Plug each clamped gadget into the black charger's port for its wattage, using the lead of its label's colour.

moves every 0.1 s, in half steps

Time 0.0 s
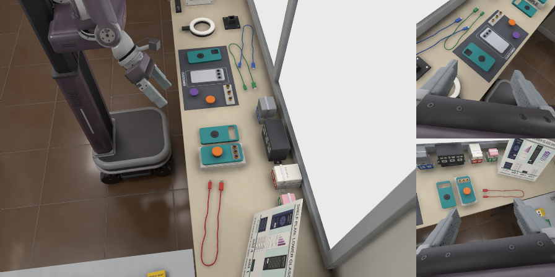C557 R469694413559575471497466406094e416595467 L472720573543573446422501438094e423614596

R498498502 L498498500
B503497500
L498500502 B509491499
B518482497
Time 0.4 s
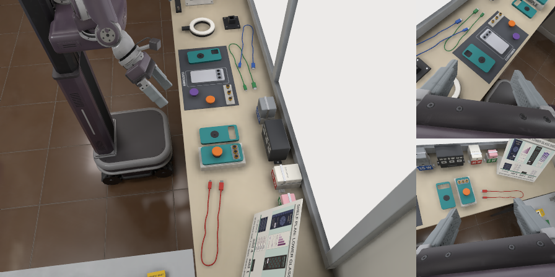C557 R470693413560575471497466406094e417595466 L473720572543572446422501438094e425614594

R507504495 B527473495
B534465494
B539459494
B543456493
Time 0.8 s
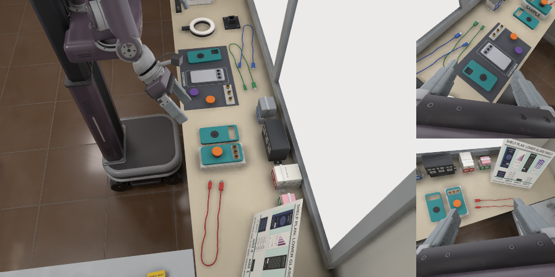C557 R487694396559575470495466406094e432595453 L493720556542573446420500439094e441614582

B545454493
B545454493
B542457493
B538461494
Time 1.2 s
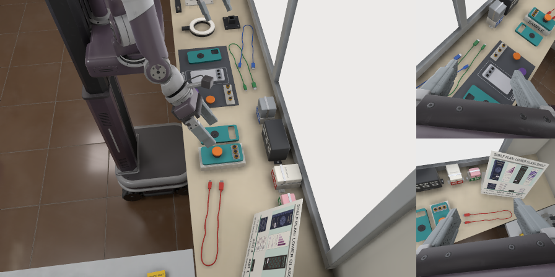C557 R506694378558575469493466406094e452595436 L515720537541573445419500441094e464614564

L496498503 B532467495
B524475496
B516484497
B508493499
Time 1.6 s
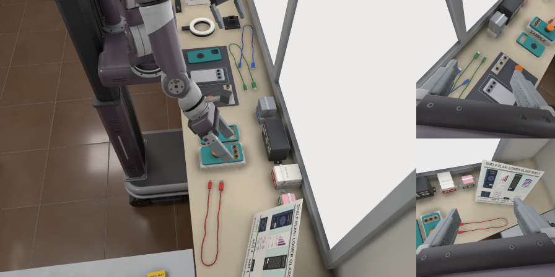C557 R515694368558575468492466406094e463595426 L525720528540573445419500442094e477614554

hold
hold
hold
hold
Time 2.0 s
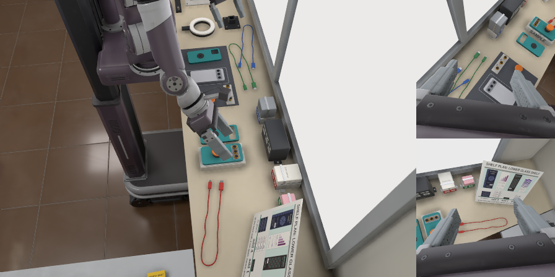C557 R514693369558575468492466406094e463595425 L525720529540573444419501442094e477614553

hold
hold
hold
hold
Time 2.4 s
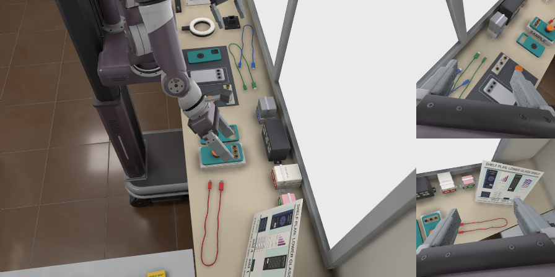C557 R515694369558575468492466406094e464595425 L525720528540573444419500442094e478614553

hold
R498506500e500508500 L498506500e500508500
R500520500e500520500 L500520500e500520500
R500534502e500534500 L500534500e500536500
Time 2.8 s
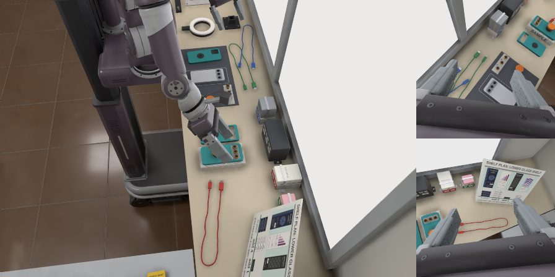C557 R514696369558575468492466406094e464597425 L525722528540573444419500442094e478616553

R500546502e502544498 L500546502e502546502
R498556502e503552493 L498556502e507554503
R498552502e501550496 L498552502e504552501
R498544500e500546500 L500546500e500546500
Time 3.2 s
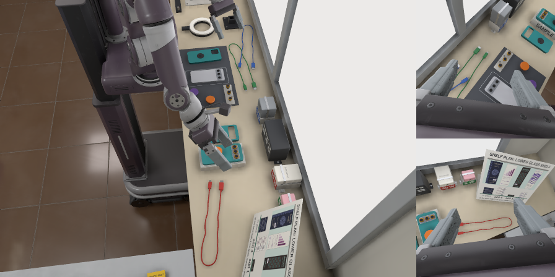C557 R515708369558575468492466406094e464608424 L525735528540573444419500442094e479627554

R498540500e498544502 L500540500e498542498
R498542500e500544502 L498542502e498544500
R500542502e500546502 L498544502e498544500
R500538502e499542504 L498540502e498542498
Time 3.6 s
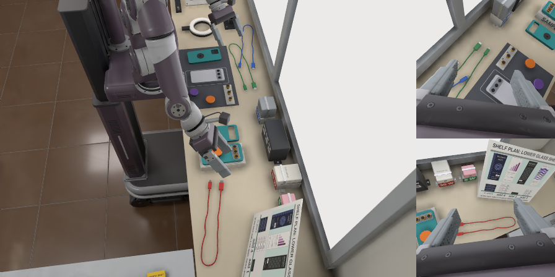C557 R514716369558575468492466406094e464617424 L525743528540573444419500442094e479637554

R498528500e497536507 L500530500e493532497
R498514500e497524507 L500514500e493518497
Re499508504
hold
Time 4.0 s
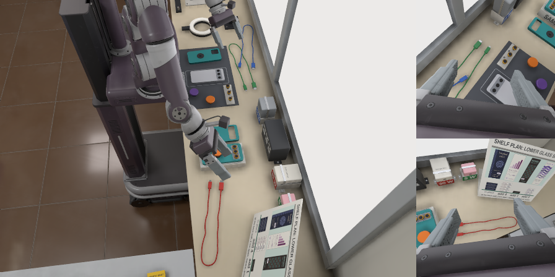C557 R514720369558575468492466406094e463622425 L525747528540573444419501442094e477641553

hold
hold
R508522501510512502460 L498500502
R520546499519524507460
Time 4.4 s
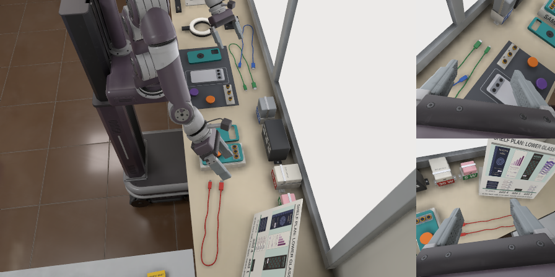C557 R516724369555577469487471405068e465623424 L525747528540573444419501442094e477641553

R530568495526536508460
R535580493528548510460
R539588492524556508460
R539586492517556507486
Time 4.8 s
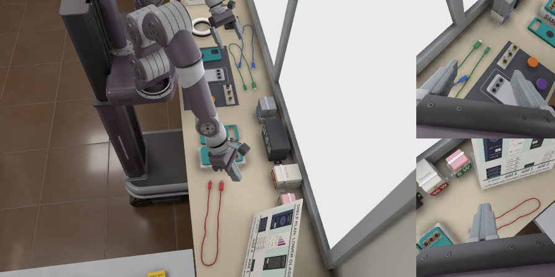C557 R523739367540586468460485410000e477631416 L525747528540573444419501442094e477641553

R534572497511550504500
R528560498504544501500
R524556496500542498500
R527564494495548493500
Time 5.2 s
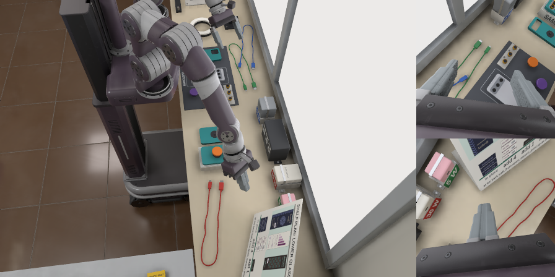C557 R530754365526588461432489428000e483650419 L525747528540573444419500442094e477641553

R535572491490556489500
R539576488485558484500e533610515 Le502500500
R539572488482556478500 L500500500
R535560489482546476500
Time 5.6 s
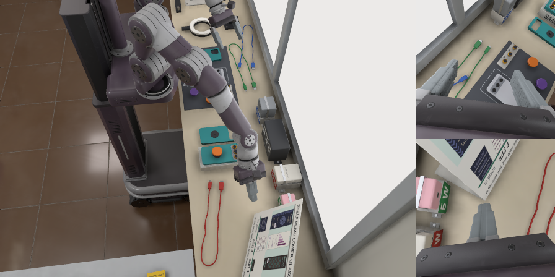C557 R539772363515581444406494466000e489674423 L525747528540573444419500442094e478641553

R525546492485534480500e529564506 Le502500500
R512524496490518487500
R504506497495508493500
hold
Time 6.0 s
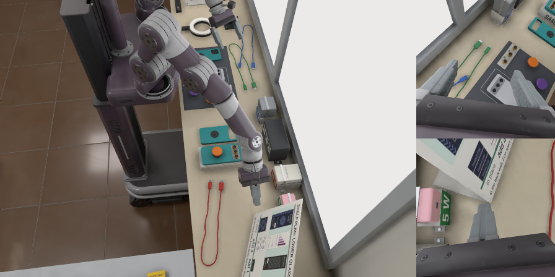C557 R542777362514577437402500478000e493683424 L525747528540573444419500442094e478641553

hold
hold
R498498502
R500504500
R503514495e517506489
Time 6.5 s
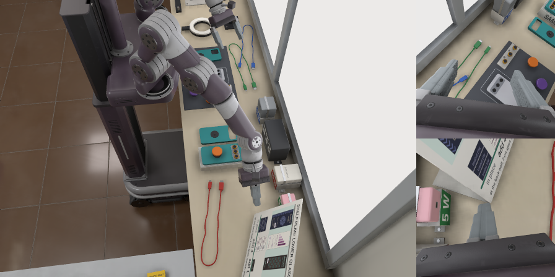C557 R542777362514577437402500478000e493683424 L525747528540573444419500442094e478641553

R507524493e524510484
R507532493e522522486 Le502500500
R506530489e516524487 Le502500500
R505514481
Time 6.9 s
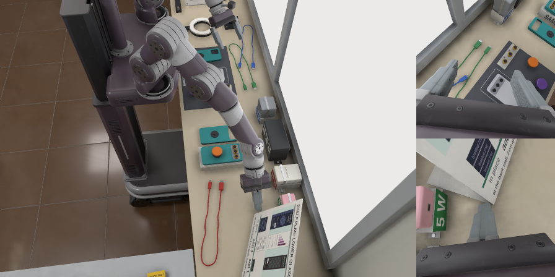C557 R544783360514577437402500478000e497687420 L525747528540573444419500442094e478641553

R504502475
R504498471
R504496473
R503496481
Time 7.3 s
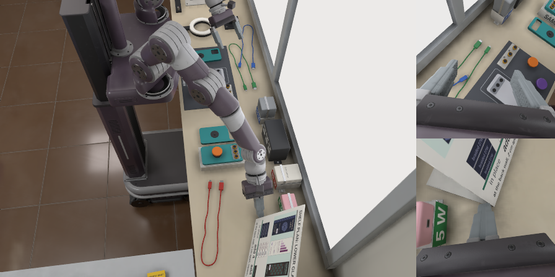C557 R546784353514577437402500478000e499689417 L525747528540573444419500442094e478641553

R499486496
R495470519
R493456531
R492452528
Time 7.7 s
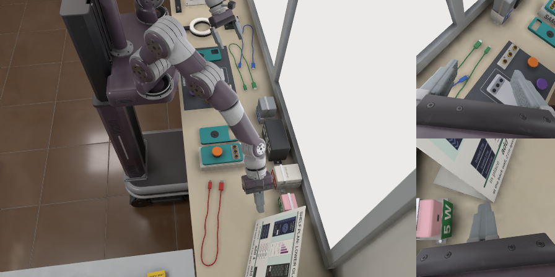C557 R545777357515577437403500478000e497684419 L525747528540573444419500442094e478641553

R493462519
R495482509
R498494502
hold
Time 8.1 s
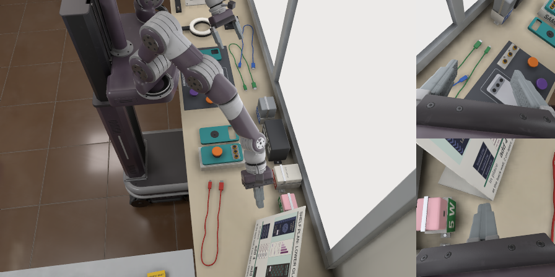C557 R544774359514577437403500478000e496679420 L525747528540573444419500442094e478641553

hold
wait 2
R496496503
hold
hold
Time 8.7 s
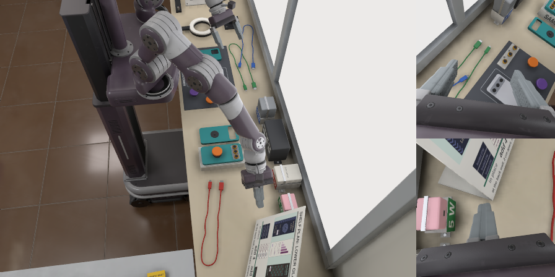C557 R544774359514577437403500478000e496679421 L525747528540573444419500442094e478641553

R498496500
hold
R496496501500498502531
R493496505501486506500
R489492508502470512500
R481490511503454520500e484466490
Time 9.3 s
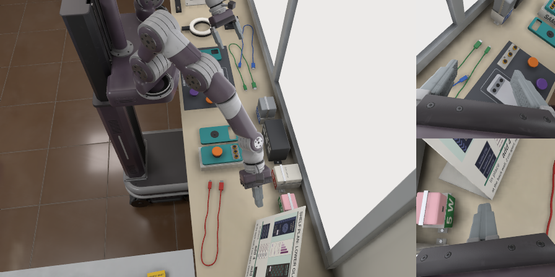C557 R543773359517578440406496467000e494677420 L525747528540573444419500442094e478641553

R476490514504444524500e482460487 Le492504499
R476490516506438523500
R472494518506436523500
R472490518503434522500
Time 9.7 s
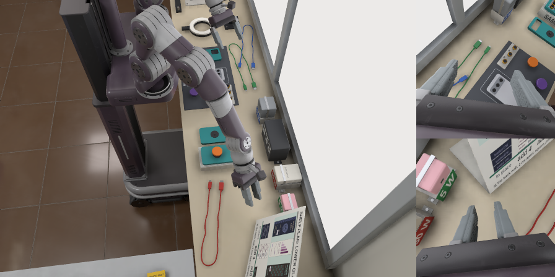C557 R539772362526583450426484434031e490669417 L525747528540573444419500442094e477641553

R472494518503434520500
R472496518502434516500
R471498519500434514500
R469498519500434514500
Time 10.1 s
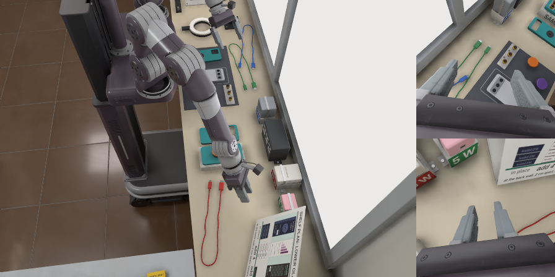C557 R532771366536588468475476406031e483665416 L525747528540573444419500442094e477641553

R471498521502434514500
R471500521504432514500
R469504521508434513500
R469506521510436511500
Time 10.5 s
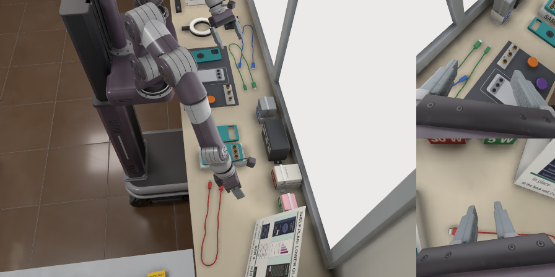C557 R527771370538592486520478405031e479664411 L525747528540573444419500442094e477641553

R469506521510434511500
R471506519512432510500
R471508519513432508500
R471510521515434506500
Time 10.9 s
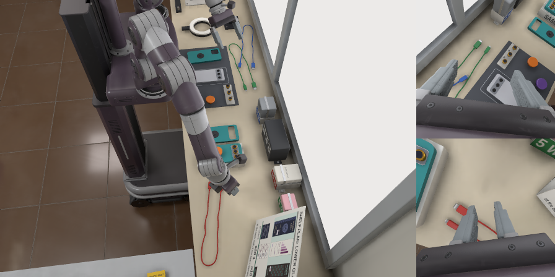C557 R520773375530594514569489429031e479666405 L525747528540573444419500442094e477641553

R471510521517436503500
R471508519517436503500e518522459 Le498500500
R471508519519436503500e525516454 Le496500501
R474508516516444502500
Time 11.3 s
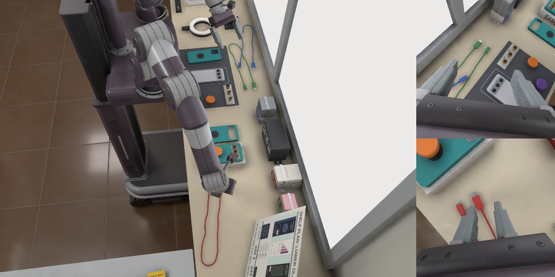C557 R513775379514592537595498468031e482671396 L525747528540573444419500442094e477641553

R480508513514456502500
R487502508508474501500
R495500505
hold
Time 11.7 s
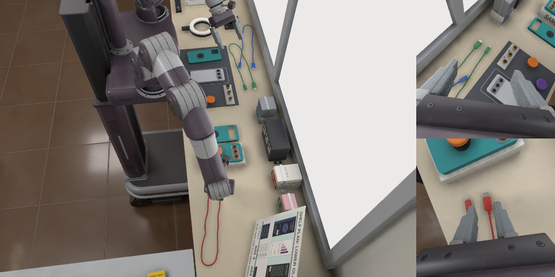C557 R510777380505589546599500489031e485672391 L525747528540573444419500442094e477642553

hold
hold
hold
R500498500
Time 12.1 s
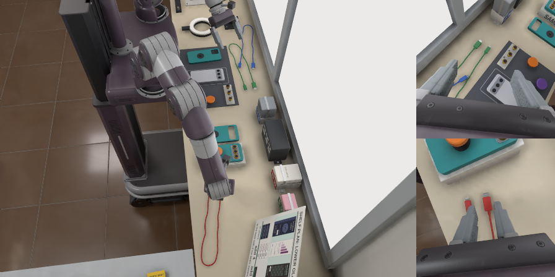C557 R510777380505589546599500489031e485672391 L525747528540573444419500442094e477641553

hold
hold
R503514508498500500500
R504532514
R504536516
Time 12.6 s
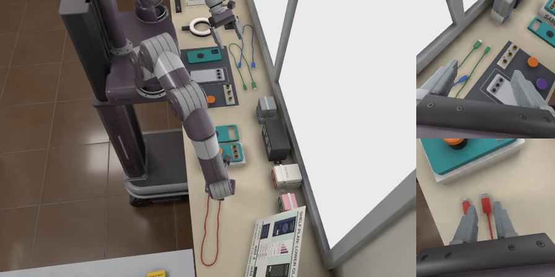C557 R511779381505589545599500489031e487674391 L525747528540573444419500442094e477641553

R504530510
R501522506
R499512504
R498504502
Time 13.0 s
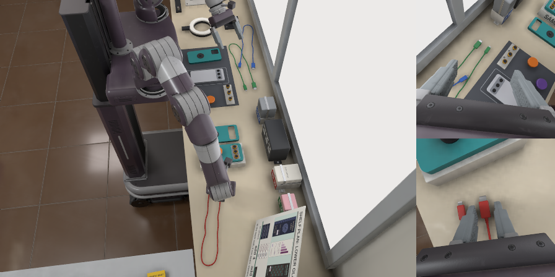C557 R512786382505589545599500489031e488678390 L525747528540573444419500442094e477641553

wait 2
R498500502
R498502502
R498502502500498500500
hold
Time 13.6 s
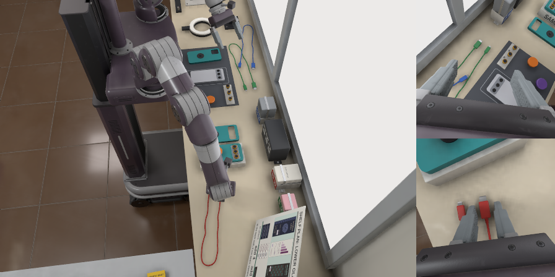C557 R512786382505589545599500489031e488679390 L525747528540573444419500442094e477641553

hold
R498502500500500500469
hold
hold
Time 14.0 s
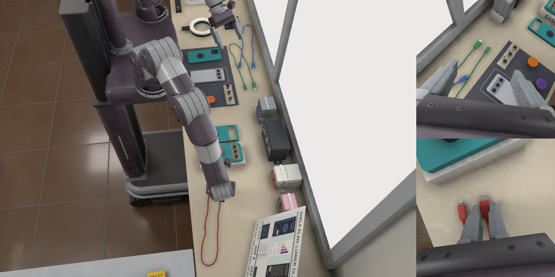C557 R512786382504589545599501490016e488679390 L525747528540573444419500442094e477642553

R500502502
R500492502e503486495 Le498500500
R501474504500502498500
R507446517500514498500
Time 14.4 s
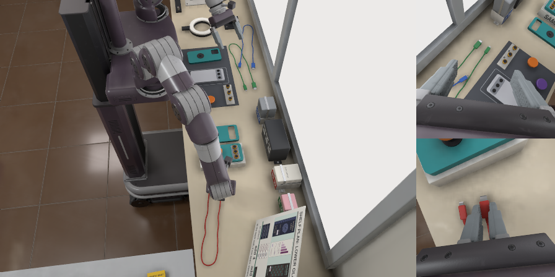C557 R512784382505589545599500489016e488676390 L525747528540573444419500442094e477642553

R512418541504534497500
R520400562506552497500
R521396572508562497500
R524404575510566496500
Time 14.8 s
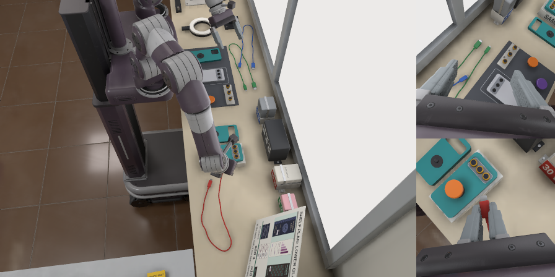C557 R516763395524588541587499451016e483656400 L525747528540573444419500442094e477642553

R528416579511568494500
R532440586511568490500
R533472594510568488500
R533506598510568488500e495492572
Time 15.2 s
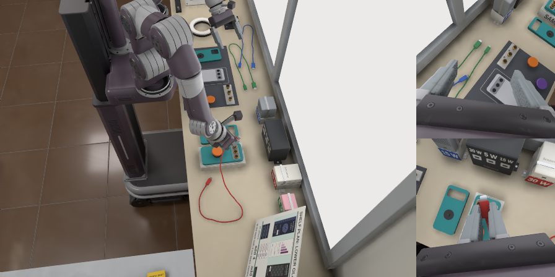C557 R524753414548583529553498415016e477643417 L525747528540573444419500442094e477642553

R533534598508564487500
R536556590506558487500e508554576 Le502500500
R538566577506550487500
R537566555505534491500e550564537
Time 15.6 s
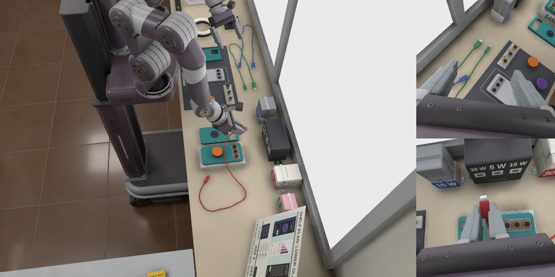C557 R532765432563577511516500401016e479652432 L525747528540573444419501442094e477642553

R533556527501516496500e570550505
R526542508e556536495
hold
R502502500
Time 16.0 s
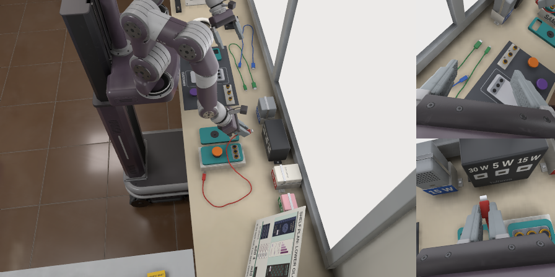C557 R537772434564577508512501401016e489660433 L526747528540573444419500442094e477642553

hold
hold
hold
hold
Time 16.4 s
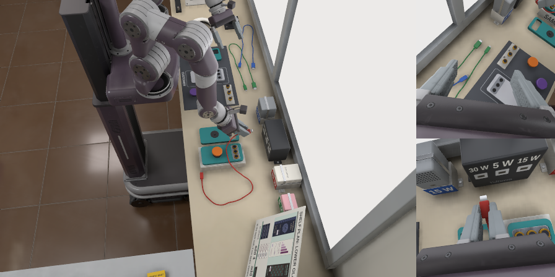C557 R536772434564576508512500401016e489660433 L525747528540573444419500442094e477642553

hold
hold
hold
hold
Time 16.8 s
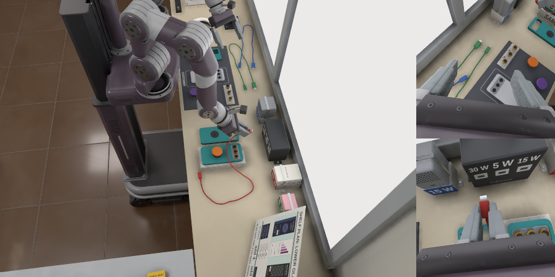C557 R536772434564576508512500401016e490660433 L525747528540573444419500442094e477642553

hold
hold
hold
hold
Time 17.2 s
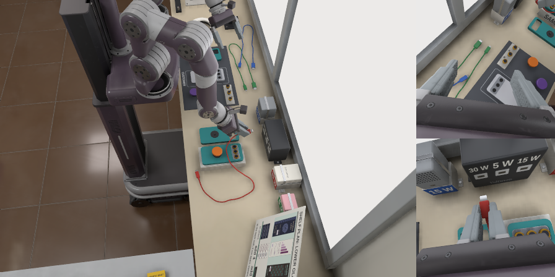C557 R536772434564576508512500401016e490660433 L525747528540573444419500442094e477642553

hold
hold
hold
hold
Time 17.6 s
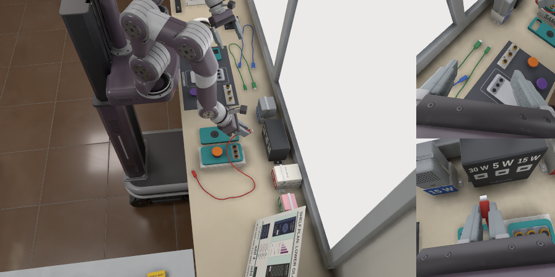C557 R536772434564576508512500401016e490660433 L525747528540573444419500442094e477642553

hold
hold
hold
hold
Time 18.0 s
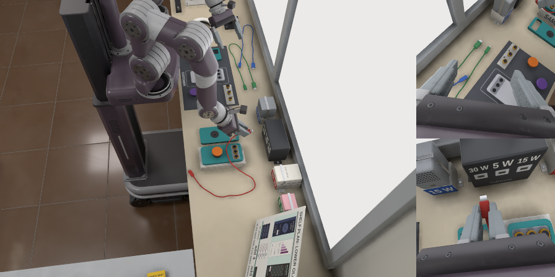C557 R536772434564576508512500401016e490660433 L525747528540573444419500442094e477642553

hold
hold
hold
hold
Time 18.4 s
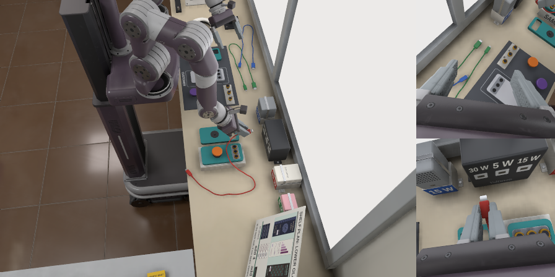C557 R536772434564576508512500401016e490660433 L525747528540573444419500442094e477642553

hold
hold
hold
hold
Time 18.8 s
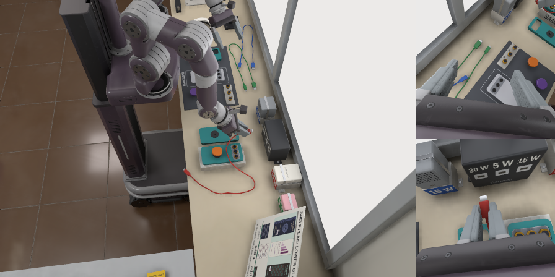C557 R536772434564576508512500401016e490660433 L525747528540573444419500442094e477642553

hold
hold
R506500501499500504500
R514502502498502510500
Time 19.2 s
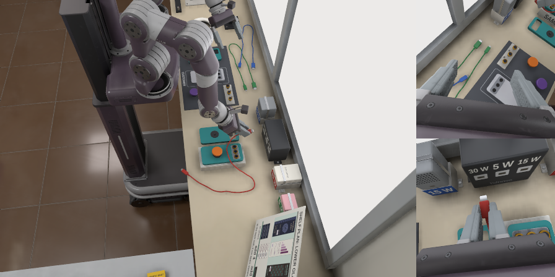C557 R538773434562578508512500401016e490660433 L525747528540573444419500442094e477642553

R521504505498502516500
R527504506499502518500
R529504504497502521500
R529502504497502519500
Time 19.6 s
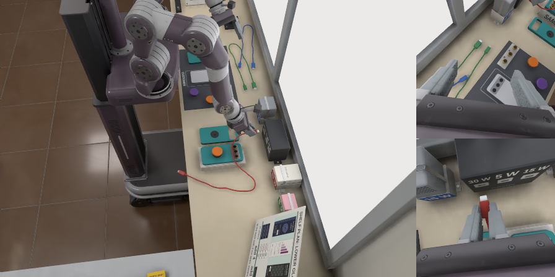C557 R544774435551586505511500401016e495658436 L525747528540573444419500442094e477642553

R527502504498502514500
R523500503500502510500
R516500502499500506500
R512498502
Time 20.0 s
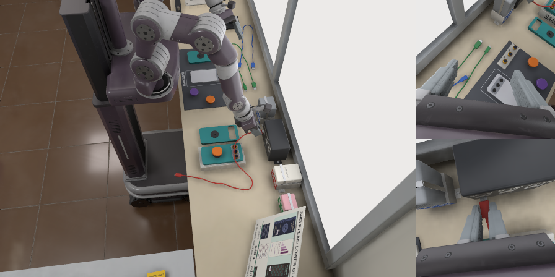C557 R548774436545589504510500401016e499658438 L525747528540573444419500442094e477642553

R508498501
R508498501
R508498501
hold
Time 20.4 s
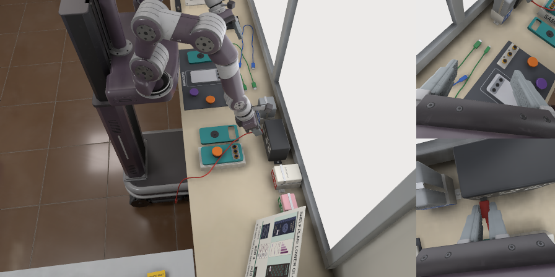C557 R549774436544590504510500401016e500658438 L525747528540573444419501442094e477642553

hold
hold
hold
hold
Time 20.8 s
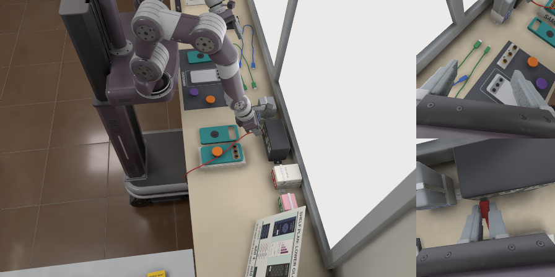C557 R549774436544590504510500401016e500658438 L525747528540573444419500442094e477642553

hold
R514498502
R521498503
R525498502
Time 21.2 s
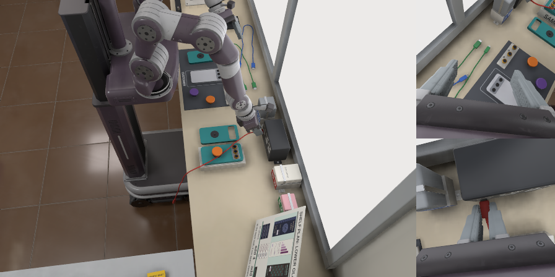C557 R550774436543590504510500400016e501658438 L525747528540573444419501442094e477642553

R529500502
R525498502
R520498501
R508498501
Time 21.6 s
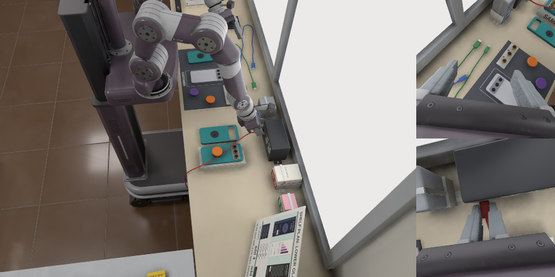C557 R550774436543590504510500401016e502658438 L525747528540573444419501442094e477642553

R496498499
R492498499
hold
hold
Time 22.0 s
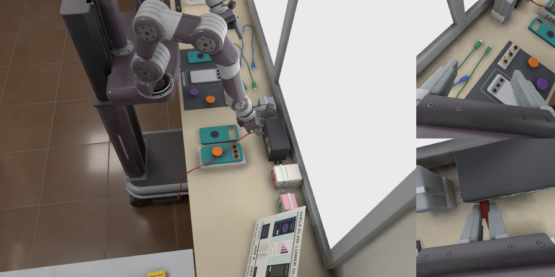C557 R550774436545589504510500401016e500658438 L526747528540573444419500442094e477642553

hold
hold
hold
hold
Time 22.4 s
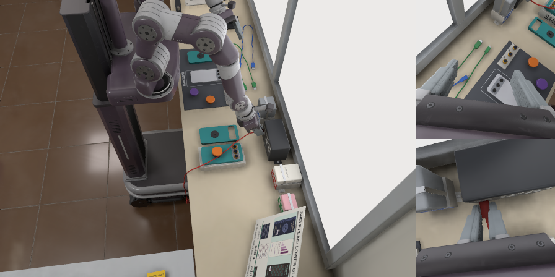C557 R550774436545589504510500401016e500658438 L525747528540573444419500442094e477641553

hold
hold
hold
hold
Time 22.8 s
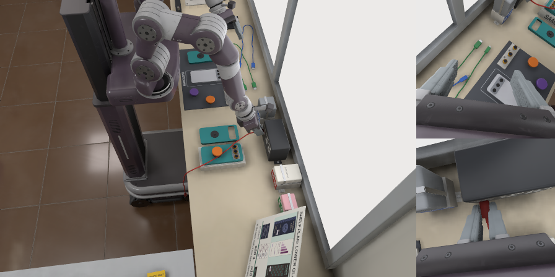C557 R550774436545589504510500401016e500658438 L525747528540573444419500442094e477641553

hold
hold
hold
hold
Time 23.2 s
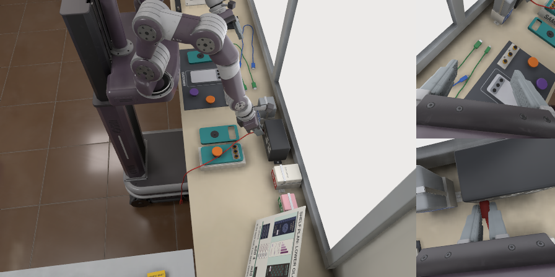C557 R550774436545589504510500401016e500658438 L525747528540573444419500442094e477641553

hold
hold
hold
hold
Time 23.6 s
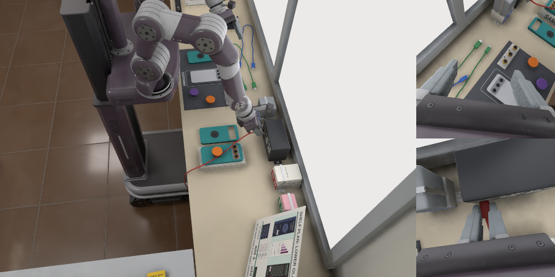C557 R550774436545589504510500401016e500658438 L525747528540573444419500442094e477641553

hold
hold
hold
hold
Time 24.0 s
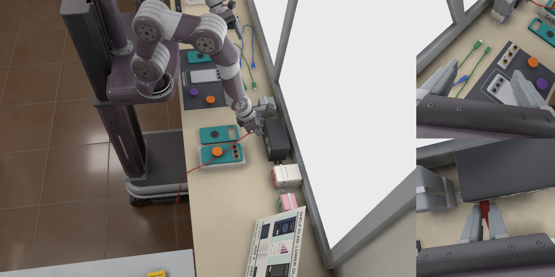C557 R550774436545589504510500401016e500658438 L525747528540573444419500442094e477641553

hold
hold
hold
hold
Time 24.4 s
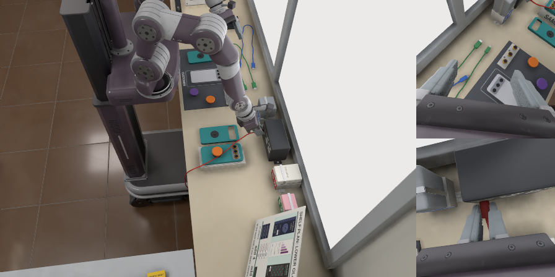C557 R550774436545589504510500401016e500658438 L525747528540573444419500442094e477641553

hold
hold
hold
hold
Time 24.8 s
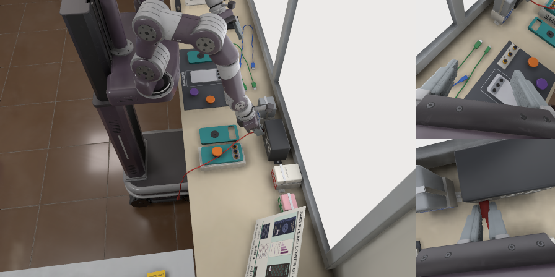C557 R550774436545589504510500401016e500658438 L525747528540573444419500442094e477641553

hold
hold
hold
hold
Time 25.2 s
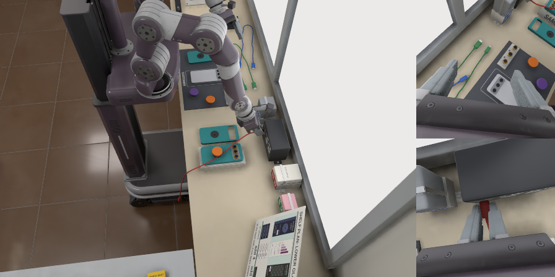C557 R550774436545589504510500401016e500658438 L525747528540573444419500442094e477641553

hold
hold
hold
hold
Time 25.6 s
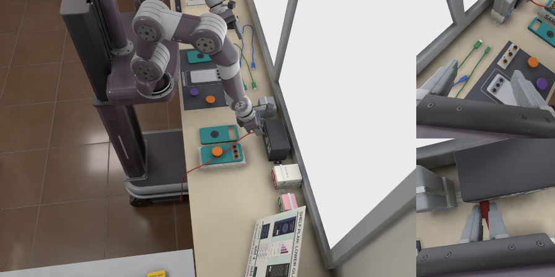C557 R550774436545589504510500401016e500658438 L525747528540573444419500442094e477641553

hold
hold
hold
hold
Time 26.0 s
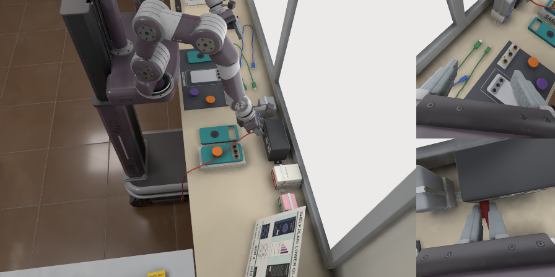C557 R550774436545589504510500401016e500658438 L525747528540573444419500442094e477641553

hold
hold
hold
hold
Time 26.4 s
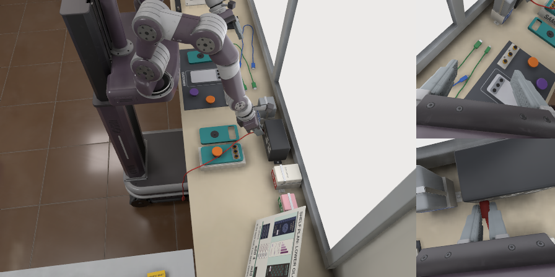C557 R550774436545589504510500401016e500658438 L525747528540573444419500442094e477641553

hold
hold
hold
hold
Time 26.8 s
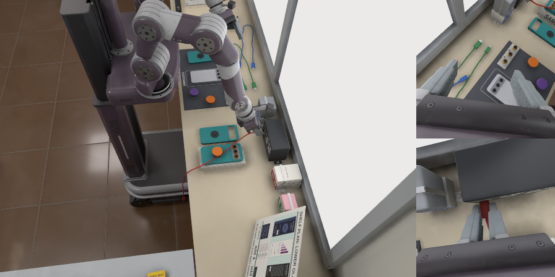C557 R550774436545589504510500401016e500658438 L525747528540573444419500442094e477641553

hold
hold
R492498499500500500516
hold
hold
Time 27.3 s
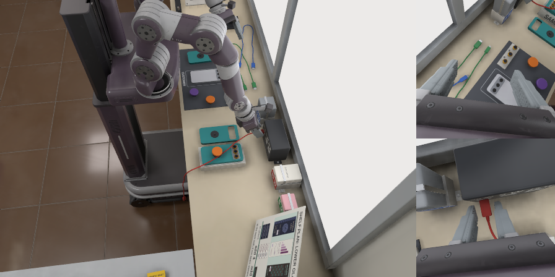C557 R549775436545589505510500401032e500658438 L525747528540573444419500442094e477641553

hold
R498494500
R492482499
R477464495502502500500
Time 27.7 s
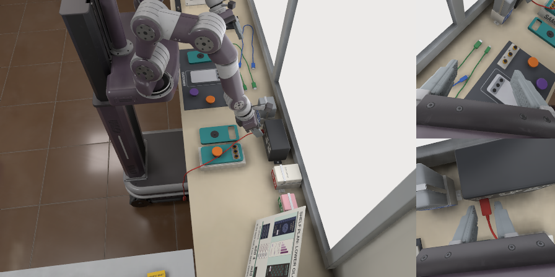C557 R549773436545589504510500401032e499657438 L525747528540573444419500442094e477642553

R454446489504506499500
R434442480508516501500
R423456461518534501500
R420472444529552502500
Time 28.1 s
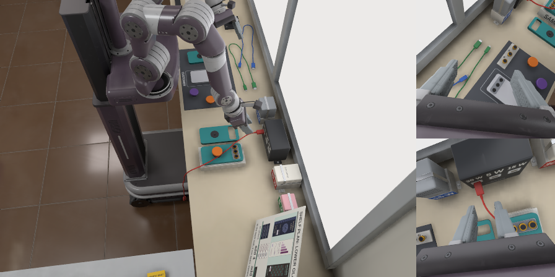C557 R536762431546589505497507400032e490645435 L525747528540573444419500442094e477642553

R421482437533560501500
R423486435533562501500
R423486435533562501500
R421486437533562501500
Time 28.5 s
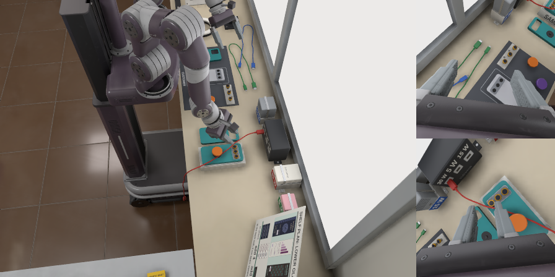C557 R522759419548588506460527412032e483640421 L525747528540573444419500442094e477642553

R420488440533562501500
R420494444533560501500
R417502450535560501500
R414508457535560501500
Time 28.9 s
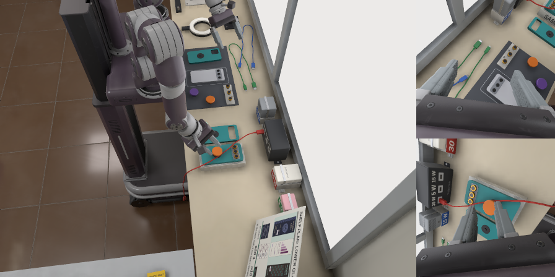C557 R503758405550586506426547453032e471639406 L525747528540573444419500442094e477642553

R411514463535560501500
R410518467537560502500
R410520467537560502500
R410524469537560502500
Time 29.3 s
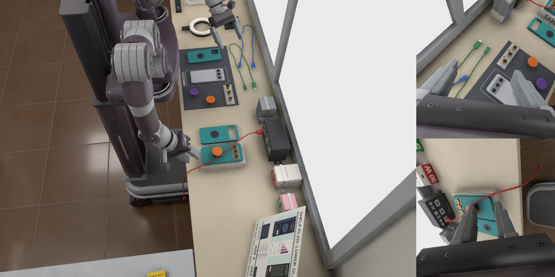C557 R485761397553585507415553502032e453643394 L525747528540573444419500442094e477642553

R415530473537560502500
R426540479537560502500
R441560487537560502500
R457578497537556502500
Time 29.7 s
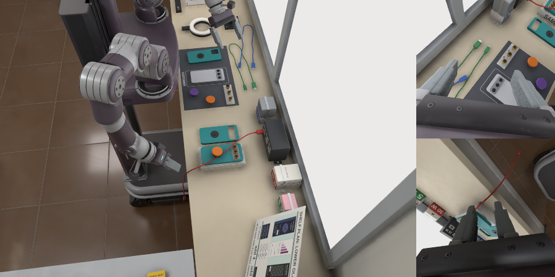C557 R469770392555583507426545551032e435653386 L525747528540573444419500442094e477642553

R475594508537554502500
R488604516535552503500
R497606519533550503500
R501606520533548503500
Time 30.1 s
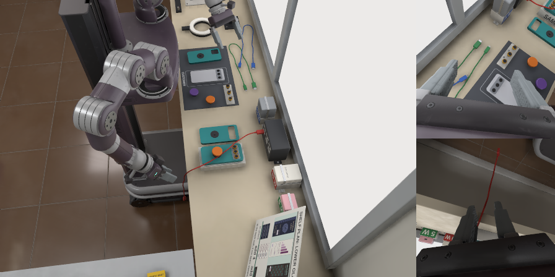C557 R466792395557582507452526584032e427677379 L525747528540573444419501442094e477642553

R501606520531548503500
R501602518529546504500
R500584516525538502500
R500560512519528503500
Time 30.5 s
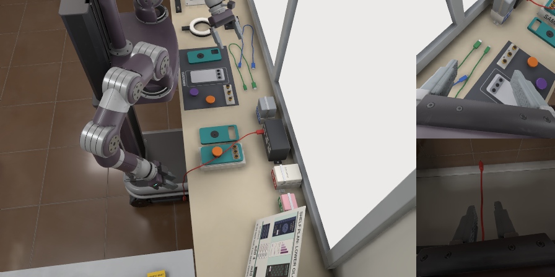C557 R466811398559581507479507598032e424700378 L525747528540573444419501442094e477642553

R499530506510516502500
R500508502
hold
hold
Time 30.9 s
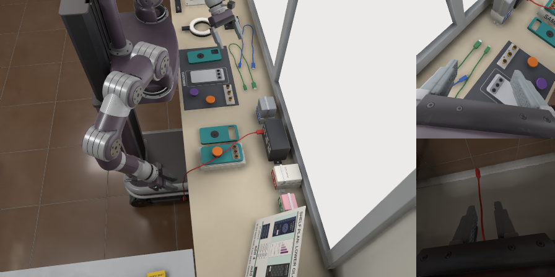C557 R466817399559581507489500599032e424704379 L525747528540573444419501442094e477642553

R504506499
R510516498
R516526498
R517530495498498500500
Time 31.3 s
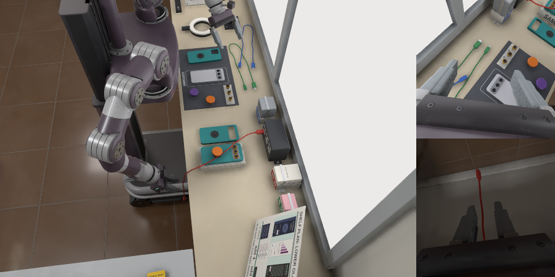C557 R468821398558581507489500599032e427707378 L525747528540573444419501442094e477642553

R520532497
R520530497
R516526496
R512520496
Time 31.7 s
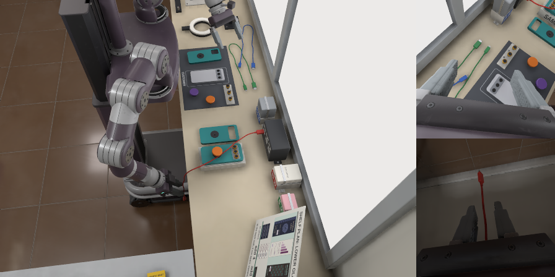C557 R472827397558581507488500599032e432714378 L525747528540573444419501442094e477642553

R506510501
R502502502
hold
hold
R508506501
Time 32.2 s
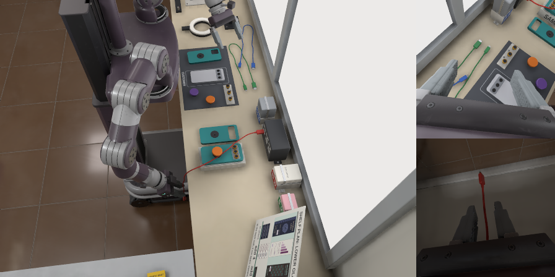C557 R473829397558581507488500599032e434715378 L525747528540573444419501442094e477642553

R514512500
R518516499500502502500
R516514500
R510508500
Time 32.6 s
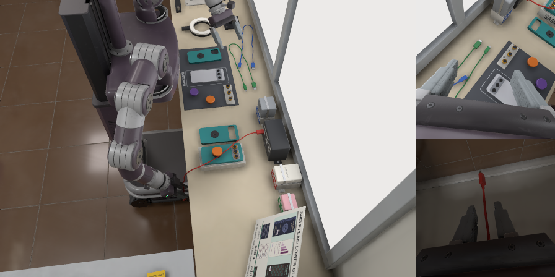C557 R476832397558581507489500599032e438718378 L525747528540573444419501442094e477642553

hold
hold
R498498502
R498498502500500500468
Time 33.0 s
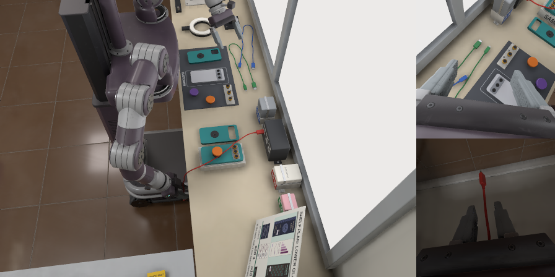C557 R477833397558581506489500599032e439719378 L525747528540573444419501442094e477642553

hold
hold
hold
R500496500498498500500
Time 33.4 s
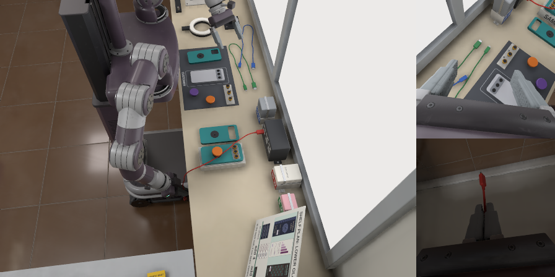C557 R476833397558581507489500599007e439719378 L525747528540573444419501442094e477642553

R492480499494492499500
R484460498488486498500
R475442496480478499500
R473430494476474500500
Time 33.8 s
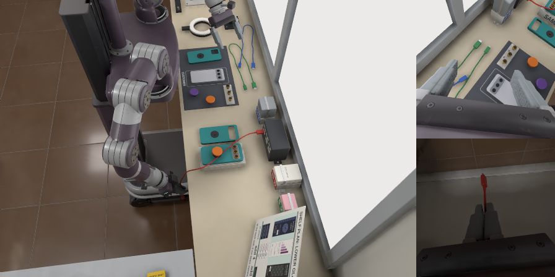C557 R473825396558582505479509597007e435711377 L525747528540573444419501442094e477642553

R473424494474470500500
R473422494474470500500
R476420492472468500500
R482418489468464501500
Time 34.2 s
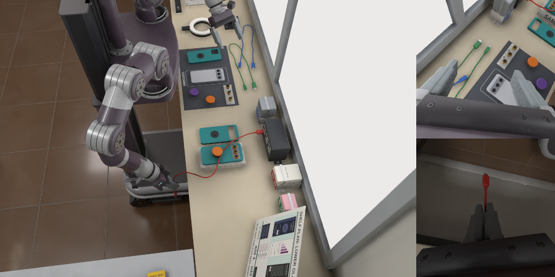C557 R467809394556583500459528587007e428694379 L525747528540573444419501442094e477642553

R494416489466460501500
R508416487462458504500
R522420482460454504500
R533422481460452504500e548420511
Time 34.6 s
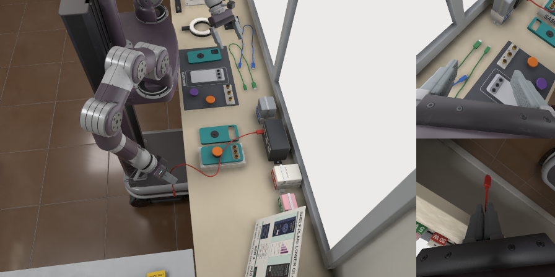C557 R467793391555584495438545564007e431676382 L525747528540573444419501442094e477642553

R537424480458452506500e552422512 Le502498502
R539426480458454506500
R546434483458452506500
R554446485458452506500
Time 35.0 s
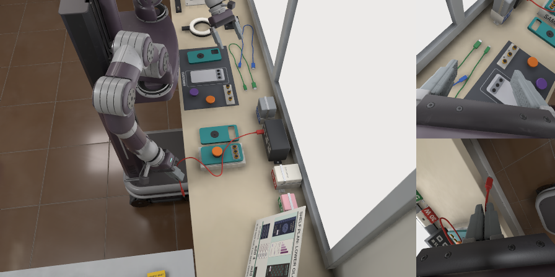C557 R475778387553584488419554524007e444659386 L525747528540573444419501442094e477641553

R563466490461452510500
R572482495463454512500
R578492496461454512500
R580498496461456512500
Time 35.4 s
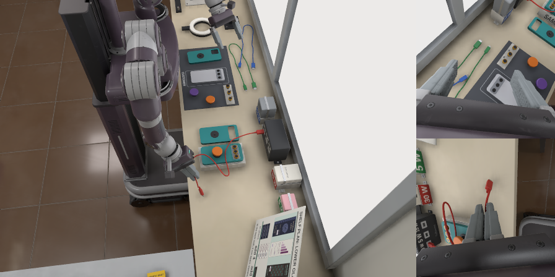C557 R492772385551584482415546474007e461654393 L525747528540573444419501442094e477641553

R579502498463456512500
R579502500464456514500
R579502498466458513500
R576506496466460513500
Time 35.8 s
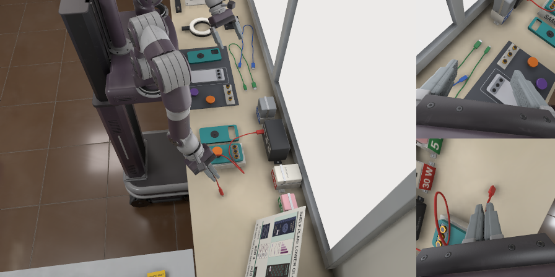C557 R507772384550584476424528441006e478655401 L525747528540573444419501442094e477641553

R562518492469464511500
R543530491475470510500
R528536488483478507500
R519536489487482506500
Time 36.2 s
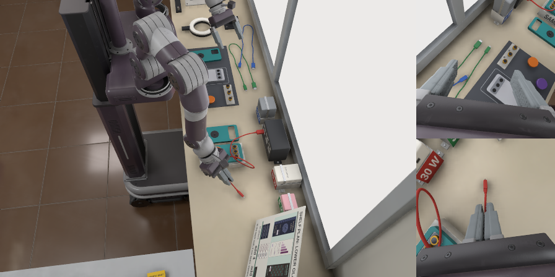C557 R520778382549582471441507420006e487662403 L525747528540573444419500442094e477641553

R513530492489486506500
R509522493490490504500
R504512497
hold
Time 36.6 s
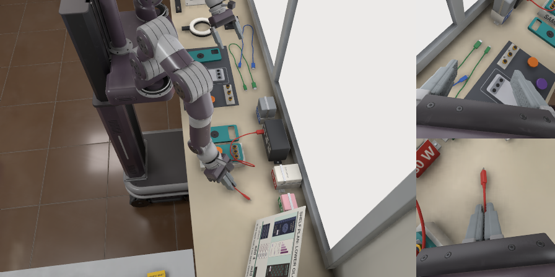C557 R522784381549582470447500415006e489668403 L525747528540573444419500442094e477641553

hold
hold
R500502500500500502517
R500504500
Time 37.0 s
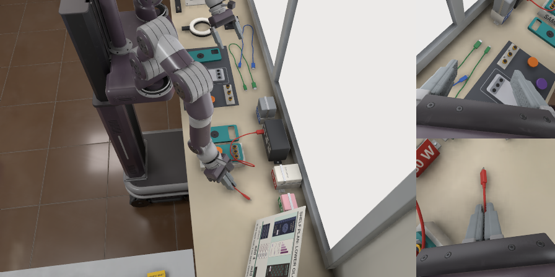C557 R522784381549582470447500415015e489668403 L525747528540573444419500442094e477641553

R498502500500500500500
R498500500
hold
hold
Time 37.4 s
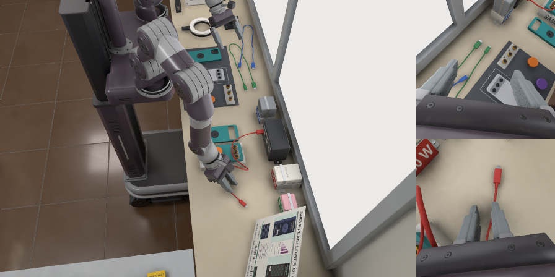C557 R522785381549582470447500415023e490669402 L525747528540573444419500442094e477641553

hold
R505486491500500500504
R511476480500502500500
R515480467500506498500
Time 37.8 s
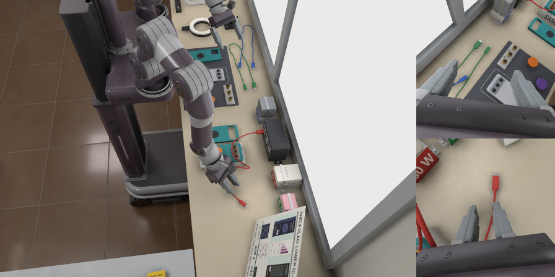C557 R524782378548582469446500416027e489667402 L525747528540573444419500442094e477641553

R518490461498510498500
R520498456498512498500
R520500460498510498500
R510500476500506498500
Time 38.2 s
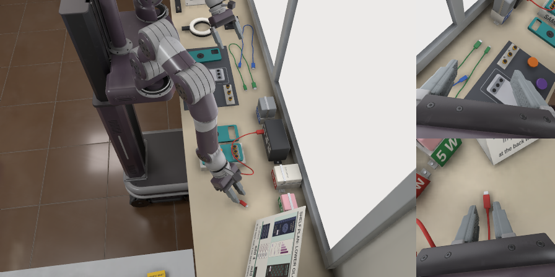C557 R528782369547581465440500420027e491668401 L525747528540573444419500442094e477641553

hold
R498496500
hold
hold
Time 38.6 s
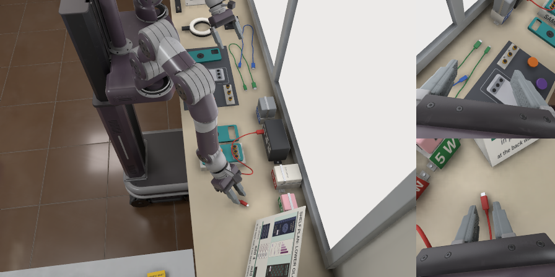C557 R528782369547581465440500420027e491668401 L525747528540573444419500442094e477641553

hold
hold
hold
hold
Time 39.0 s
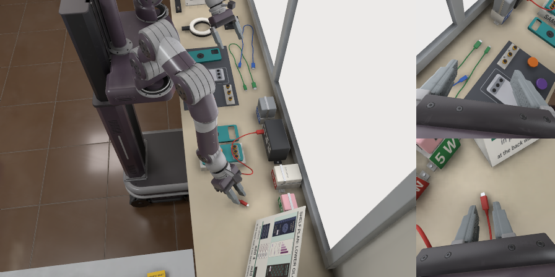C557 R528782369547581465440500420027e491668401 L525747528540573444419500442094e477641553

R511508492500494500500
R522520484498488500500
R517520489
R506512497500496500500
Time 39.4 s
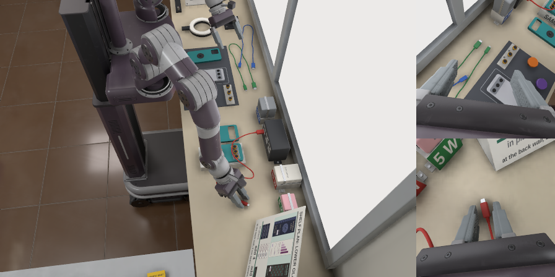C557 R532785366549581467445500417027e492672399 L525747528540573444419500442094e477641553

R498504502
hold
hold
hold
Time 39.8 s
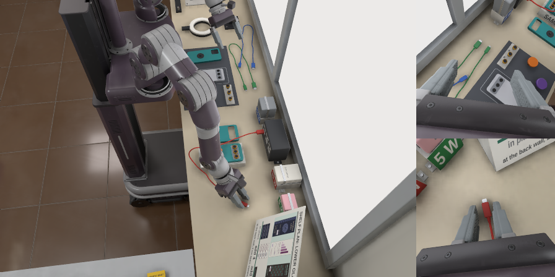C557 R532785366549581467445500416027e492672398 L525747528540573444419500442094e477641553

hold
hold
hold
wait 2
R498504502500500500473 L498498500500500500460
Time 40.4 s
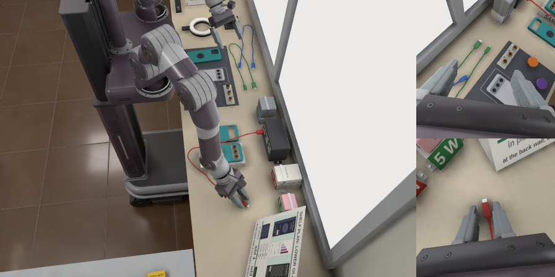C557 R532785366549581467445500416027e492672398 L525747528540573444419500442094e477641553

L498498500500500500460
L500500500500500500460
L500500500500500500466
hold
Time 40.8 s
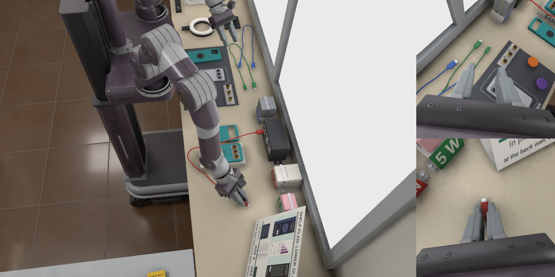C557 R532785367550580468445500416012e492672398 L525747528540573444419500442027e477641553

hold
R496498499 L502506502500504500500
R496480499 L511526508502520500500
R500456502500498500500 L523550519506536499500
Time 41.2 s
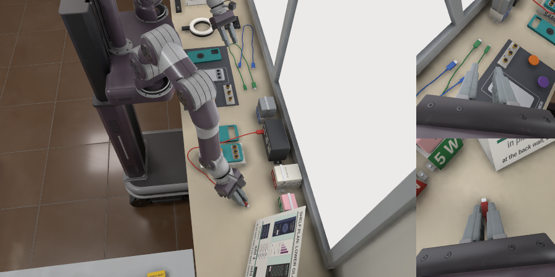C557 R531784366550581467445500416012e491671399 L526750529537573442415501447027e481644555

R510432513500490500500 L531572528508552499500
R520426525498478500500 L533584533508562501500
R537440543498458498500 L534584535509566503500
R548466559499442496500 L529576532509562503500
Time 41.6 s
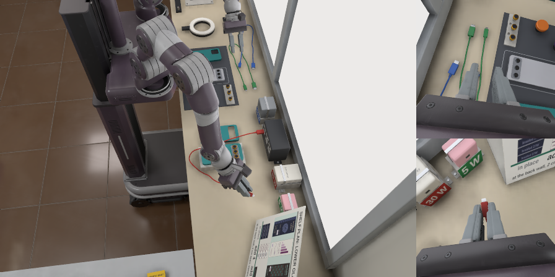C557 R536771371554580475460498409012e490659402 L534766535509577436401502488027e499661562

R553492567501436496500 L522562527509552503500
R549508565501436496500 L515546518508538501500
R539516555501446496500 L505522509506520499500
R525516541504460497500
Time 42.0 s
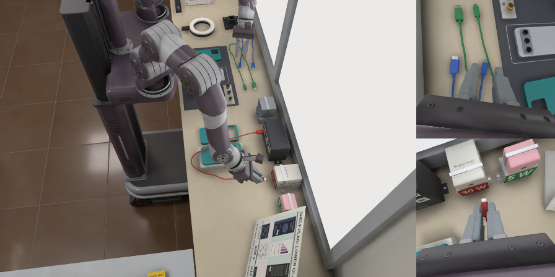C557 R546771384561579500502499400012e494661401 L537777539490580440401500517027e508672563

R512508522502478500500
R502502510 L498498500
hold
hold
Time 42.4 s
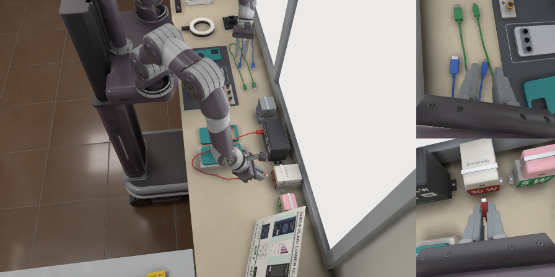C557 R548773387561579507512500401012e496662400 L537777539490580441401500517027e508672563

hold
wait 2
L496496503
hold
hold
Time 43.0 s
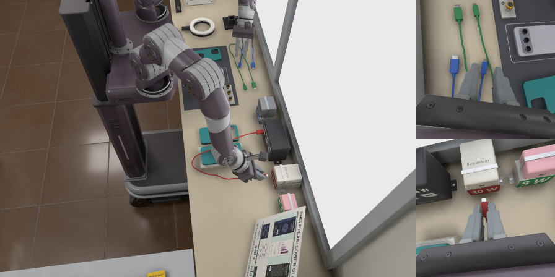C557 R548773387561579507512500401012e496662400 L537776539490580441401500517027e508672563

R506498501
R514500502
R521502505500502502500
R525502504
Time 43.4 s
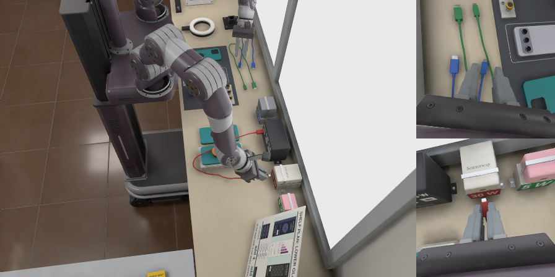C557 R551773388560579507511500401012e498663401 L537776539490580441401500517027e508672563

R521500503498502502500
R517498503
R510498502 L498498500
R510496502
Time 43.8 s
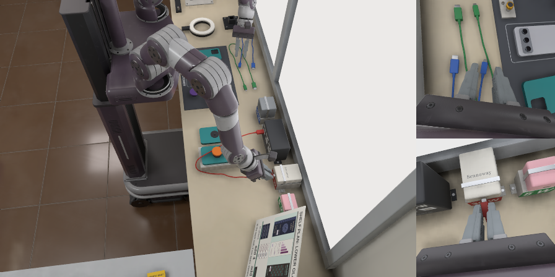C557 R554774388559580506510500400012e501663402 L537776539490580441401500517027e508672563

R510498502
R510498502
hold
R510498500
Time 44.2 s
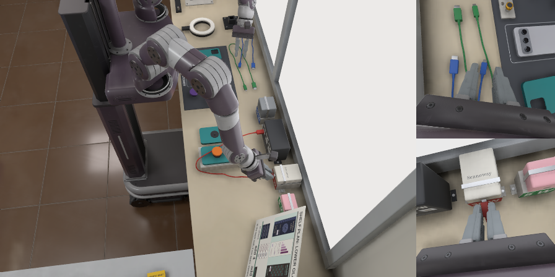C557 R555774388559581506510500400012e501664402 L537776539490580441401500517027e508672563

hold
hold
R514498502
R519498503
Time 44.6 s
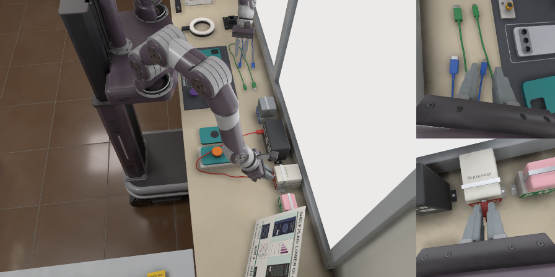C557 R555774388559581506510500400012e501664403 L537776539490580441401500517027e508672563

R523498503
R527498502
hold
hold
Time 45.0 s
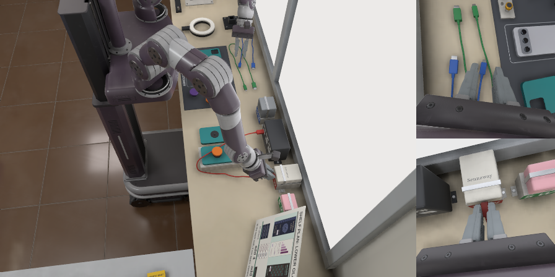C557 R556774388558582506510500400012e502664403 L537776539490580441401500517027e508672563

R508498501
R496498499
R494498499
R494496501
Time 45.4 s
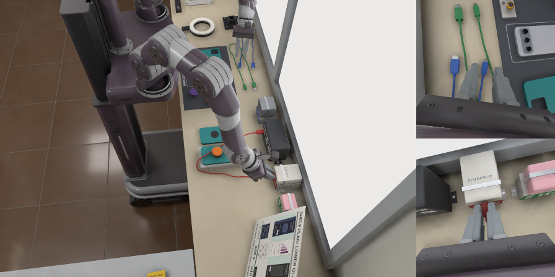C557 R556774388559580506510500401012e501664402 L537776540490580441401500517027e508672563

hold
hold
R498496500500500500512 L498526502500500500494
R500496500 L498550502500502500500
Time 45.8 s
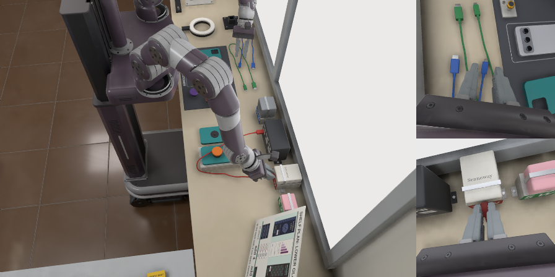C557 R556774388559580506510500401017e501664402 L537778539490580441401500517021e508674563

L496546503
L498528502
hold
L498502500
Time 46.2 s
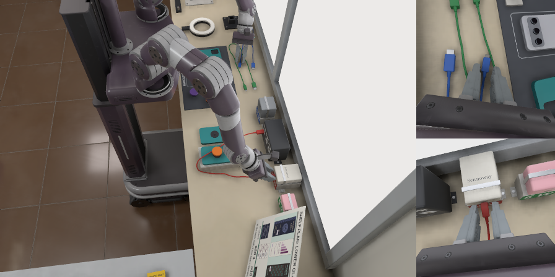C557 R556774388559580506510500401024e501664402 L537785540489580441402500518021e510680564

R498498502
hold
hold
hold
L497500494
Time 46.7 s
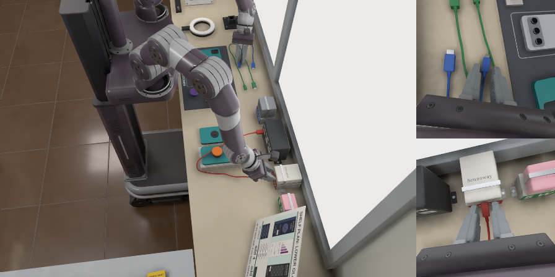C557 R556774388559580506510500401024e501664402 L537785540490580441402500518021e510680564

L496498486
L493500483
L496502484
L495502491
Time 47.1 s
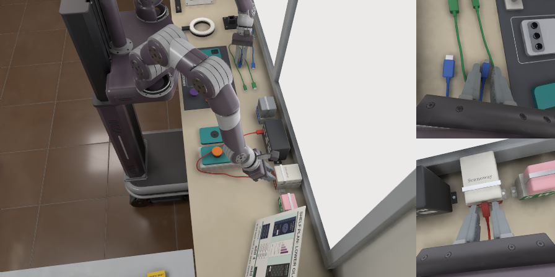C557 R556774388559580506510500401024e501664403 L537785537490580441402500517021e510679562

hold
hold
R498498500500500500508 L495502497498502500479
R498498500
L498502498500500500500
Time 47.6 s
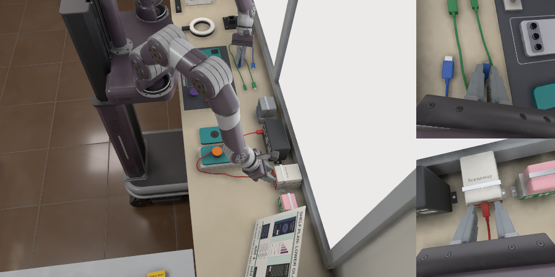C557 R556774388559580506510500401032e501664403 L537785537489580441402500518012e510679562

hold
R498496500 L498500498
R492484499 L498486498
R482466501 L491470497500498500500
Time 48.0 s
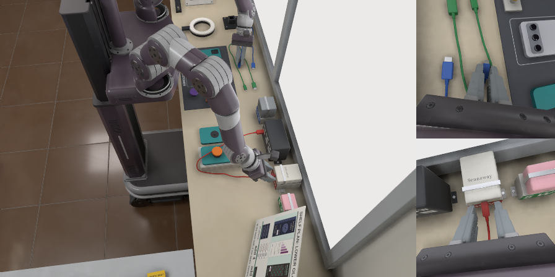C557 R556773388559580506510500401032e501663403 L536784536489580441402500518012e510678561

R462446506500502502500 L467462493500488500500
R450434518501506504500 L435466488500476500500
R466436552498514512500 L417474485500470500500
R487446589497522519500 L410482484498468500500
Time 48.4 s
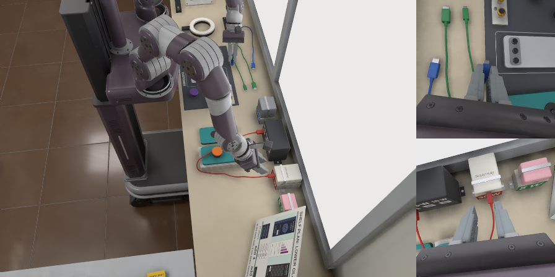C557 R548760392556583502505499400032e495649409 L525778533499580440400501503012e502667561

R501454613495524521500 L408488484498466502500
R504462619495524519500 L410488482500466502500
R503470613494522515500 L412486481500468500500
R501478609495520509500 L416486483500472500500
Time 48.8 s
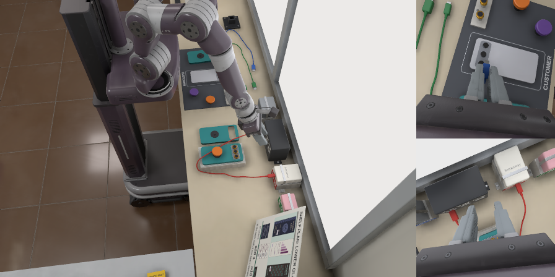C557 R549752416545589489487494401032e491641434 L507775530514580442403501477012e488661560

R499486613497520509500e432536585 L425488483500474502500
R501492621496522511500e478522568 L435490486500478502500e467490497
R508498618493524509500e513508559 L462494492498486500500e491496505
R512504620492526503500e528506560 L489498496
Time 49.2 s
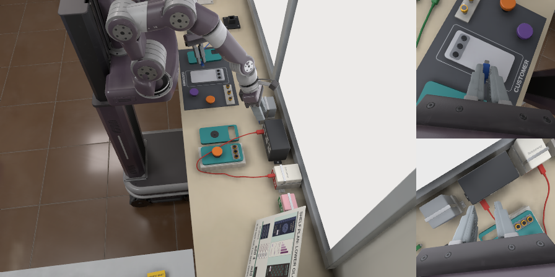C557 R549750440536591478472489405032e482647450 L493773527523580445408501462012e480658559

R513508621493528495500e535510567
R511508622496530488500e535514571
R508512620498534486500
R508520620500538484500
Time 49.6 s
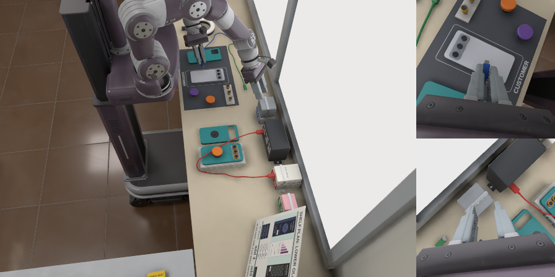C557 R551751462535588468453487413032e489651465 L494773527523580445408500462012e481658559

R508530618500542484500 L498498500
R507540612500546486500
R505550611498552488500
R504556607498554488500
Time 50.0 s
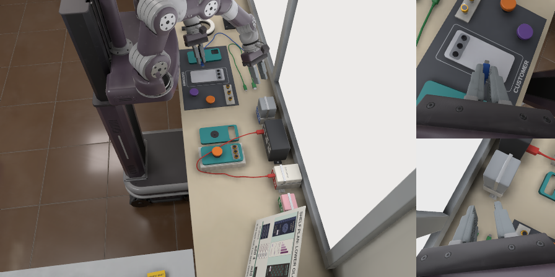C557 R553760490530583453423492437032e496666484 L493773527523580445408500462012e480658560

R503558599496554488500
R502556589496550488500
R498554579496546490500
R499544561497538492500
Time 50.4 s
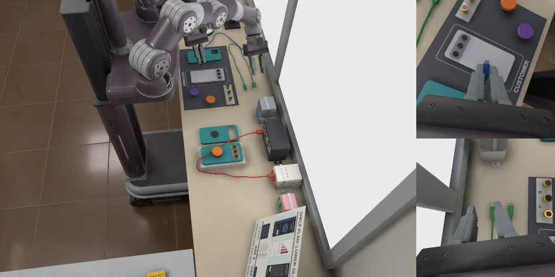C557 R554771509516579441405497470032e503691500 L493773527523580445408500462012e480658560

R499536549497530492500
R498524529497518494500
R498512510
hold
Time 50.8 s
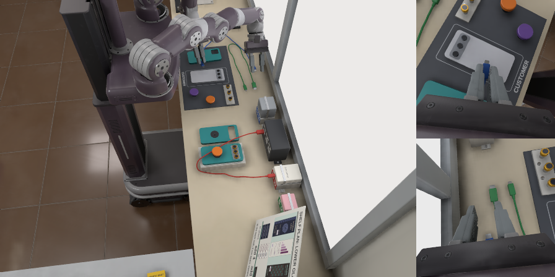C557 R554776516509577437401500485032e505708505 L493773527523580445408500462012e480658560

R500500498502500500500
hold
hold
R498498498
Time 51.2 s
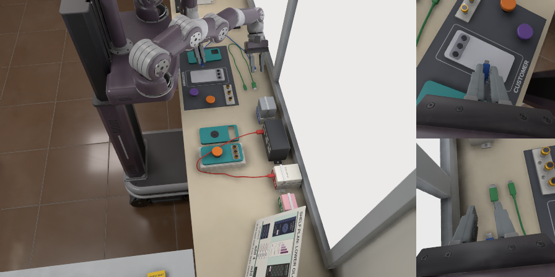C557 R554776517509578438401500485032e505708505 L493773527523580444408500462012e480658560

hold
L497498496
hold
hold
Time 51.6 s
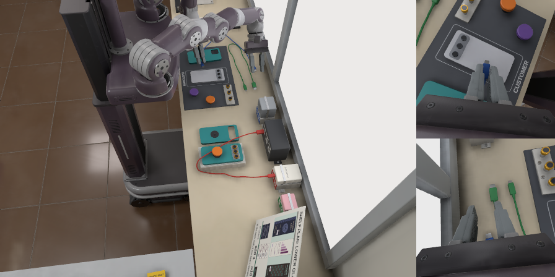C557 R554776517510578438401500485032e505708505 L493773527523580445408500462012e480658559

R493502535506486501500e490492516 L487502522
R489506575513470504500 L475504548
R486506591515464506500 L471504561
R487504585515468504500 L472504557
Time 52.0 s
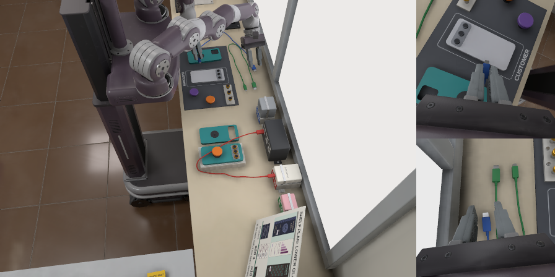C557 R552777527516581444404499471032e502709509 L490774534523580444408500462012e477659569

R492502554510480502500 L483504535
Re497492507 L494500511
R500500498502498500500
hold
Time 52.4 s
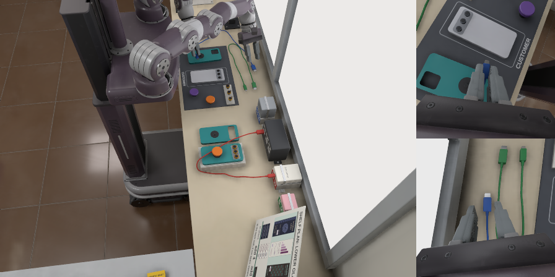C557 R551778536521585451408500460032e500709511 L487775540523580445408500462012e475659574

hold
hold
hold
hold
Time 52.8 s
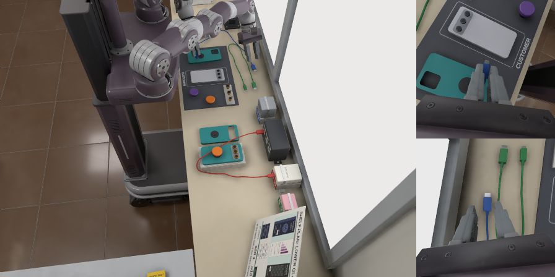C557 R551778537521585451409500460032e500709512 L487775540523580445408500462012e475659574

R497500494
hold
hold
hold
R502516488502498500496
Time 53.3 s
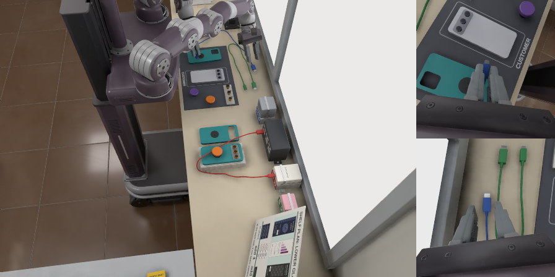C557 R551778536521585451409500460032e500708511 L487775540523580445408500462012e475659574

R505532479
R503530483
R499518492
R498506498
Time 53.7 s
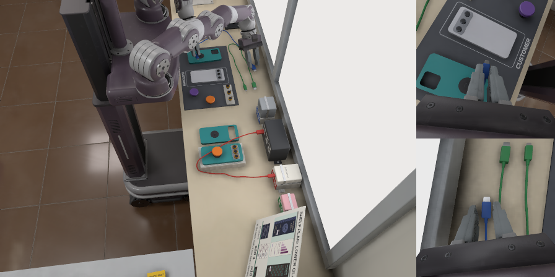C557 R552784533522585452409500459028e501709510 L487775540523580445408500462012e475659574

hold
hold
hold
R499498496500500500491
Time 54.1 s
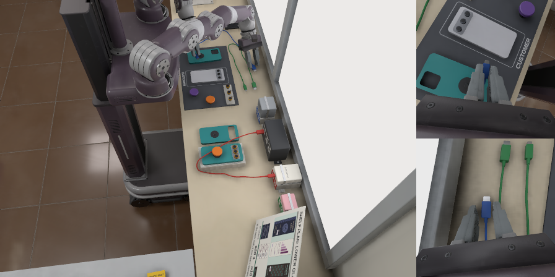C557 R552784534522585452409500459028e501710510 L487775540523580445408500462012e475659574

R501500496
R501502496
R499504496
R497506496
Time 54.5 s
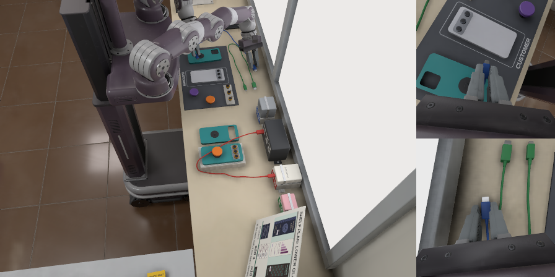C557 R552785533522585452409500459019e501711510 L487775540523580445408500462012e475659574

R498506498
hold
hold
hold
hold
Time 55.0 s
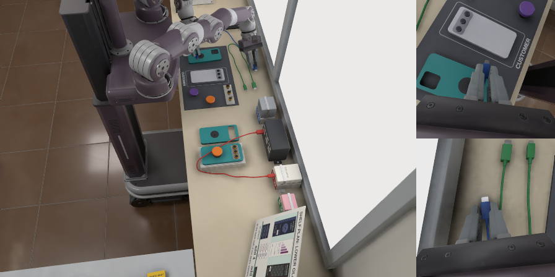C557 R552785533522585452409500459019e501713510 L487775540523580445408500462012e475660574

R497504496500500500482
hold
hold
hold
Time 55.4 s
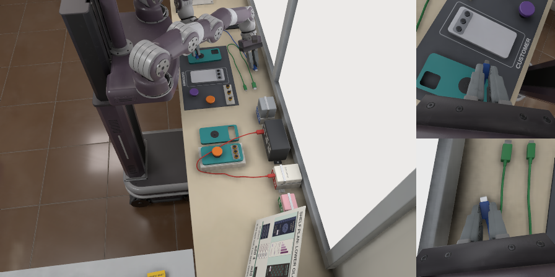C557 R552785533522585452409501459016e501713510 L487775540523580445408500462012e475660574

R497494496502498502500
R497476494
R497464482500492502500
R492466461501482506500
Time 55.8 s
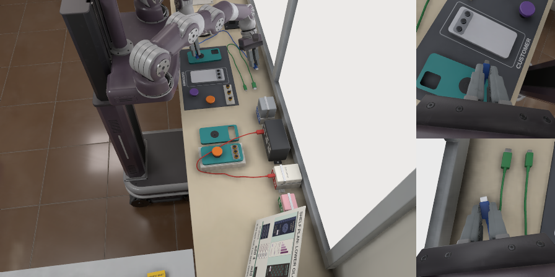C557 R552781531524585453411500454016e501703510 L487775540523580444408500462012e475660574

R489472441503474508500
R487474431503470508500
R487474413502462510500
R483474393502454514500 L499496496502502502500
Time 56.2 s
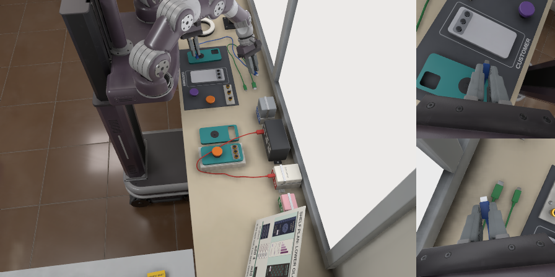C557 R550776514529588462426495433016e501680502 L487775540523580445408500462012e475660574

R478472382501452520500 L503482483509510509500
R475472380498454525500 L509464466521518515500
R477472378497456523500 L516444449529524518500
R479474380501460518500 L524434436535524517500
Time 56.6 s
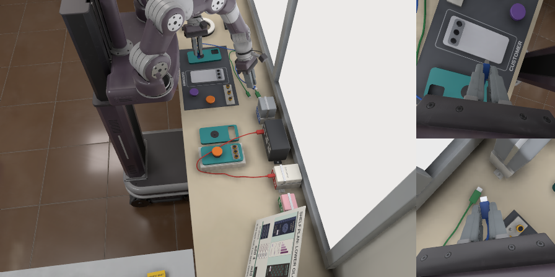C557 R546772493526592471451487414016e501661485 L490768534509589454404495472012e480648559

R479472380506464513500 L533436424538516508500
R482472381509468509500 L540446417534508499500
R480472382510472502500e494448408 L547464412527496490500
R480472384512478498500e482458408 L554482407522484484500
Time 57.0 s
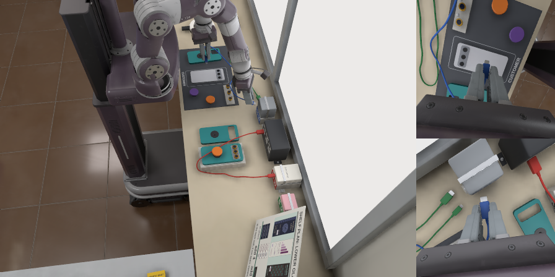C557 R541766464526595485477492403016e499649466 L499756514507598480403502476012e479633533

R480474386512482496500 L560496404515472479500
R482474383509486495500 L560506402508464474500
R484472381508490489500 L560512402500454474500
R484472385507494483500 L556514406494448475500
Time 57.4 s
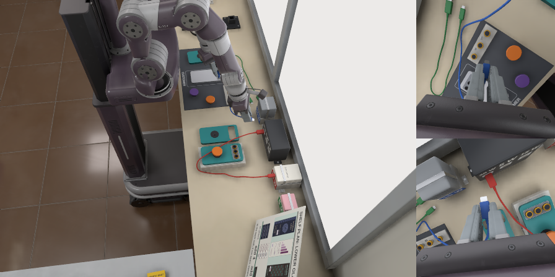C557 R537761439533594497486502401016e489644446 L512758493527596490416519450012e474639519

R490480396503496479500 L548514420490452477500
R496488410499498480500e460514464 L541510437489458479500e486534488
R503496417497496480500 L540510443487460482500
R521526424496486474500 L547514436483454482500
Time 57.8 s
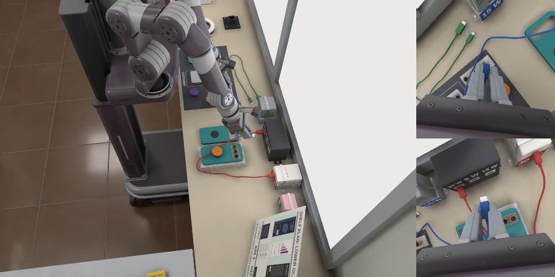C557 R537759420547588500491504400016e479647437 L521761478542591494439523424012e471650511

R535558436494476473500 L550518430479446481500
R539570462492472475500 L550520432477442479500
R537562488493474479500 L551524437475442480500
R522536501496484486500 L550530454475444482500
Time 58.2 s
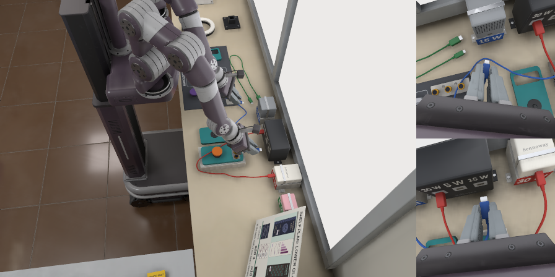C557 R544773413560580507511501401016e484664427 L531765463555584500478514403012e472664502

Re516512485 L546538473475446484500
L539538488477452485500
L530532497482462489500
L518518501491478493500
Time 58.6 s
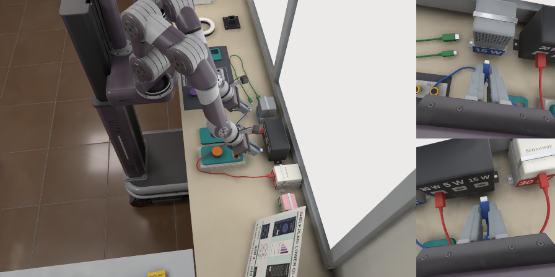C557 R544774414561579507512500401016e485665425 L539773460561579507510501401012e475677496

hold
hold
hold
hold
hold
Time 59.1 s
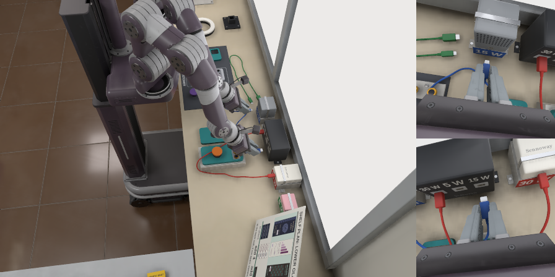C557 R545774414561579507512500401016e486665425 L539773460561579508512501401012e476679496

R500498502 L499500506
R501498504
L499498506
hold
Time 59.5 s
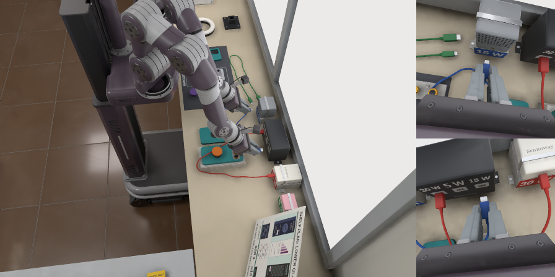C557 R545774414561579507512501401016e486665426 L539773461561579508512501401012e476679496

hold
hold
L506498499
L514500498498500500500
R498498502 L522500497498500502500
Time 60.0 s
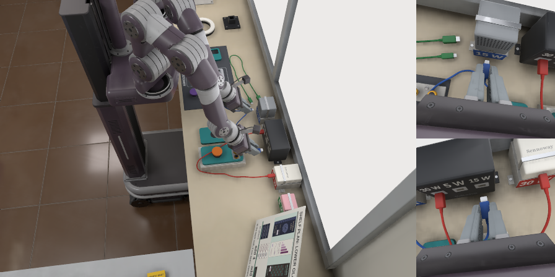C557 R545774414561579507512501401016e486665426 L540773461561579508512501401012e477679496

L524500496498502502500
L520498497
L514498500
L510498502
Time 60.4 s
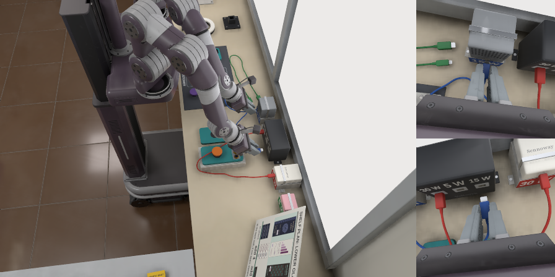C557 R545774414561579507512501401016e486665426 L545774460560580507511500401012e480680496

L510498502
L509498503
L510498502
hold
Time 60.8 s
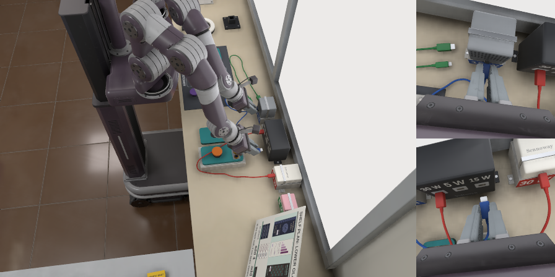C557 R544774414561579507512501401016e486665426 L546774460559580506511500401012e481680496

hold
hold
L514498502
L519498503
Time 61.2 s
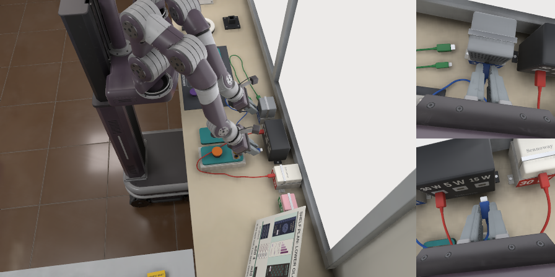C557 R544774414561579508512501401016e486665426 L547774460559580507511500401012e481680496

L523498503
L525498504
L523498503
L519498503
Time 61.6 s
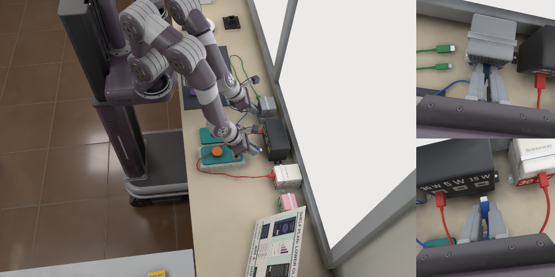C557 R544773414561579508512501401016e486665426 L548774460558581506511500401012e482680496

L506498501
L494498501
L492498499
hold
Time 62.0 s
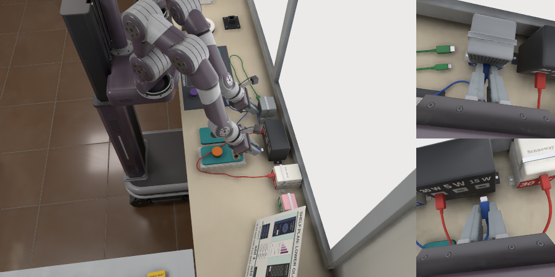C557 R545774414561579508512501401016e486665426 L548774460560580507511500401012e481680496

hold
R502496502498500502500 L496498501500500502512
R510496502499500508500 L500498502
R517498503498502512500
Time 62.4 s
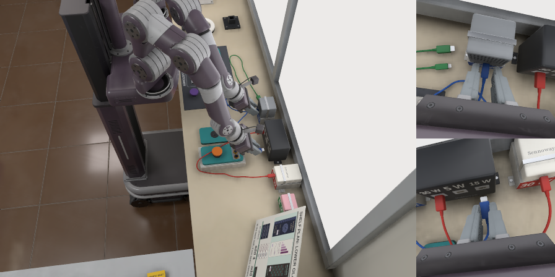C557 R546774414559581507512500401016e487665426 L547774460560580507511500401024e481680495

R521498503498502514500 L500498502e495510507
R519498503
R513498504
R509496503500500500500
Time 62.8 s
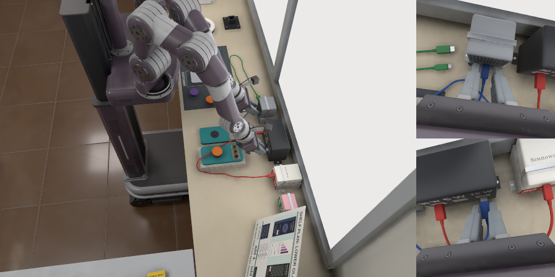C557 R550774415553584506511500401016e492663426 L548774460559580507511500401024e480682496

R509496503
R509496503
R506496501
R506496501
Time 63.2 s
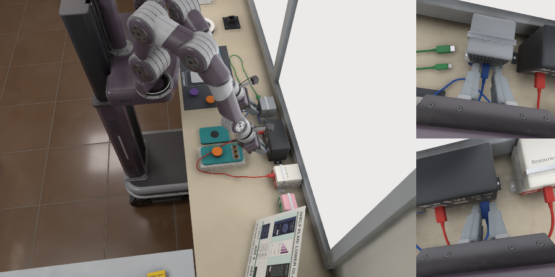C557 R551774415552585506511501401016e493663426 L547773460559580507511500401024e480682496

hold
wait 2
R510496500
R516496502
R523496503
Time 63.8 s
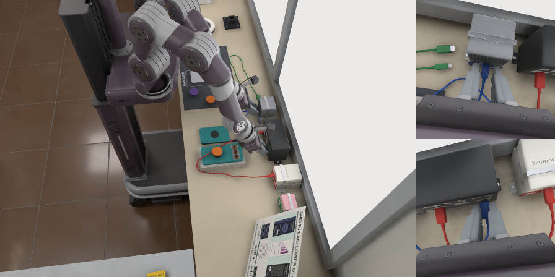C557 R552774415552585506511501401016e494663426 L547773460559580507511500401024e480682496

R525496502
R521496503
R516496502
R504496499
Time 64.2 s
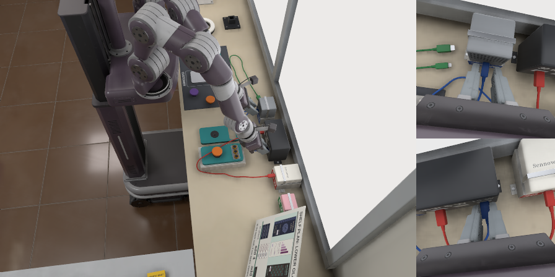C557 R553774415551586506511501401016e495663426 L547773460560580507511500401024e480682496

R492496499
R488496500
hold
hold
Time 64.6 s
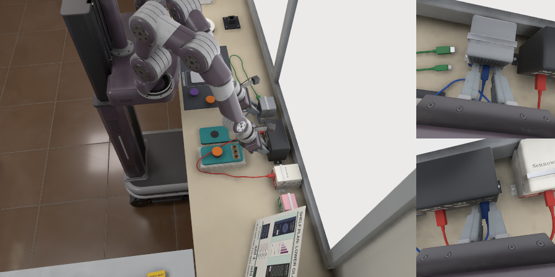C557 R553774415553584506511500401016e493664426 L548774460559580507511500401024e481682496

R490496500500500500512 L496496501500500498508
hold
hold
R498498502
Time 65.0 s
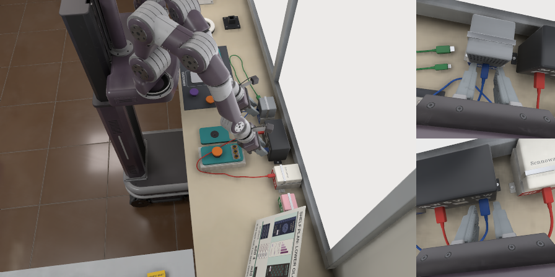C557 R551774414554584506511501401028e493663426 L547773460560580507511500401032e480682496

L498498502
L492486501
R496494503 L484470500
R490482502 L466452501500504500500
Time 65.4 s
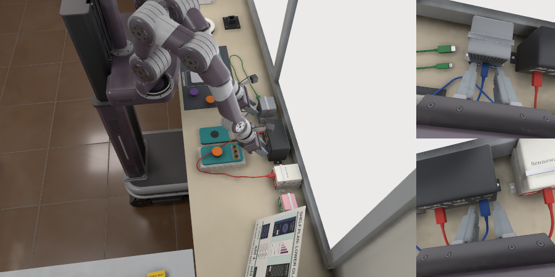C557 R552774415553584506511501401028e493663426 L547772460560580507511500401032e479679497

R480468501 L454446505500512502500
R462450500501502504500 L475470520503532504500
R446442504502508510500 L502500538505550505500
R455460521505526521500 L516516550507560509500
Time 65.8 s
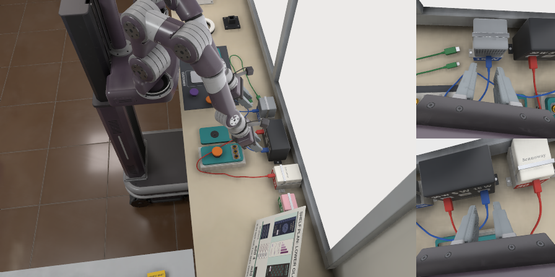C557 R544764415551586505508501400028e488653428 L542765463558581495489502401032e476670504

R471486537507542533500 L518518552507562509500
R481498545500552536500 L522518553505562507500
R481500549490556530500 L524518553501562506500
R482498553482558513500 L520518554494560503500
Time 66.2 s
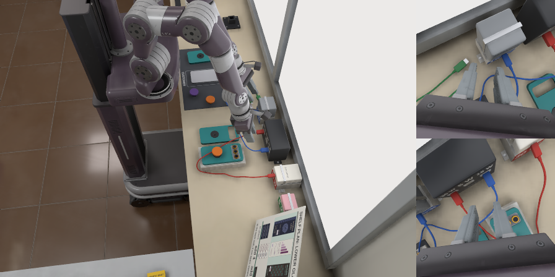C557 R540763422532594493477501403028e493646437 L546768473549584476451504413032e483667515

R482494551475556498500 L516520552492560499500
R483492549477550481500e460528541 L514522548489558496500e539532555
R489492544479544467500e494506529 L515528544487556494500e548540551
R500494538484534460500 L516530536485550494500
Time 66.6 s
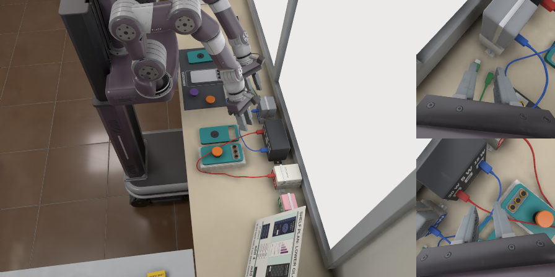C557 R536761433532588464438490422028e484651451 L550774485532581450415501447032e491674527

R503494532490524461500 L511526529487540496500
R499494518496514474500 L503514518491526497500
hold
hold
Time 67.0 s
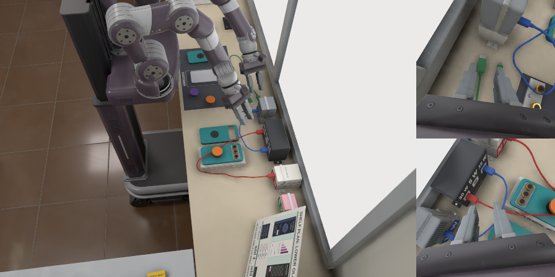C557 R537761438543579456429499430028e480655455 L552778489522577440406500465032e497680532

hold
hold
hold
hold
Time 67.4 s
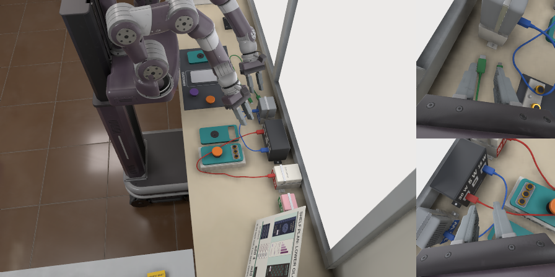C557 R537761438543579456429500430028e480655455 L552778489522577440406500465032e497680532

L498496498
hold
hold
hold
L507514491500498500500
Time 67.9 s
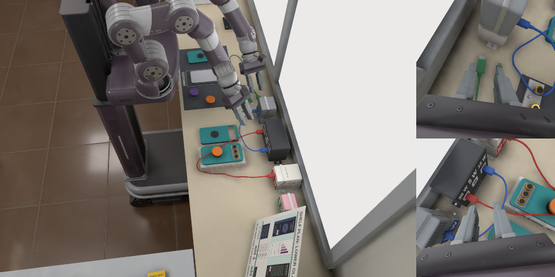C557 R537761438543579456429500430028e480654455 L552778489522577440406500465032e496680532

L514528484
L516532483500498500500
L512526488
L505520493500498498500
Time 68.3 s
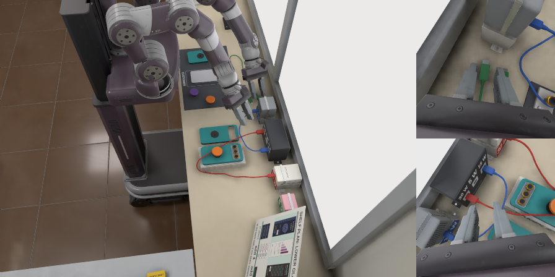C557 R537761438543579456429500430028e480654455 L555783486523577440407499464032e500686530

L500512498
hold
hold
hold
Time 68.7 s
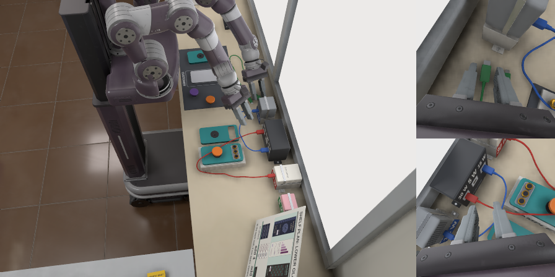C557 R537761438543579456429500430028e480655455 L555785485524576440407500463032e500687530

hold
L496508501502500500468
hold
hold
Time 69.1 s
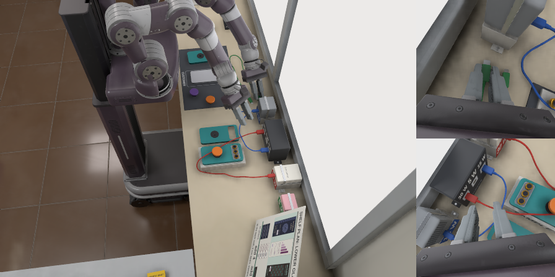C557 R536761438543579456429500430028e480655455 L555785485524576440407500463016e499687530

hold
L500504500
L500490500
L494472501
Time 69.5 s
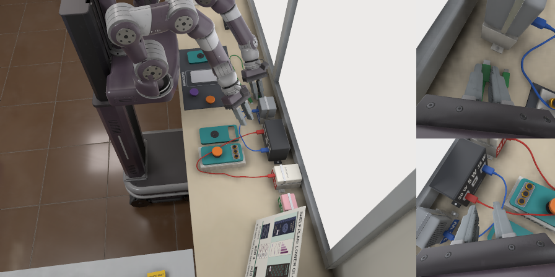C557 R537761438543579456429500430028e480655455 L555784485524577440407500463016e499686530

L465458507498504500500
L433454514498510500500
Re500502500 L412460518496512501500e466442515
Re500502500 L404466521496514501500e474438514
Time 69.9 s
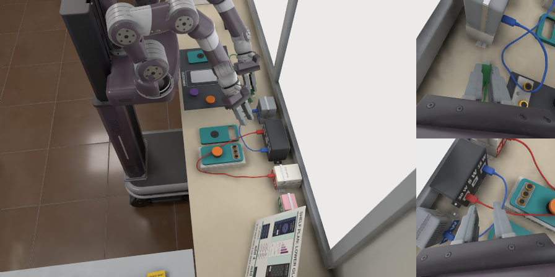C557 R537761438543579456429500430028e480655455 L544776488521576438405500468016e492676532

Re500502500 L402468521496514501500e478440514
Re500504500 L400470522496514501500e478442514
Re498502500 L402468519496514501500e482446513
R499494504e500502500 L400468520496514501500e478450514
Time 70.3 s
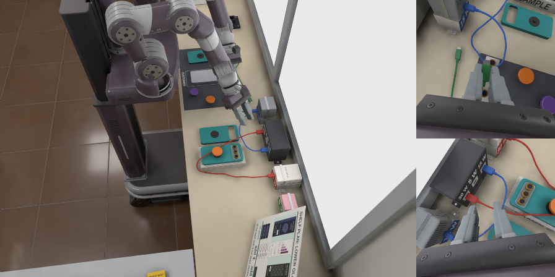C557 R537761438543579456429499430028e480655455 L523769492516574435403501476016e487663535

R499476522498502500500 L400468520496514501500
R503456544496504503500e500484512 L400468522496514503500e480456515
R511446571499504496500 L400468522496514503500
R517450595502504490500e491486518 L404468521496514501500e488462516
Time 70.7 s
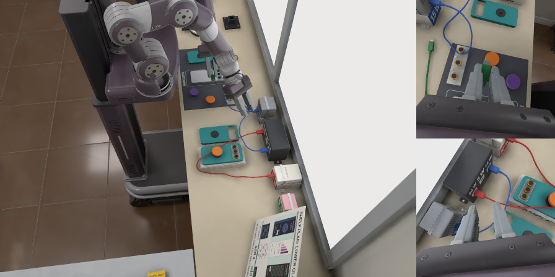C557 R538753446542578454427499431028e479650459 L503763497510573432401500485016e481654538

R517474609502508490500e491500520 L416472517496512501500e500468514
R516506615501510496500 L435480512498510500500e508476511
R515542607502516500500 L464488506
R513570595502522502500
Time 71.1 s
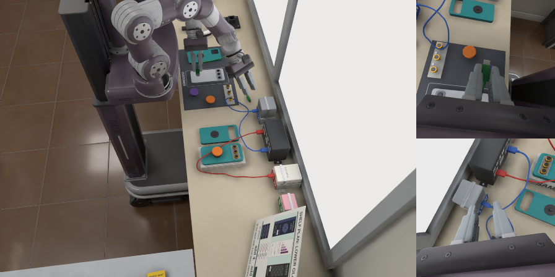C557 R541754470542577452422503438028e483656471 L489758500506572431400501492016e480648540

R508588578503528504500 L498500500
R502596566505532505500
R500586551505530505500
R498570537505524505500
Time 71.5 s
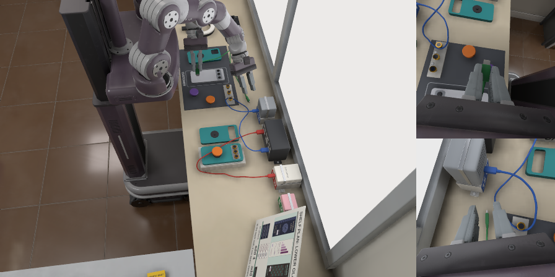C557 R542772484527579445410501456028e494675486 L489759500506572431400500492016e481648540

R497540521505514503500
Re533486529
Re526474524
R500500498500500500500 L498498498
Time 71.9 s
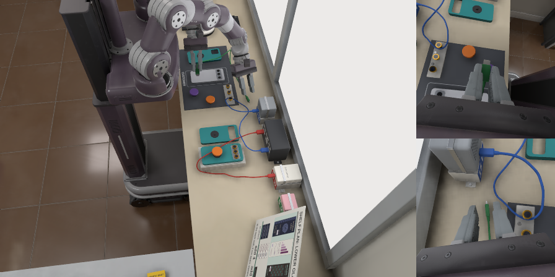C557 R542777487523580444407500462028e496680488 L489759500506572431400500492016e481649541

R500500498
hold
hold
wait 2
R497498496 L498500498
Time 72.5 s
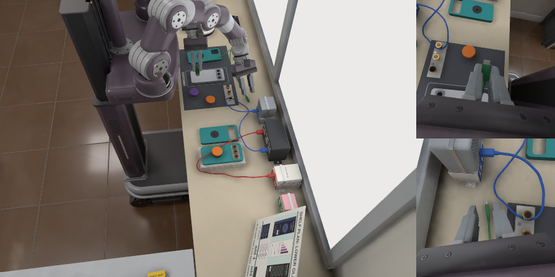C557 R542778487523580444407500462028e496680488 L489758500506572431400500492016e481648541

hold
hold
L498498498
hold
R499504494500502500494
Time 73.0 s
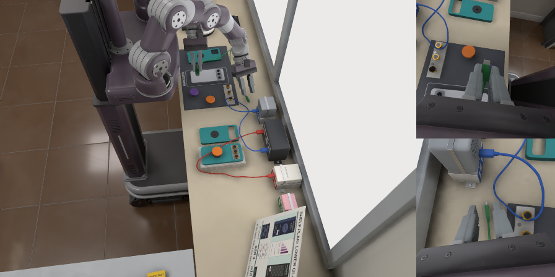C557 R542778486523580444407500462028e496680488 L489759500506572431400500492016e481649540

R500516488502508500500
R500524486502508498500
R498524488
R495518491
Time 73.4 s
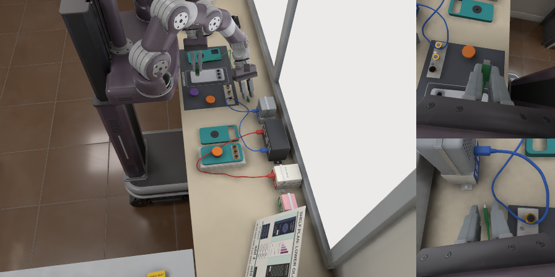C557 R542782484521580443406500466022e498683487 L489759500506572431400500492016e481649540

R491508493500500500500
R487500494
R485498496
R487498496
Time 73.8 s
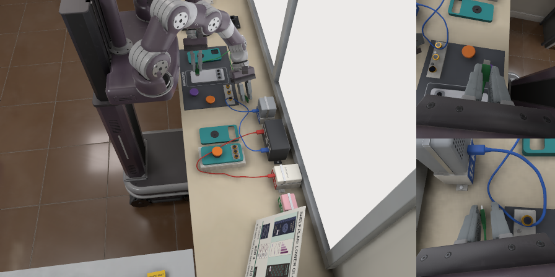C557 R540783483521580443406500466022e497683487 L489759500506572431400500492016e481649540

R491498497
R496498501
R499496506
R500494510
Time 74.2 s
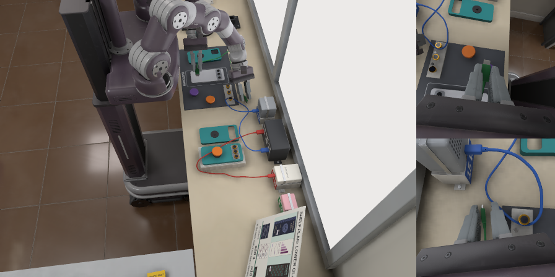C557 R540783483521580443406500466022e496683487 L489759500506572431400500492016e481649540

R500494512
R501496508
hold
R498498500
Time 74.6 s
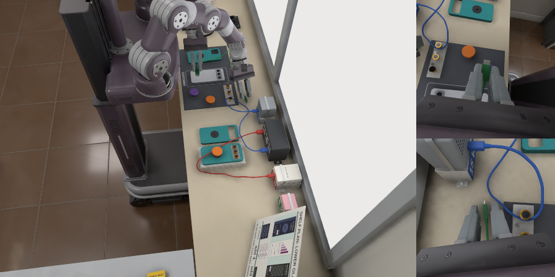C557 R540782485521580443406500466022e496683488 L489759500506572431400500492016e481649540

hold
hold
R495492509500502500506 L496504503500510498500
R493486519 L495512507499522494500
R494484525500502500500 L494518513500532490500
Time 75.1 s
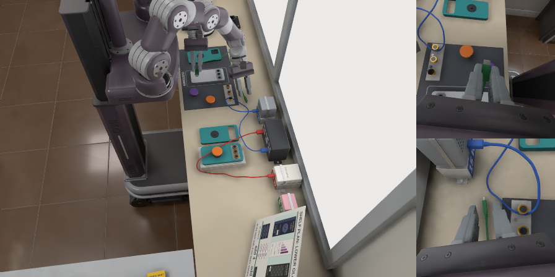C557 R539781488520580443406500467028e496682489 L489760501501571430400503503016e483650541

R496486525500502500500 L494520515500538488500
R496490515 L494522515500542488500
R497496505 L492522515502542488500
L493522517502542488500
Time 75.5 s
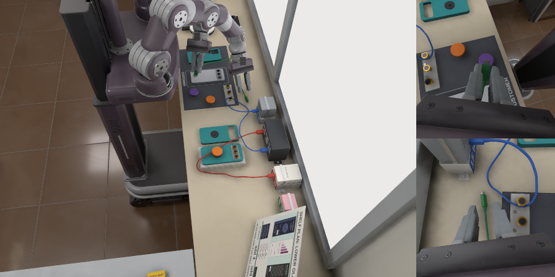C557 R539779491520580443405500468028e495682491 L488765504488572432405511529016e488655544

L493522517500542486500
L495524517500540488500
L495524517502540488500
L494520515502536488500
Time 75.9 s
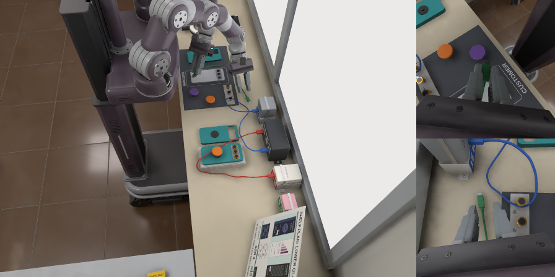C557 R539779491520580443405500468028e495682491 L487771509473574439422521559016e493659544

L496514511501526492500
L497506505499514496500
hold
hold
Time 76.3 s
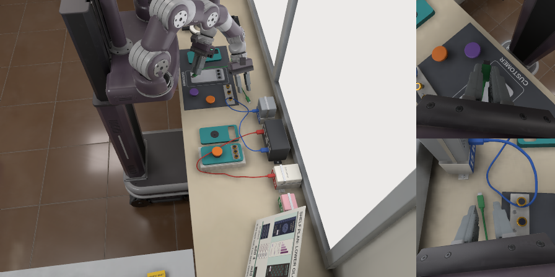C557 R539779491520580443405500468028e495682491 L486772510470575441428523566016e494661544

R508510487
R519524477
R520528475
R515526479
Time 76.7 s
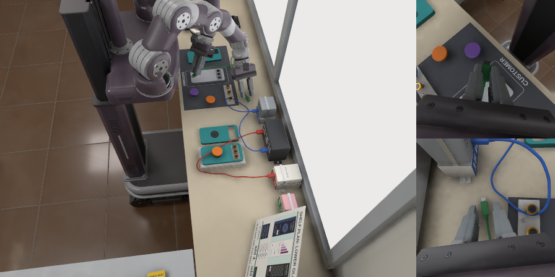C557 R542784487519580443405500468028e498685490 L486772510470575441428523566016e494661544

R508518489
R501512496
hold
hold
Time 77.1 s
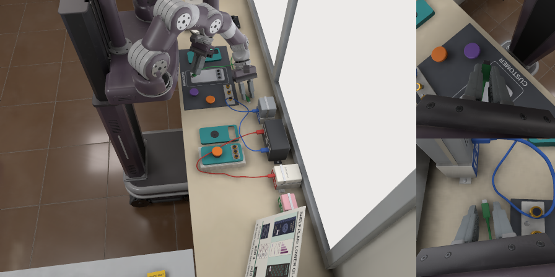C557 R543785486520580443405501468028e499687489 L486772510470575441428523566016e494661544

hold
R499506496
R499504496
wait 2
R500502498500500502473
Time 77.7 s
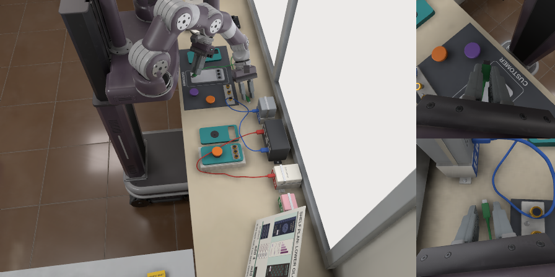C557 R543785486520580443405501468028e499687489 L486772510470575441428523566016e494661544

hold
R499502496
hold
R497492494
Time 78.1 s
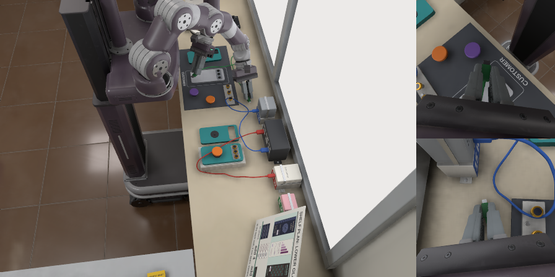C557 R543785486519580443405500468012e499687489 L486772510470575441428523566016e494661544

R497476494500498500500
R499452480502490500500
R497434452506476501500
R493430426509466507500
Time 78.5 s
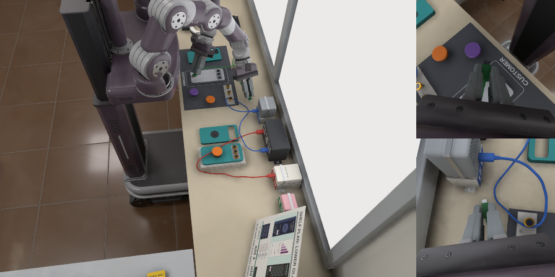C557 R543777482524581447408501460012e496676484 L486772510470575441428523566016e494661544

R488430411506462511500
R490430406504462514500 L503494483502492502500
R489430405504464514500 L516482459503478504500
R489432403504468512500 L529470429505464505500
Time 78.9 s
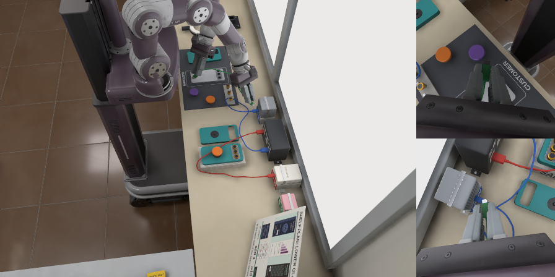C557 R541762462530586459424496435012e488657467 L488770506473575440423521561016e493659541

R489436401506472511500 L538460407505450507500
R494442398507478509500 L544454394503442508500
R500452393507482505500 L546450392503440508500
R503466390506484501500 L548450393503440508500
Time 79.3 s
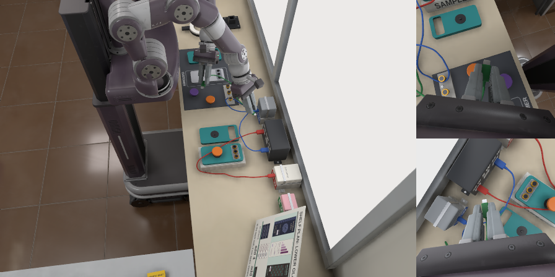C557 R540750441531590470437496423012e481643452 L497761484493577437405514528016e485651527

R509484387506484499500 L547452396501440508500
R516498384505484495500 L548452393501440508500
R520510384502482490500e520508436 L549452395503440508500
R525518385498478484500 L549450395505440507500
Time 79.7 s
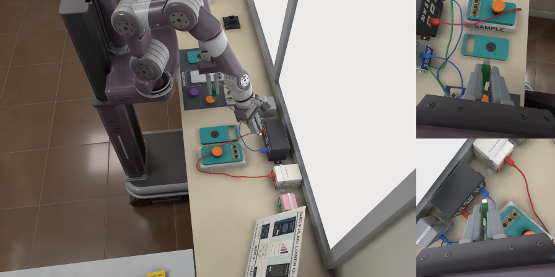C557 R544750417537590479447502415012e485641439 L507752462515579440401507485016e475645516

R527522387495474481500 L544450394504440510500
R525524387493472481500 L545456398503436508500
R521526387492470485500 L548466404503434506500
R519530390492468489500 L548484416501432504500
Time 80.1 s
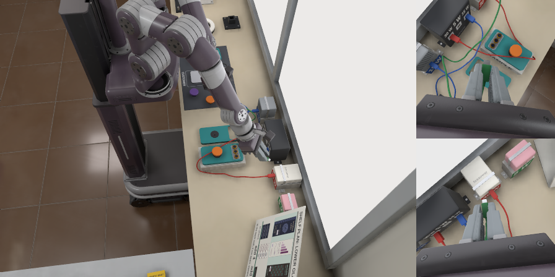C557 R549755396550585485464505407012e485652425 L516744442531582452414502448016e470646505

R515536390495464491500 L548504434498430500500
R510544393495462491500 L549524452497430494500
R502552398495460491500 L548544468496430490500
R498554409495462491500e504548445 L545558477496430488500e509600428
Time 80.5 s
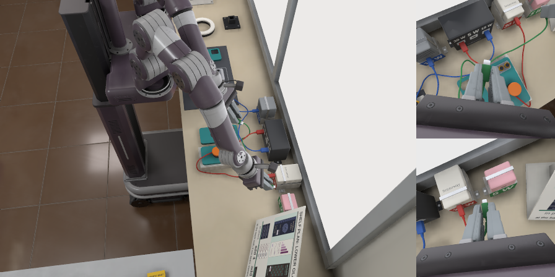C557 R552765371558581499494503400012e489666405 L528749428552582475455501410016e469665494

R495546428495468493500 L544562481496430488500
R495532452499478494500 L545564487496434488500
R497514478499488496500 L545570491496442488500
L544570495496458490500
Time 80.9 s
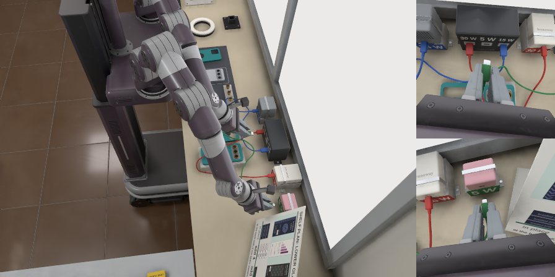C557 R551773360561579508511502401012e489677394 L536761424563578499497501400016e473689480

R498496502 L539562504497478494500
L531546507
L517522505e513514492
hold
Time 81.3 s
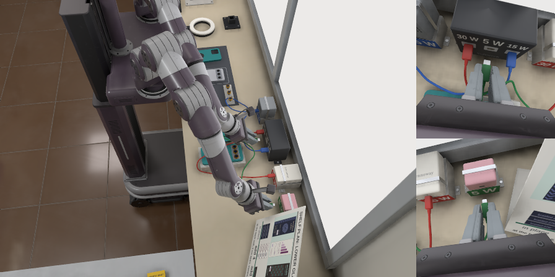C557 R551773360561579508512501401012e489677394 L544773424564576507511500401016e477701476

L498498502500500500500
hold
hold
hold
Re484530525
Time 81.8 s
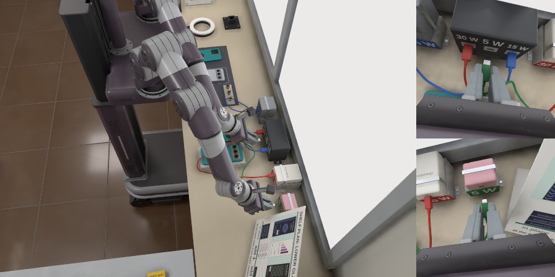C557 R551773359561579508512501401012e489677394 L544773424564576507511500401016e478700476

R499498504 L499496506
R499498506
hold
hold
hold
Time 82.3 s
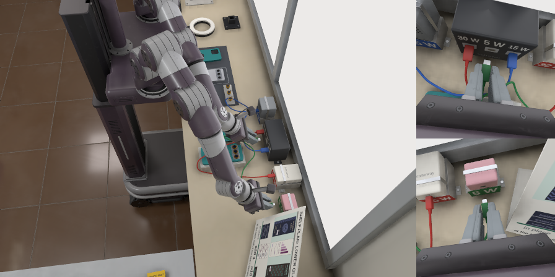C557 R551773360561579508512501401012e489677395 L544773425564576507511500401016e478700476

R504498501
R512500502500502500500
R521502505498502502500
R525502504
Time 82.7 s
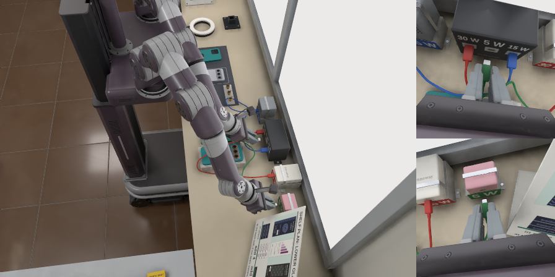C557 R553773360561579508511501401012e491678395 L544773425564576507511500401016e478700476

R523500505
R515498504
R513496504
R509496503
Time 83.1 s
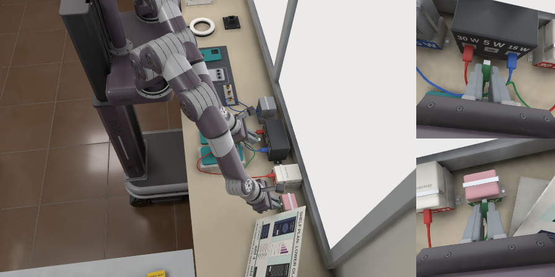C557 R558774361560580507511501401012e493679395 L544773425564576507511500401016e478700476

R509496503
R510496502
hold
hold
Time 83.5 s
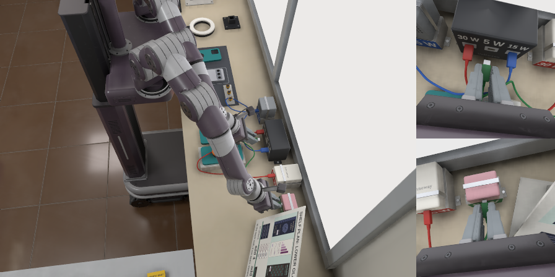C557 R559774361559580507511501401012e494679395 L544773424564576507511500401016e478700476

hold
R515496504
R521496503
R525496504
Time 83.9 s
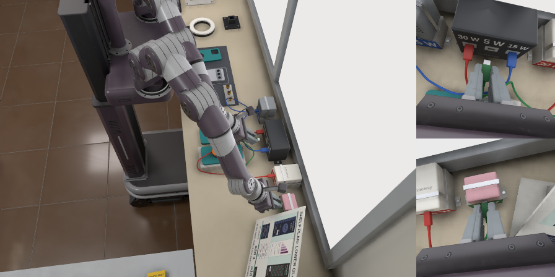C557 R559774361559580507511501401012e494679395 L544773424564576507511500401016e478700476

R527498504
R523498505
R521498503
R509498503
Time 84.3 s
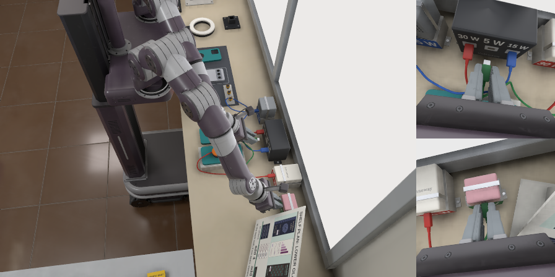C557 R560774361559581507511500401012e495679395 L543773424564576507511500401016e478700476

R494498501
R492498501
hold
hold
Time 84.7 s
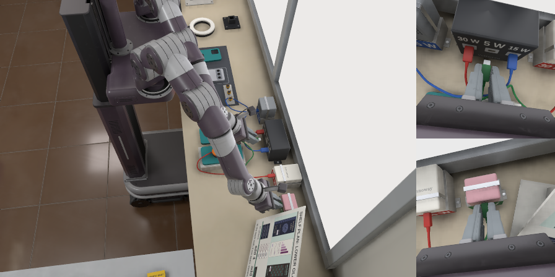C557 R560774361560579507511500401012e494679395 L545773425564576508512500401016e478700476

R498496502500500500512 L504498499
R498496502 L514498498
L520500499
R498498502 L522500501
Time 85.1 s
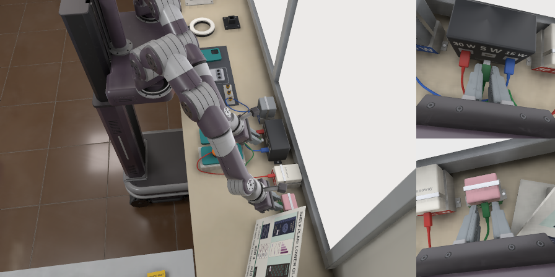C557 R559774361560580507511500401024e494679395 L548773424564576508512500401016e479702476

Re500502498 L518500501e511514494
L512498502500500498500
L509496505
L507496505
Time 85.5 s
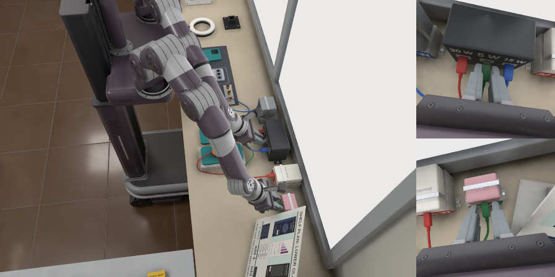C557 R559774361560579507511500401024e494679395 L550774424564576508511500401016e481704476

hold
L505496503
R500498502
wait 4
R500498502
hold
hold
hold
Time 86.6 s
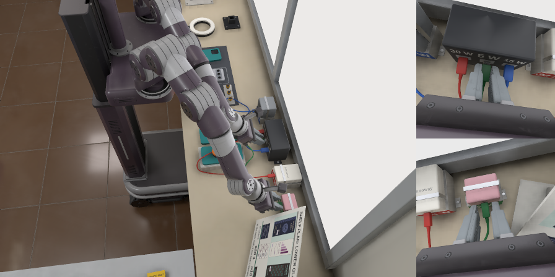C557 R560774361560579507511500401024e494679395 L551774424564576508512500401016e481704476

Re500500498 Le503500495
Le505492493
hold
R500498502 L507496503
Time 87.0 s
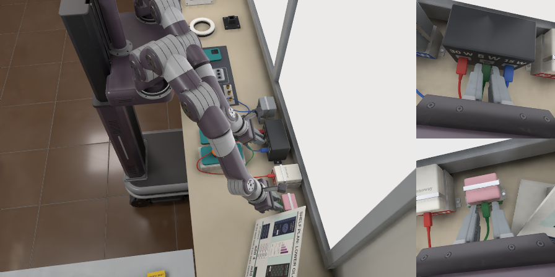C557 R560774361560580507511500401024e494679395 L551774424564576508512500401016e482703475

L513496504
L519496505
L523496505
L523496505
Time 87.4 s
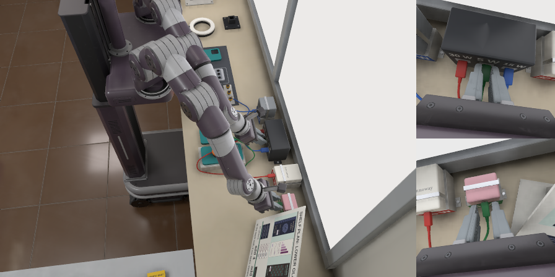C557 R559774361560579507511500401024e494679395 L552773424563577508512501401016e483704475

L519496505
L513496504
L498496502e497480492
L488496502499500496500e494472489
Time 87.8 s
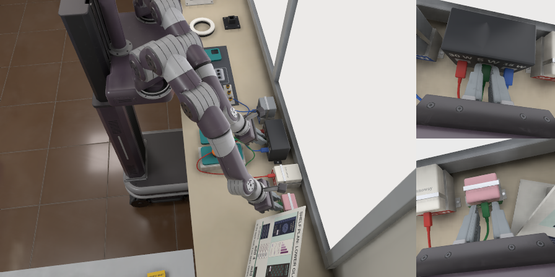C557 R560774361560580507511500401024e494679395 L552774424564576508512500401016e483702475

L488496502
L488496502
hold
hold
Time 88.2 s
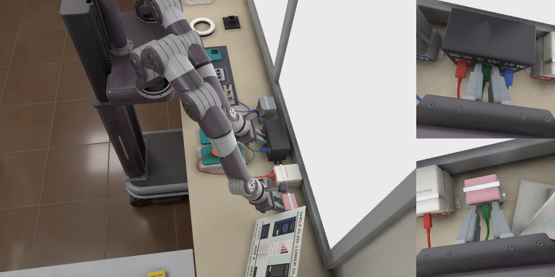C557 R560774361560580507511500401024e494679395 L552774424565576508512500401016e483700474

L488496502500500502512
hold
hold
hold
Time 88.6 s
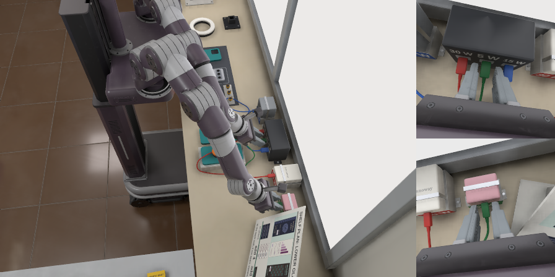C557 R560774361560579507511500401024e494679395 L551773424564576508512500401028e482700474

R498494502 L496494503
R492482501 L492482503
R480466501 L480466501
R464450500 L464448500
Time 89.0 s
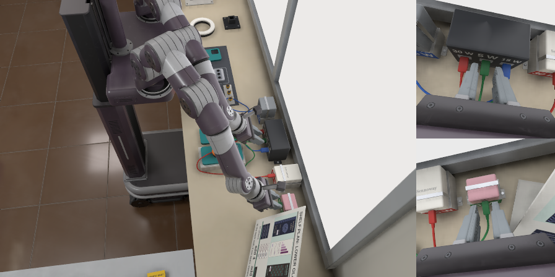C557 R558771361560580507511500401024e493675396 L549770424564576508512500401028e481695473

R452436501 L452434501
R449424510 L449426510
R454420517 L452420520
R459418525 L455416525500498500500
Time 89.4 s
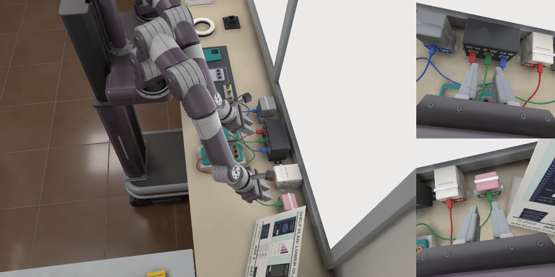C557 R548756362561579506511500401024e485661399 L539755425565576507511500401028e476676474

R463420524 L462420526
R469434523 L469434523
R478452518e479468521 L478452518
R489474510e489486510 L489474510
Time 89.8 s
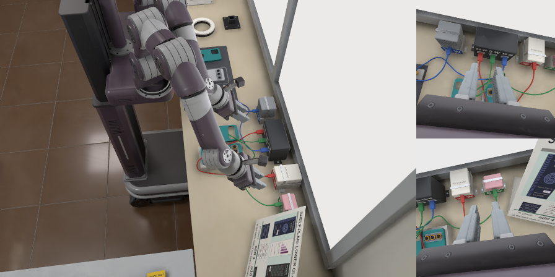C557 R541742366560579506510500401024e479650406 L532741429565576507512500401028e471662479

Re498498498
hold
hold
R498498502
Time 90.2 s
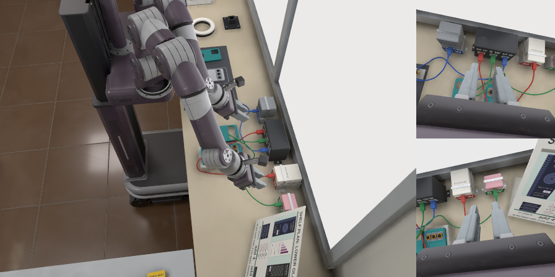C557 R542742366560580507511500401024e479649406 L533741429564576508512500401028e471661479

hold
R496496503
hold
hold
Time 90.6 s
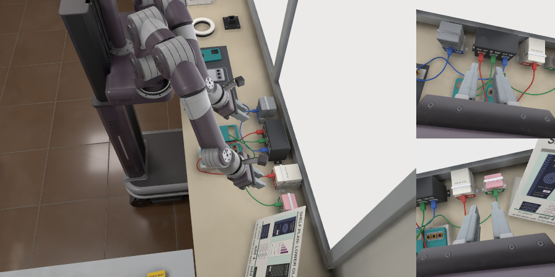C557 R541741366560580507511500401024e479649406 L533741429564576508512500401028e471661479

hold
hold
hold
hold
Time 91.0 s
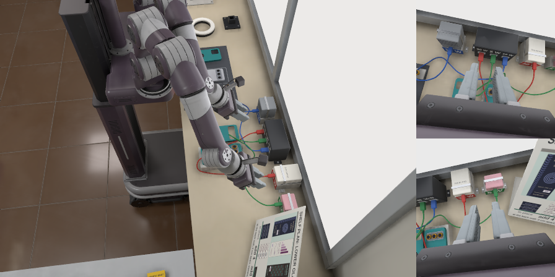C557 R541741366560580507511500401024e479649406 L533741429564576508512500401028e471661479

hold
hold
hold
hold
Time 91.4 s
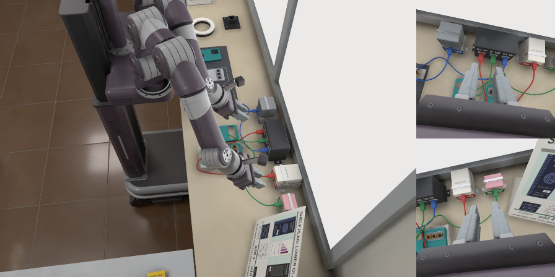C557 R541741366560580507511500401024e479649406 L533741429564576508512500401028e471661479

done
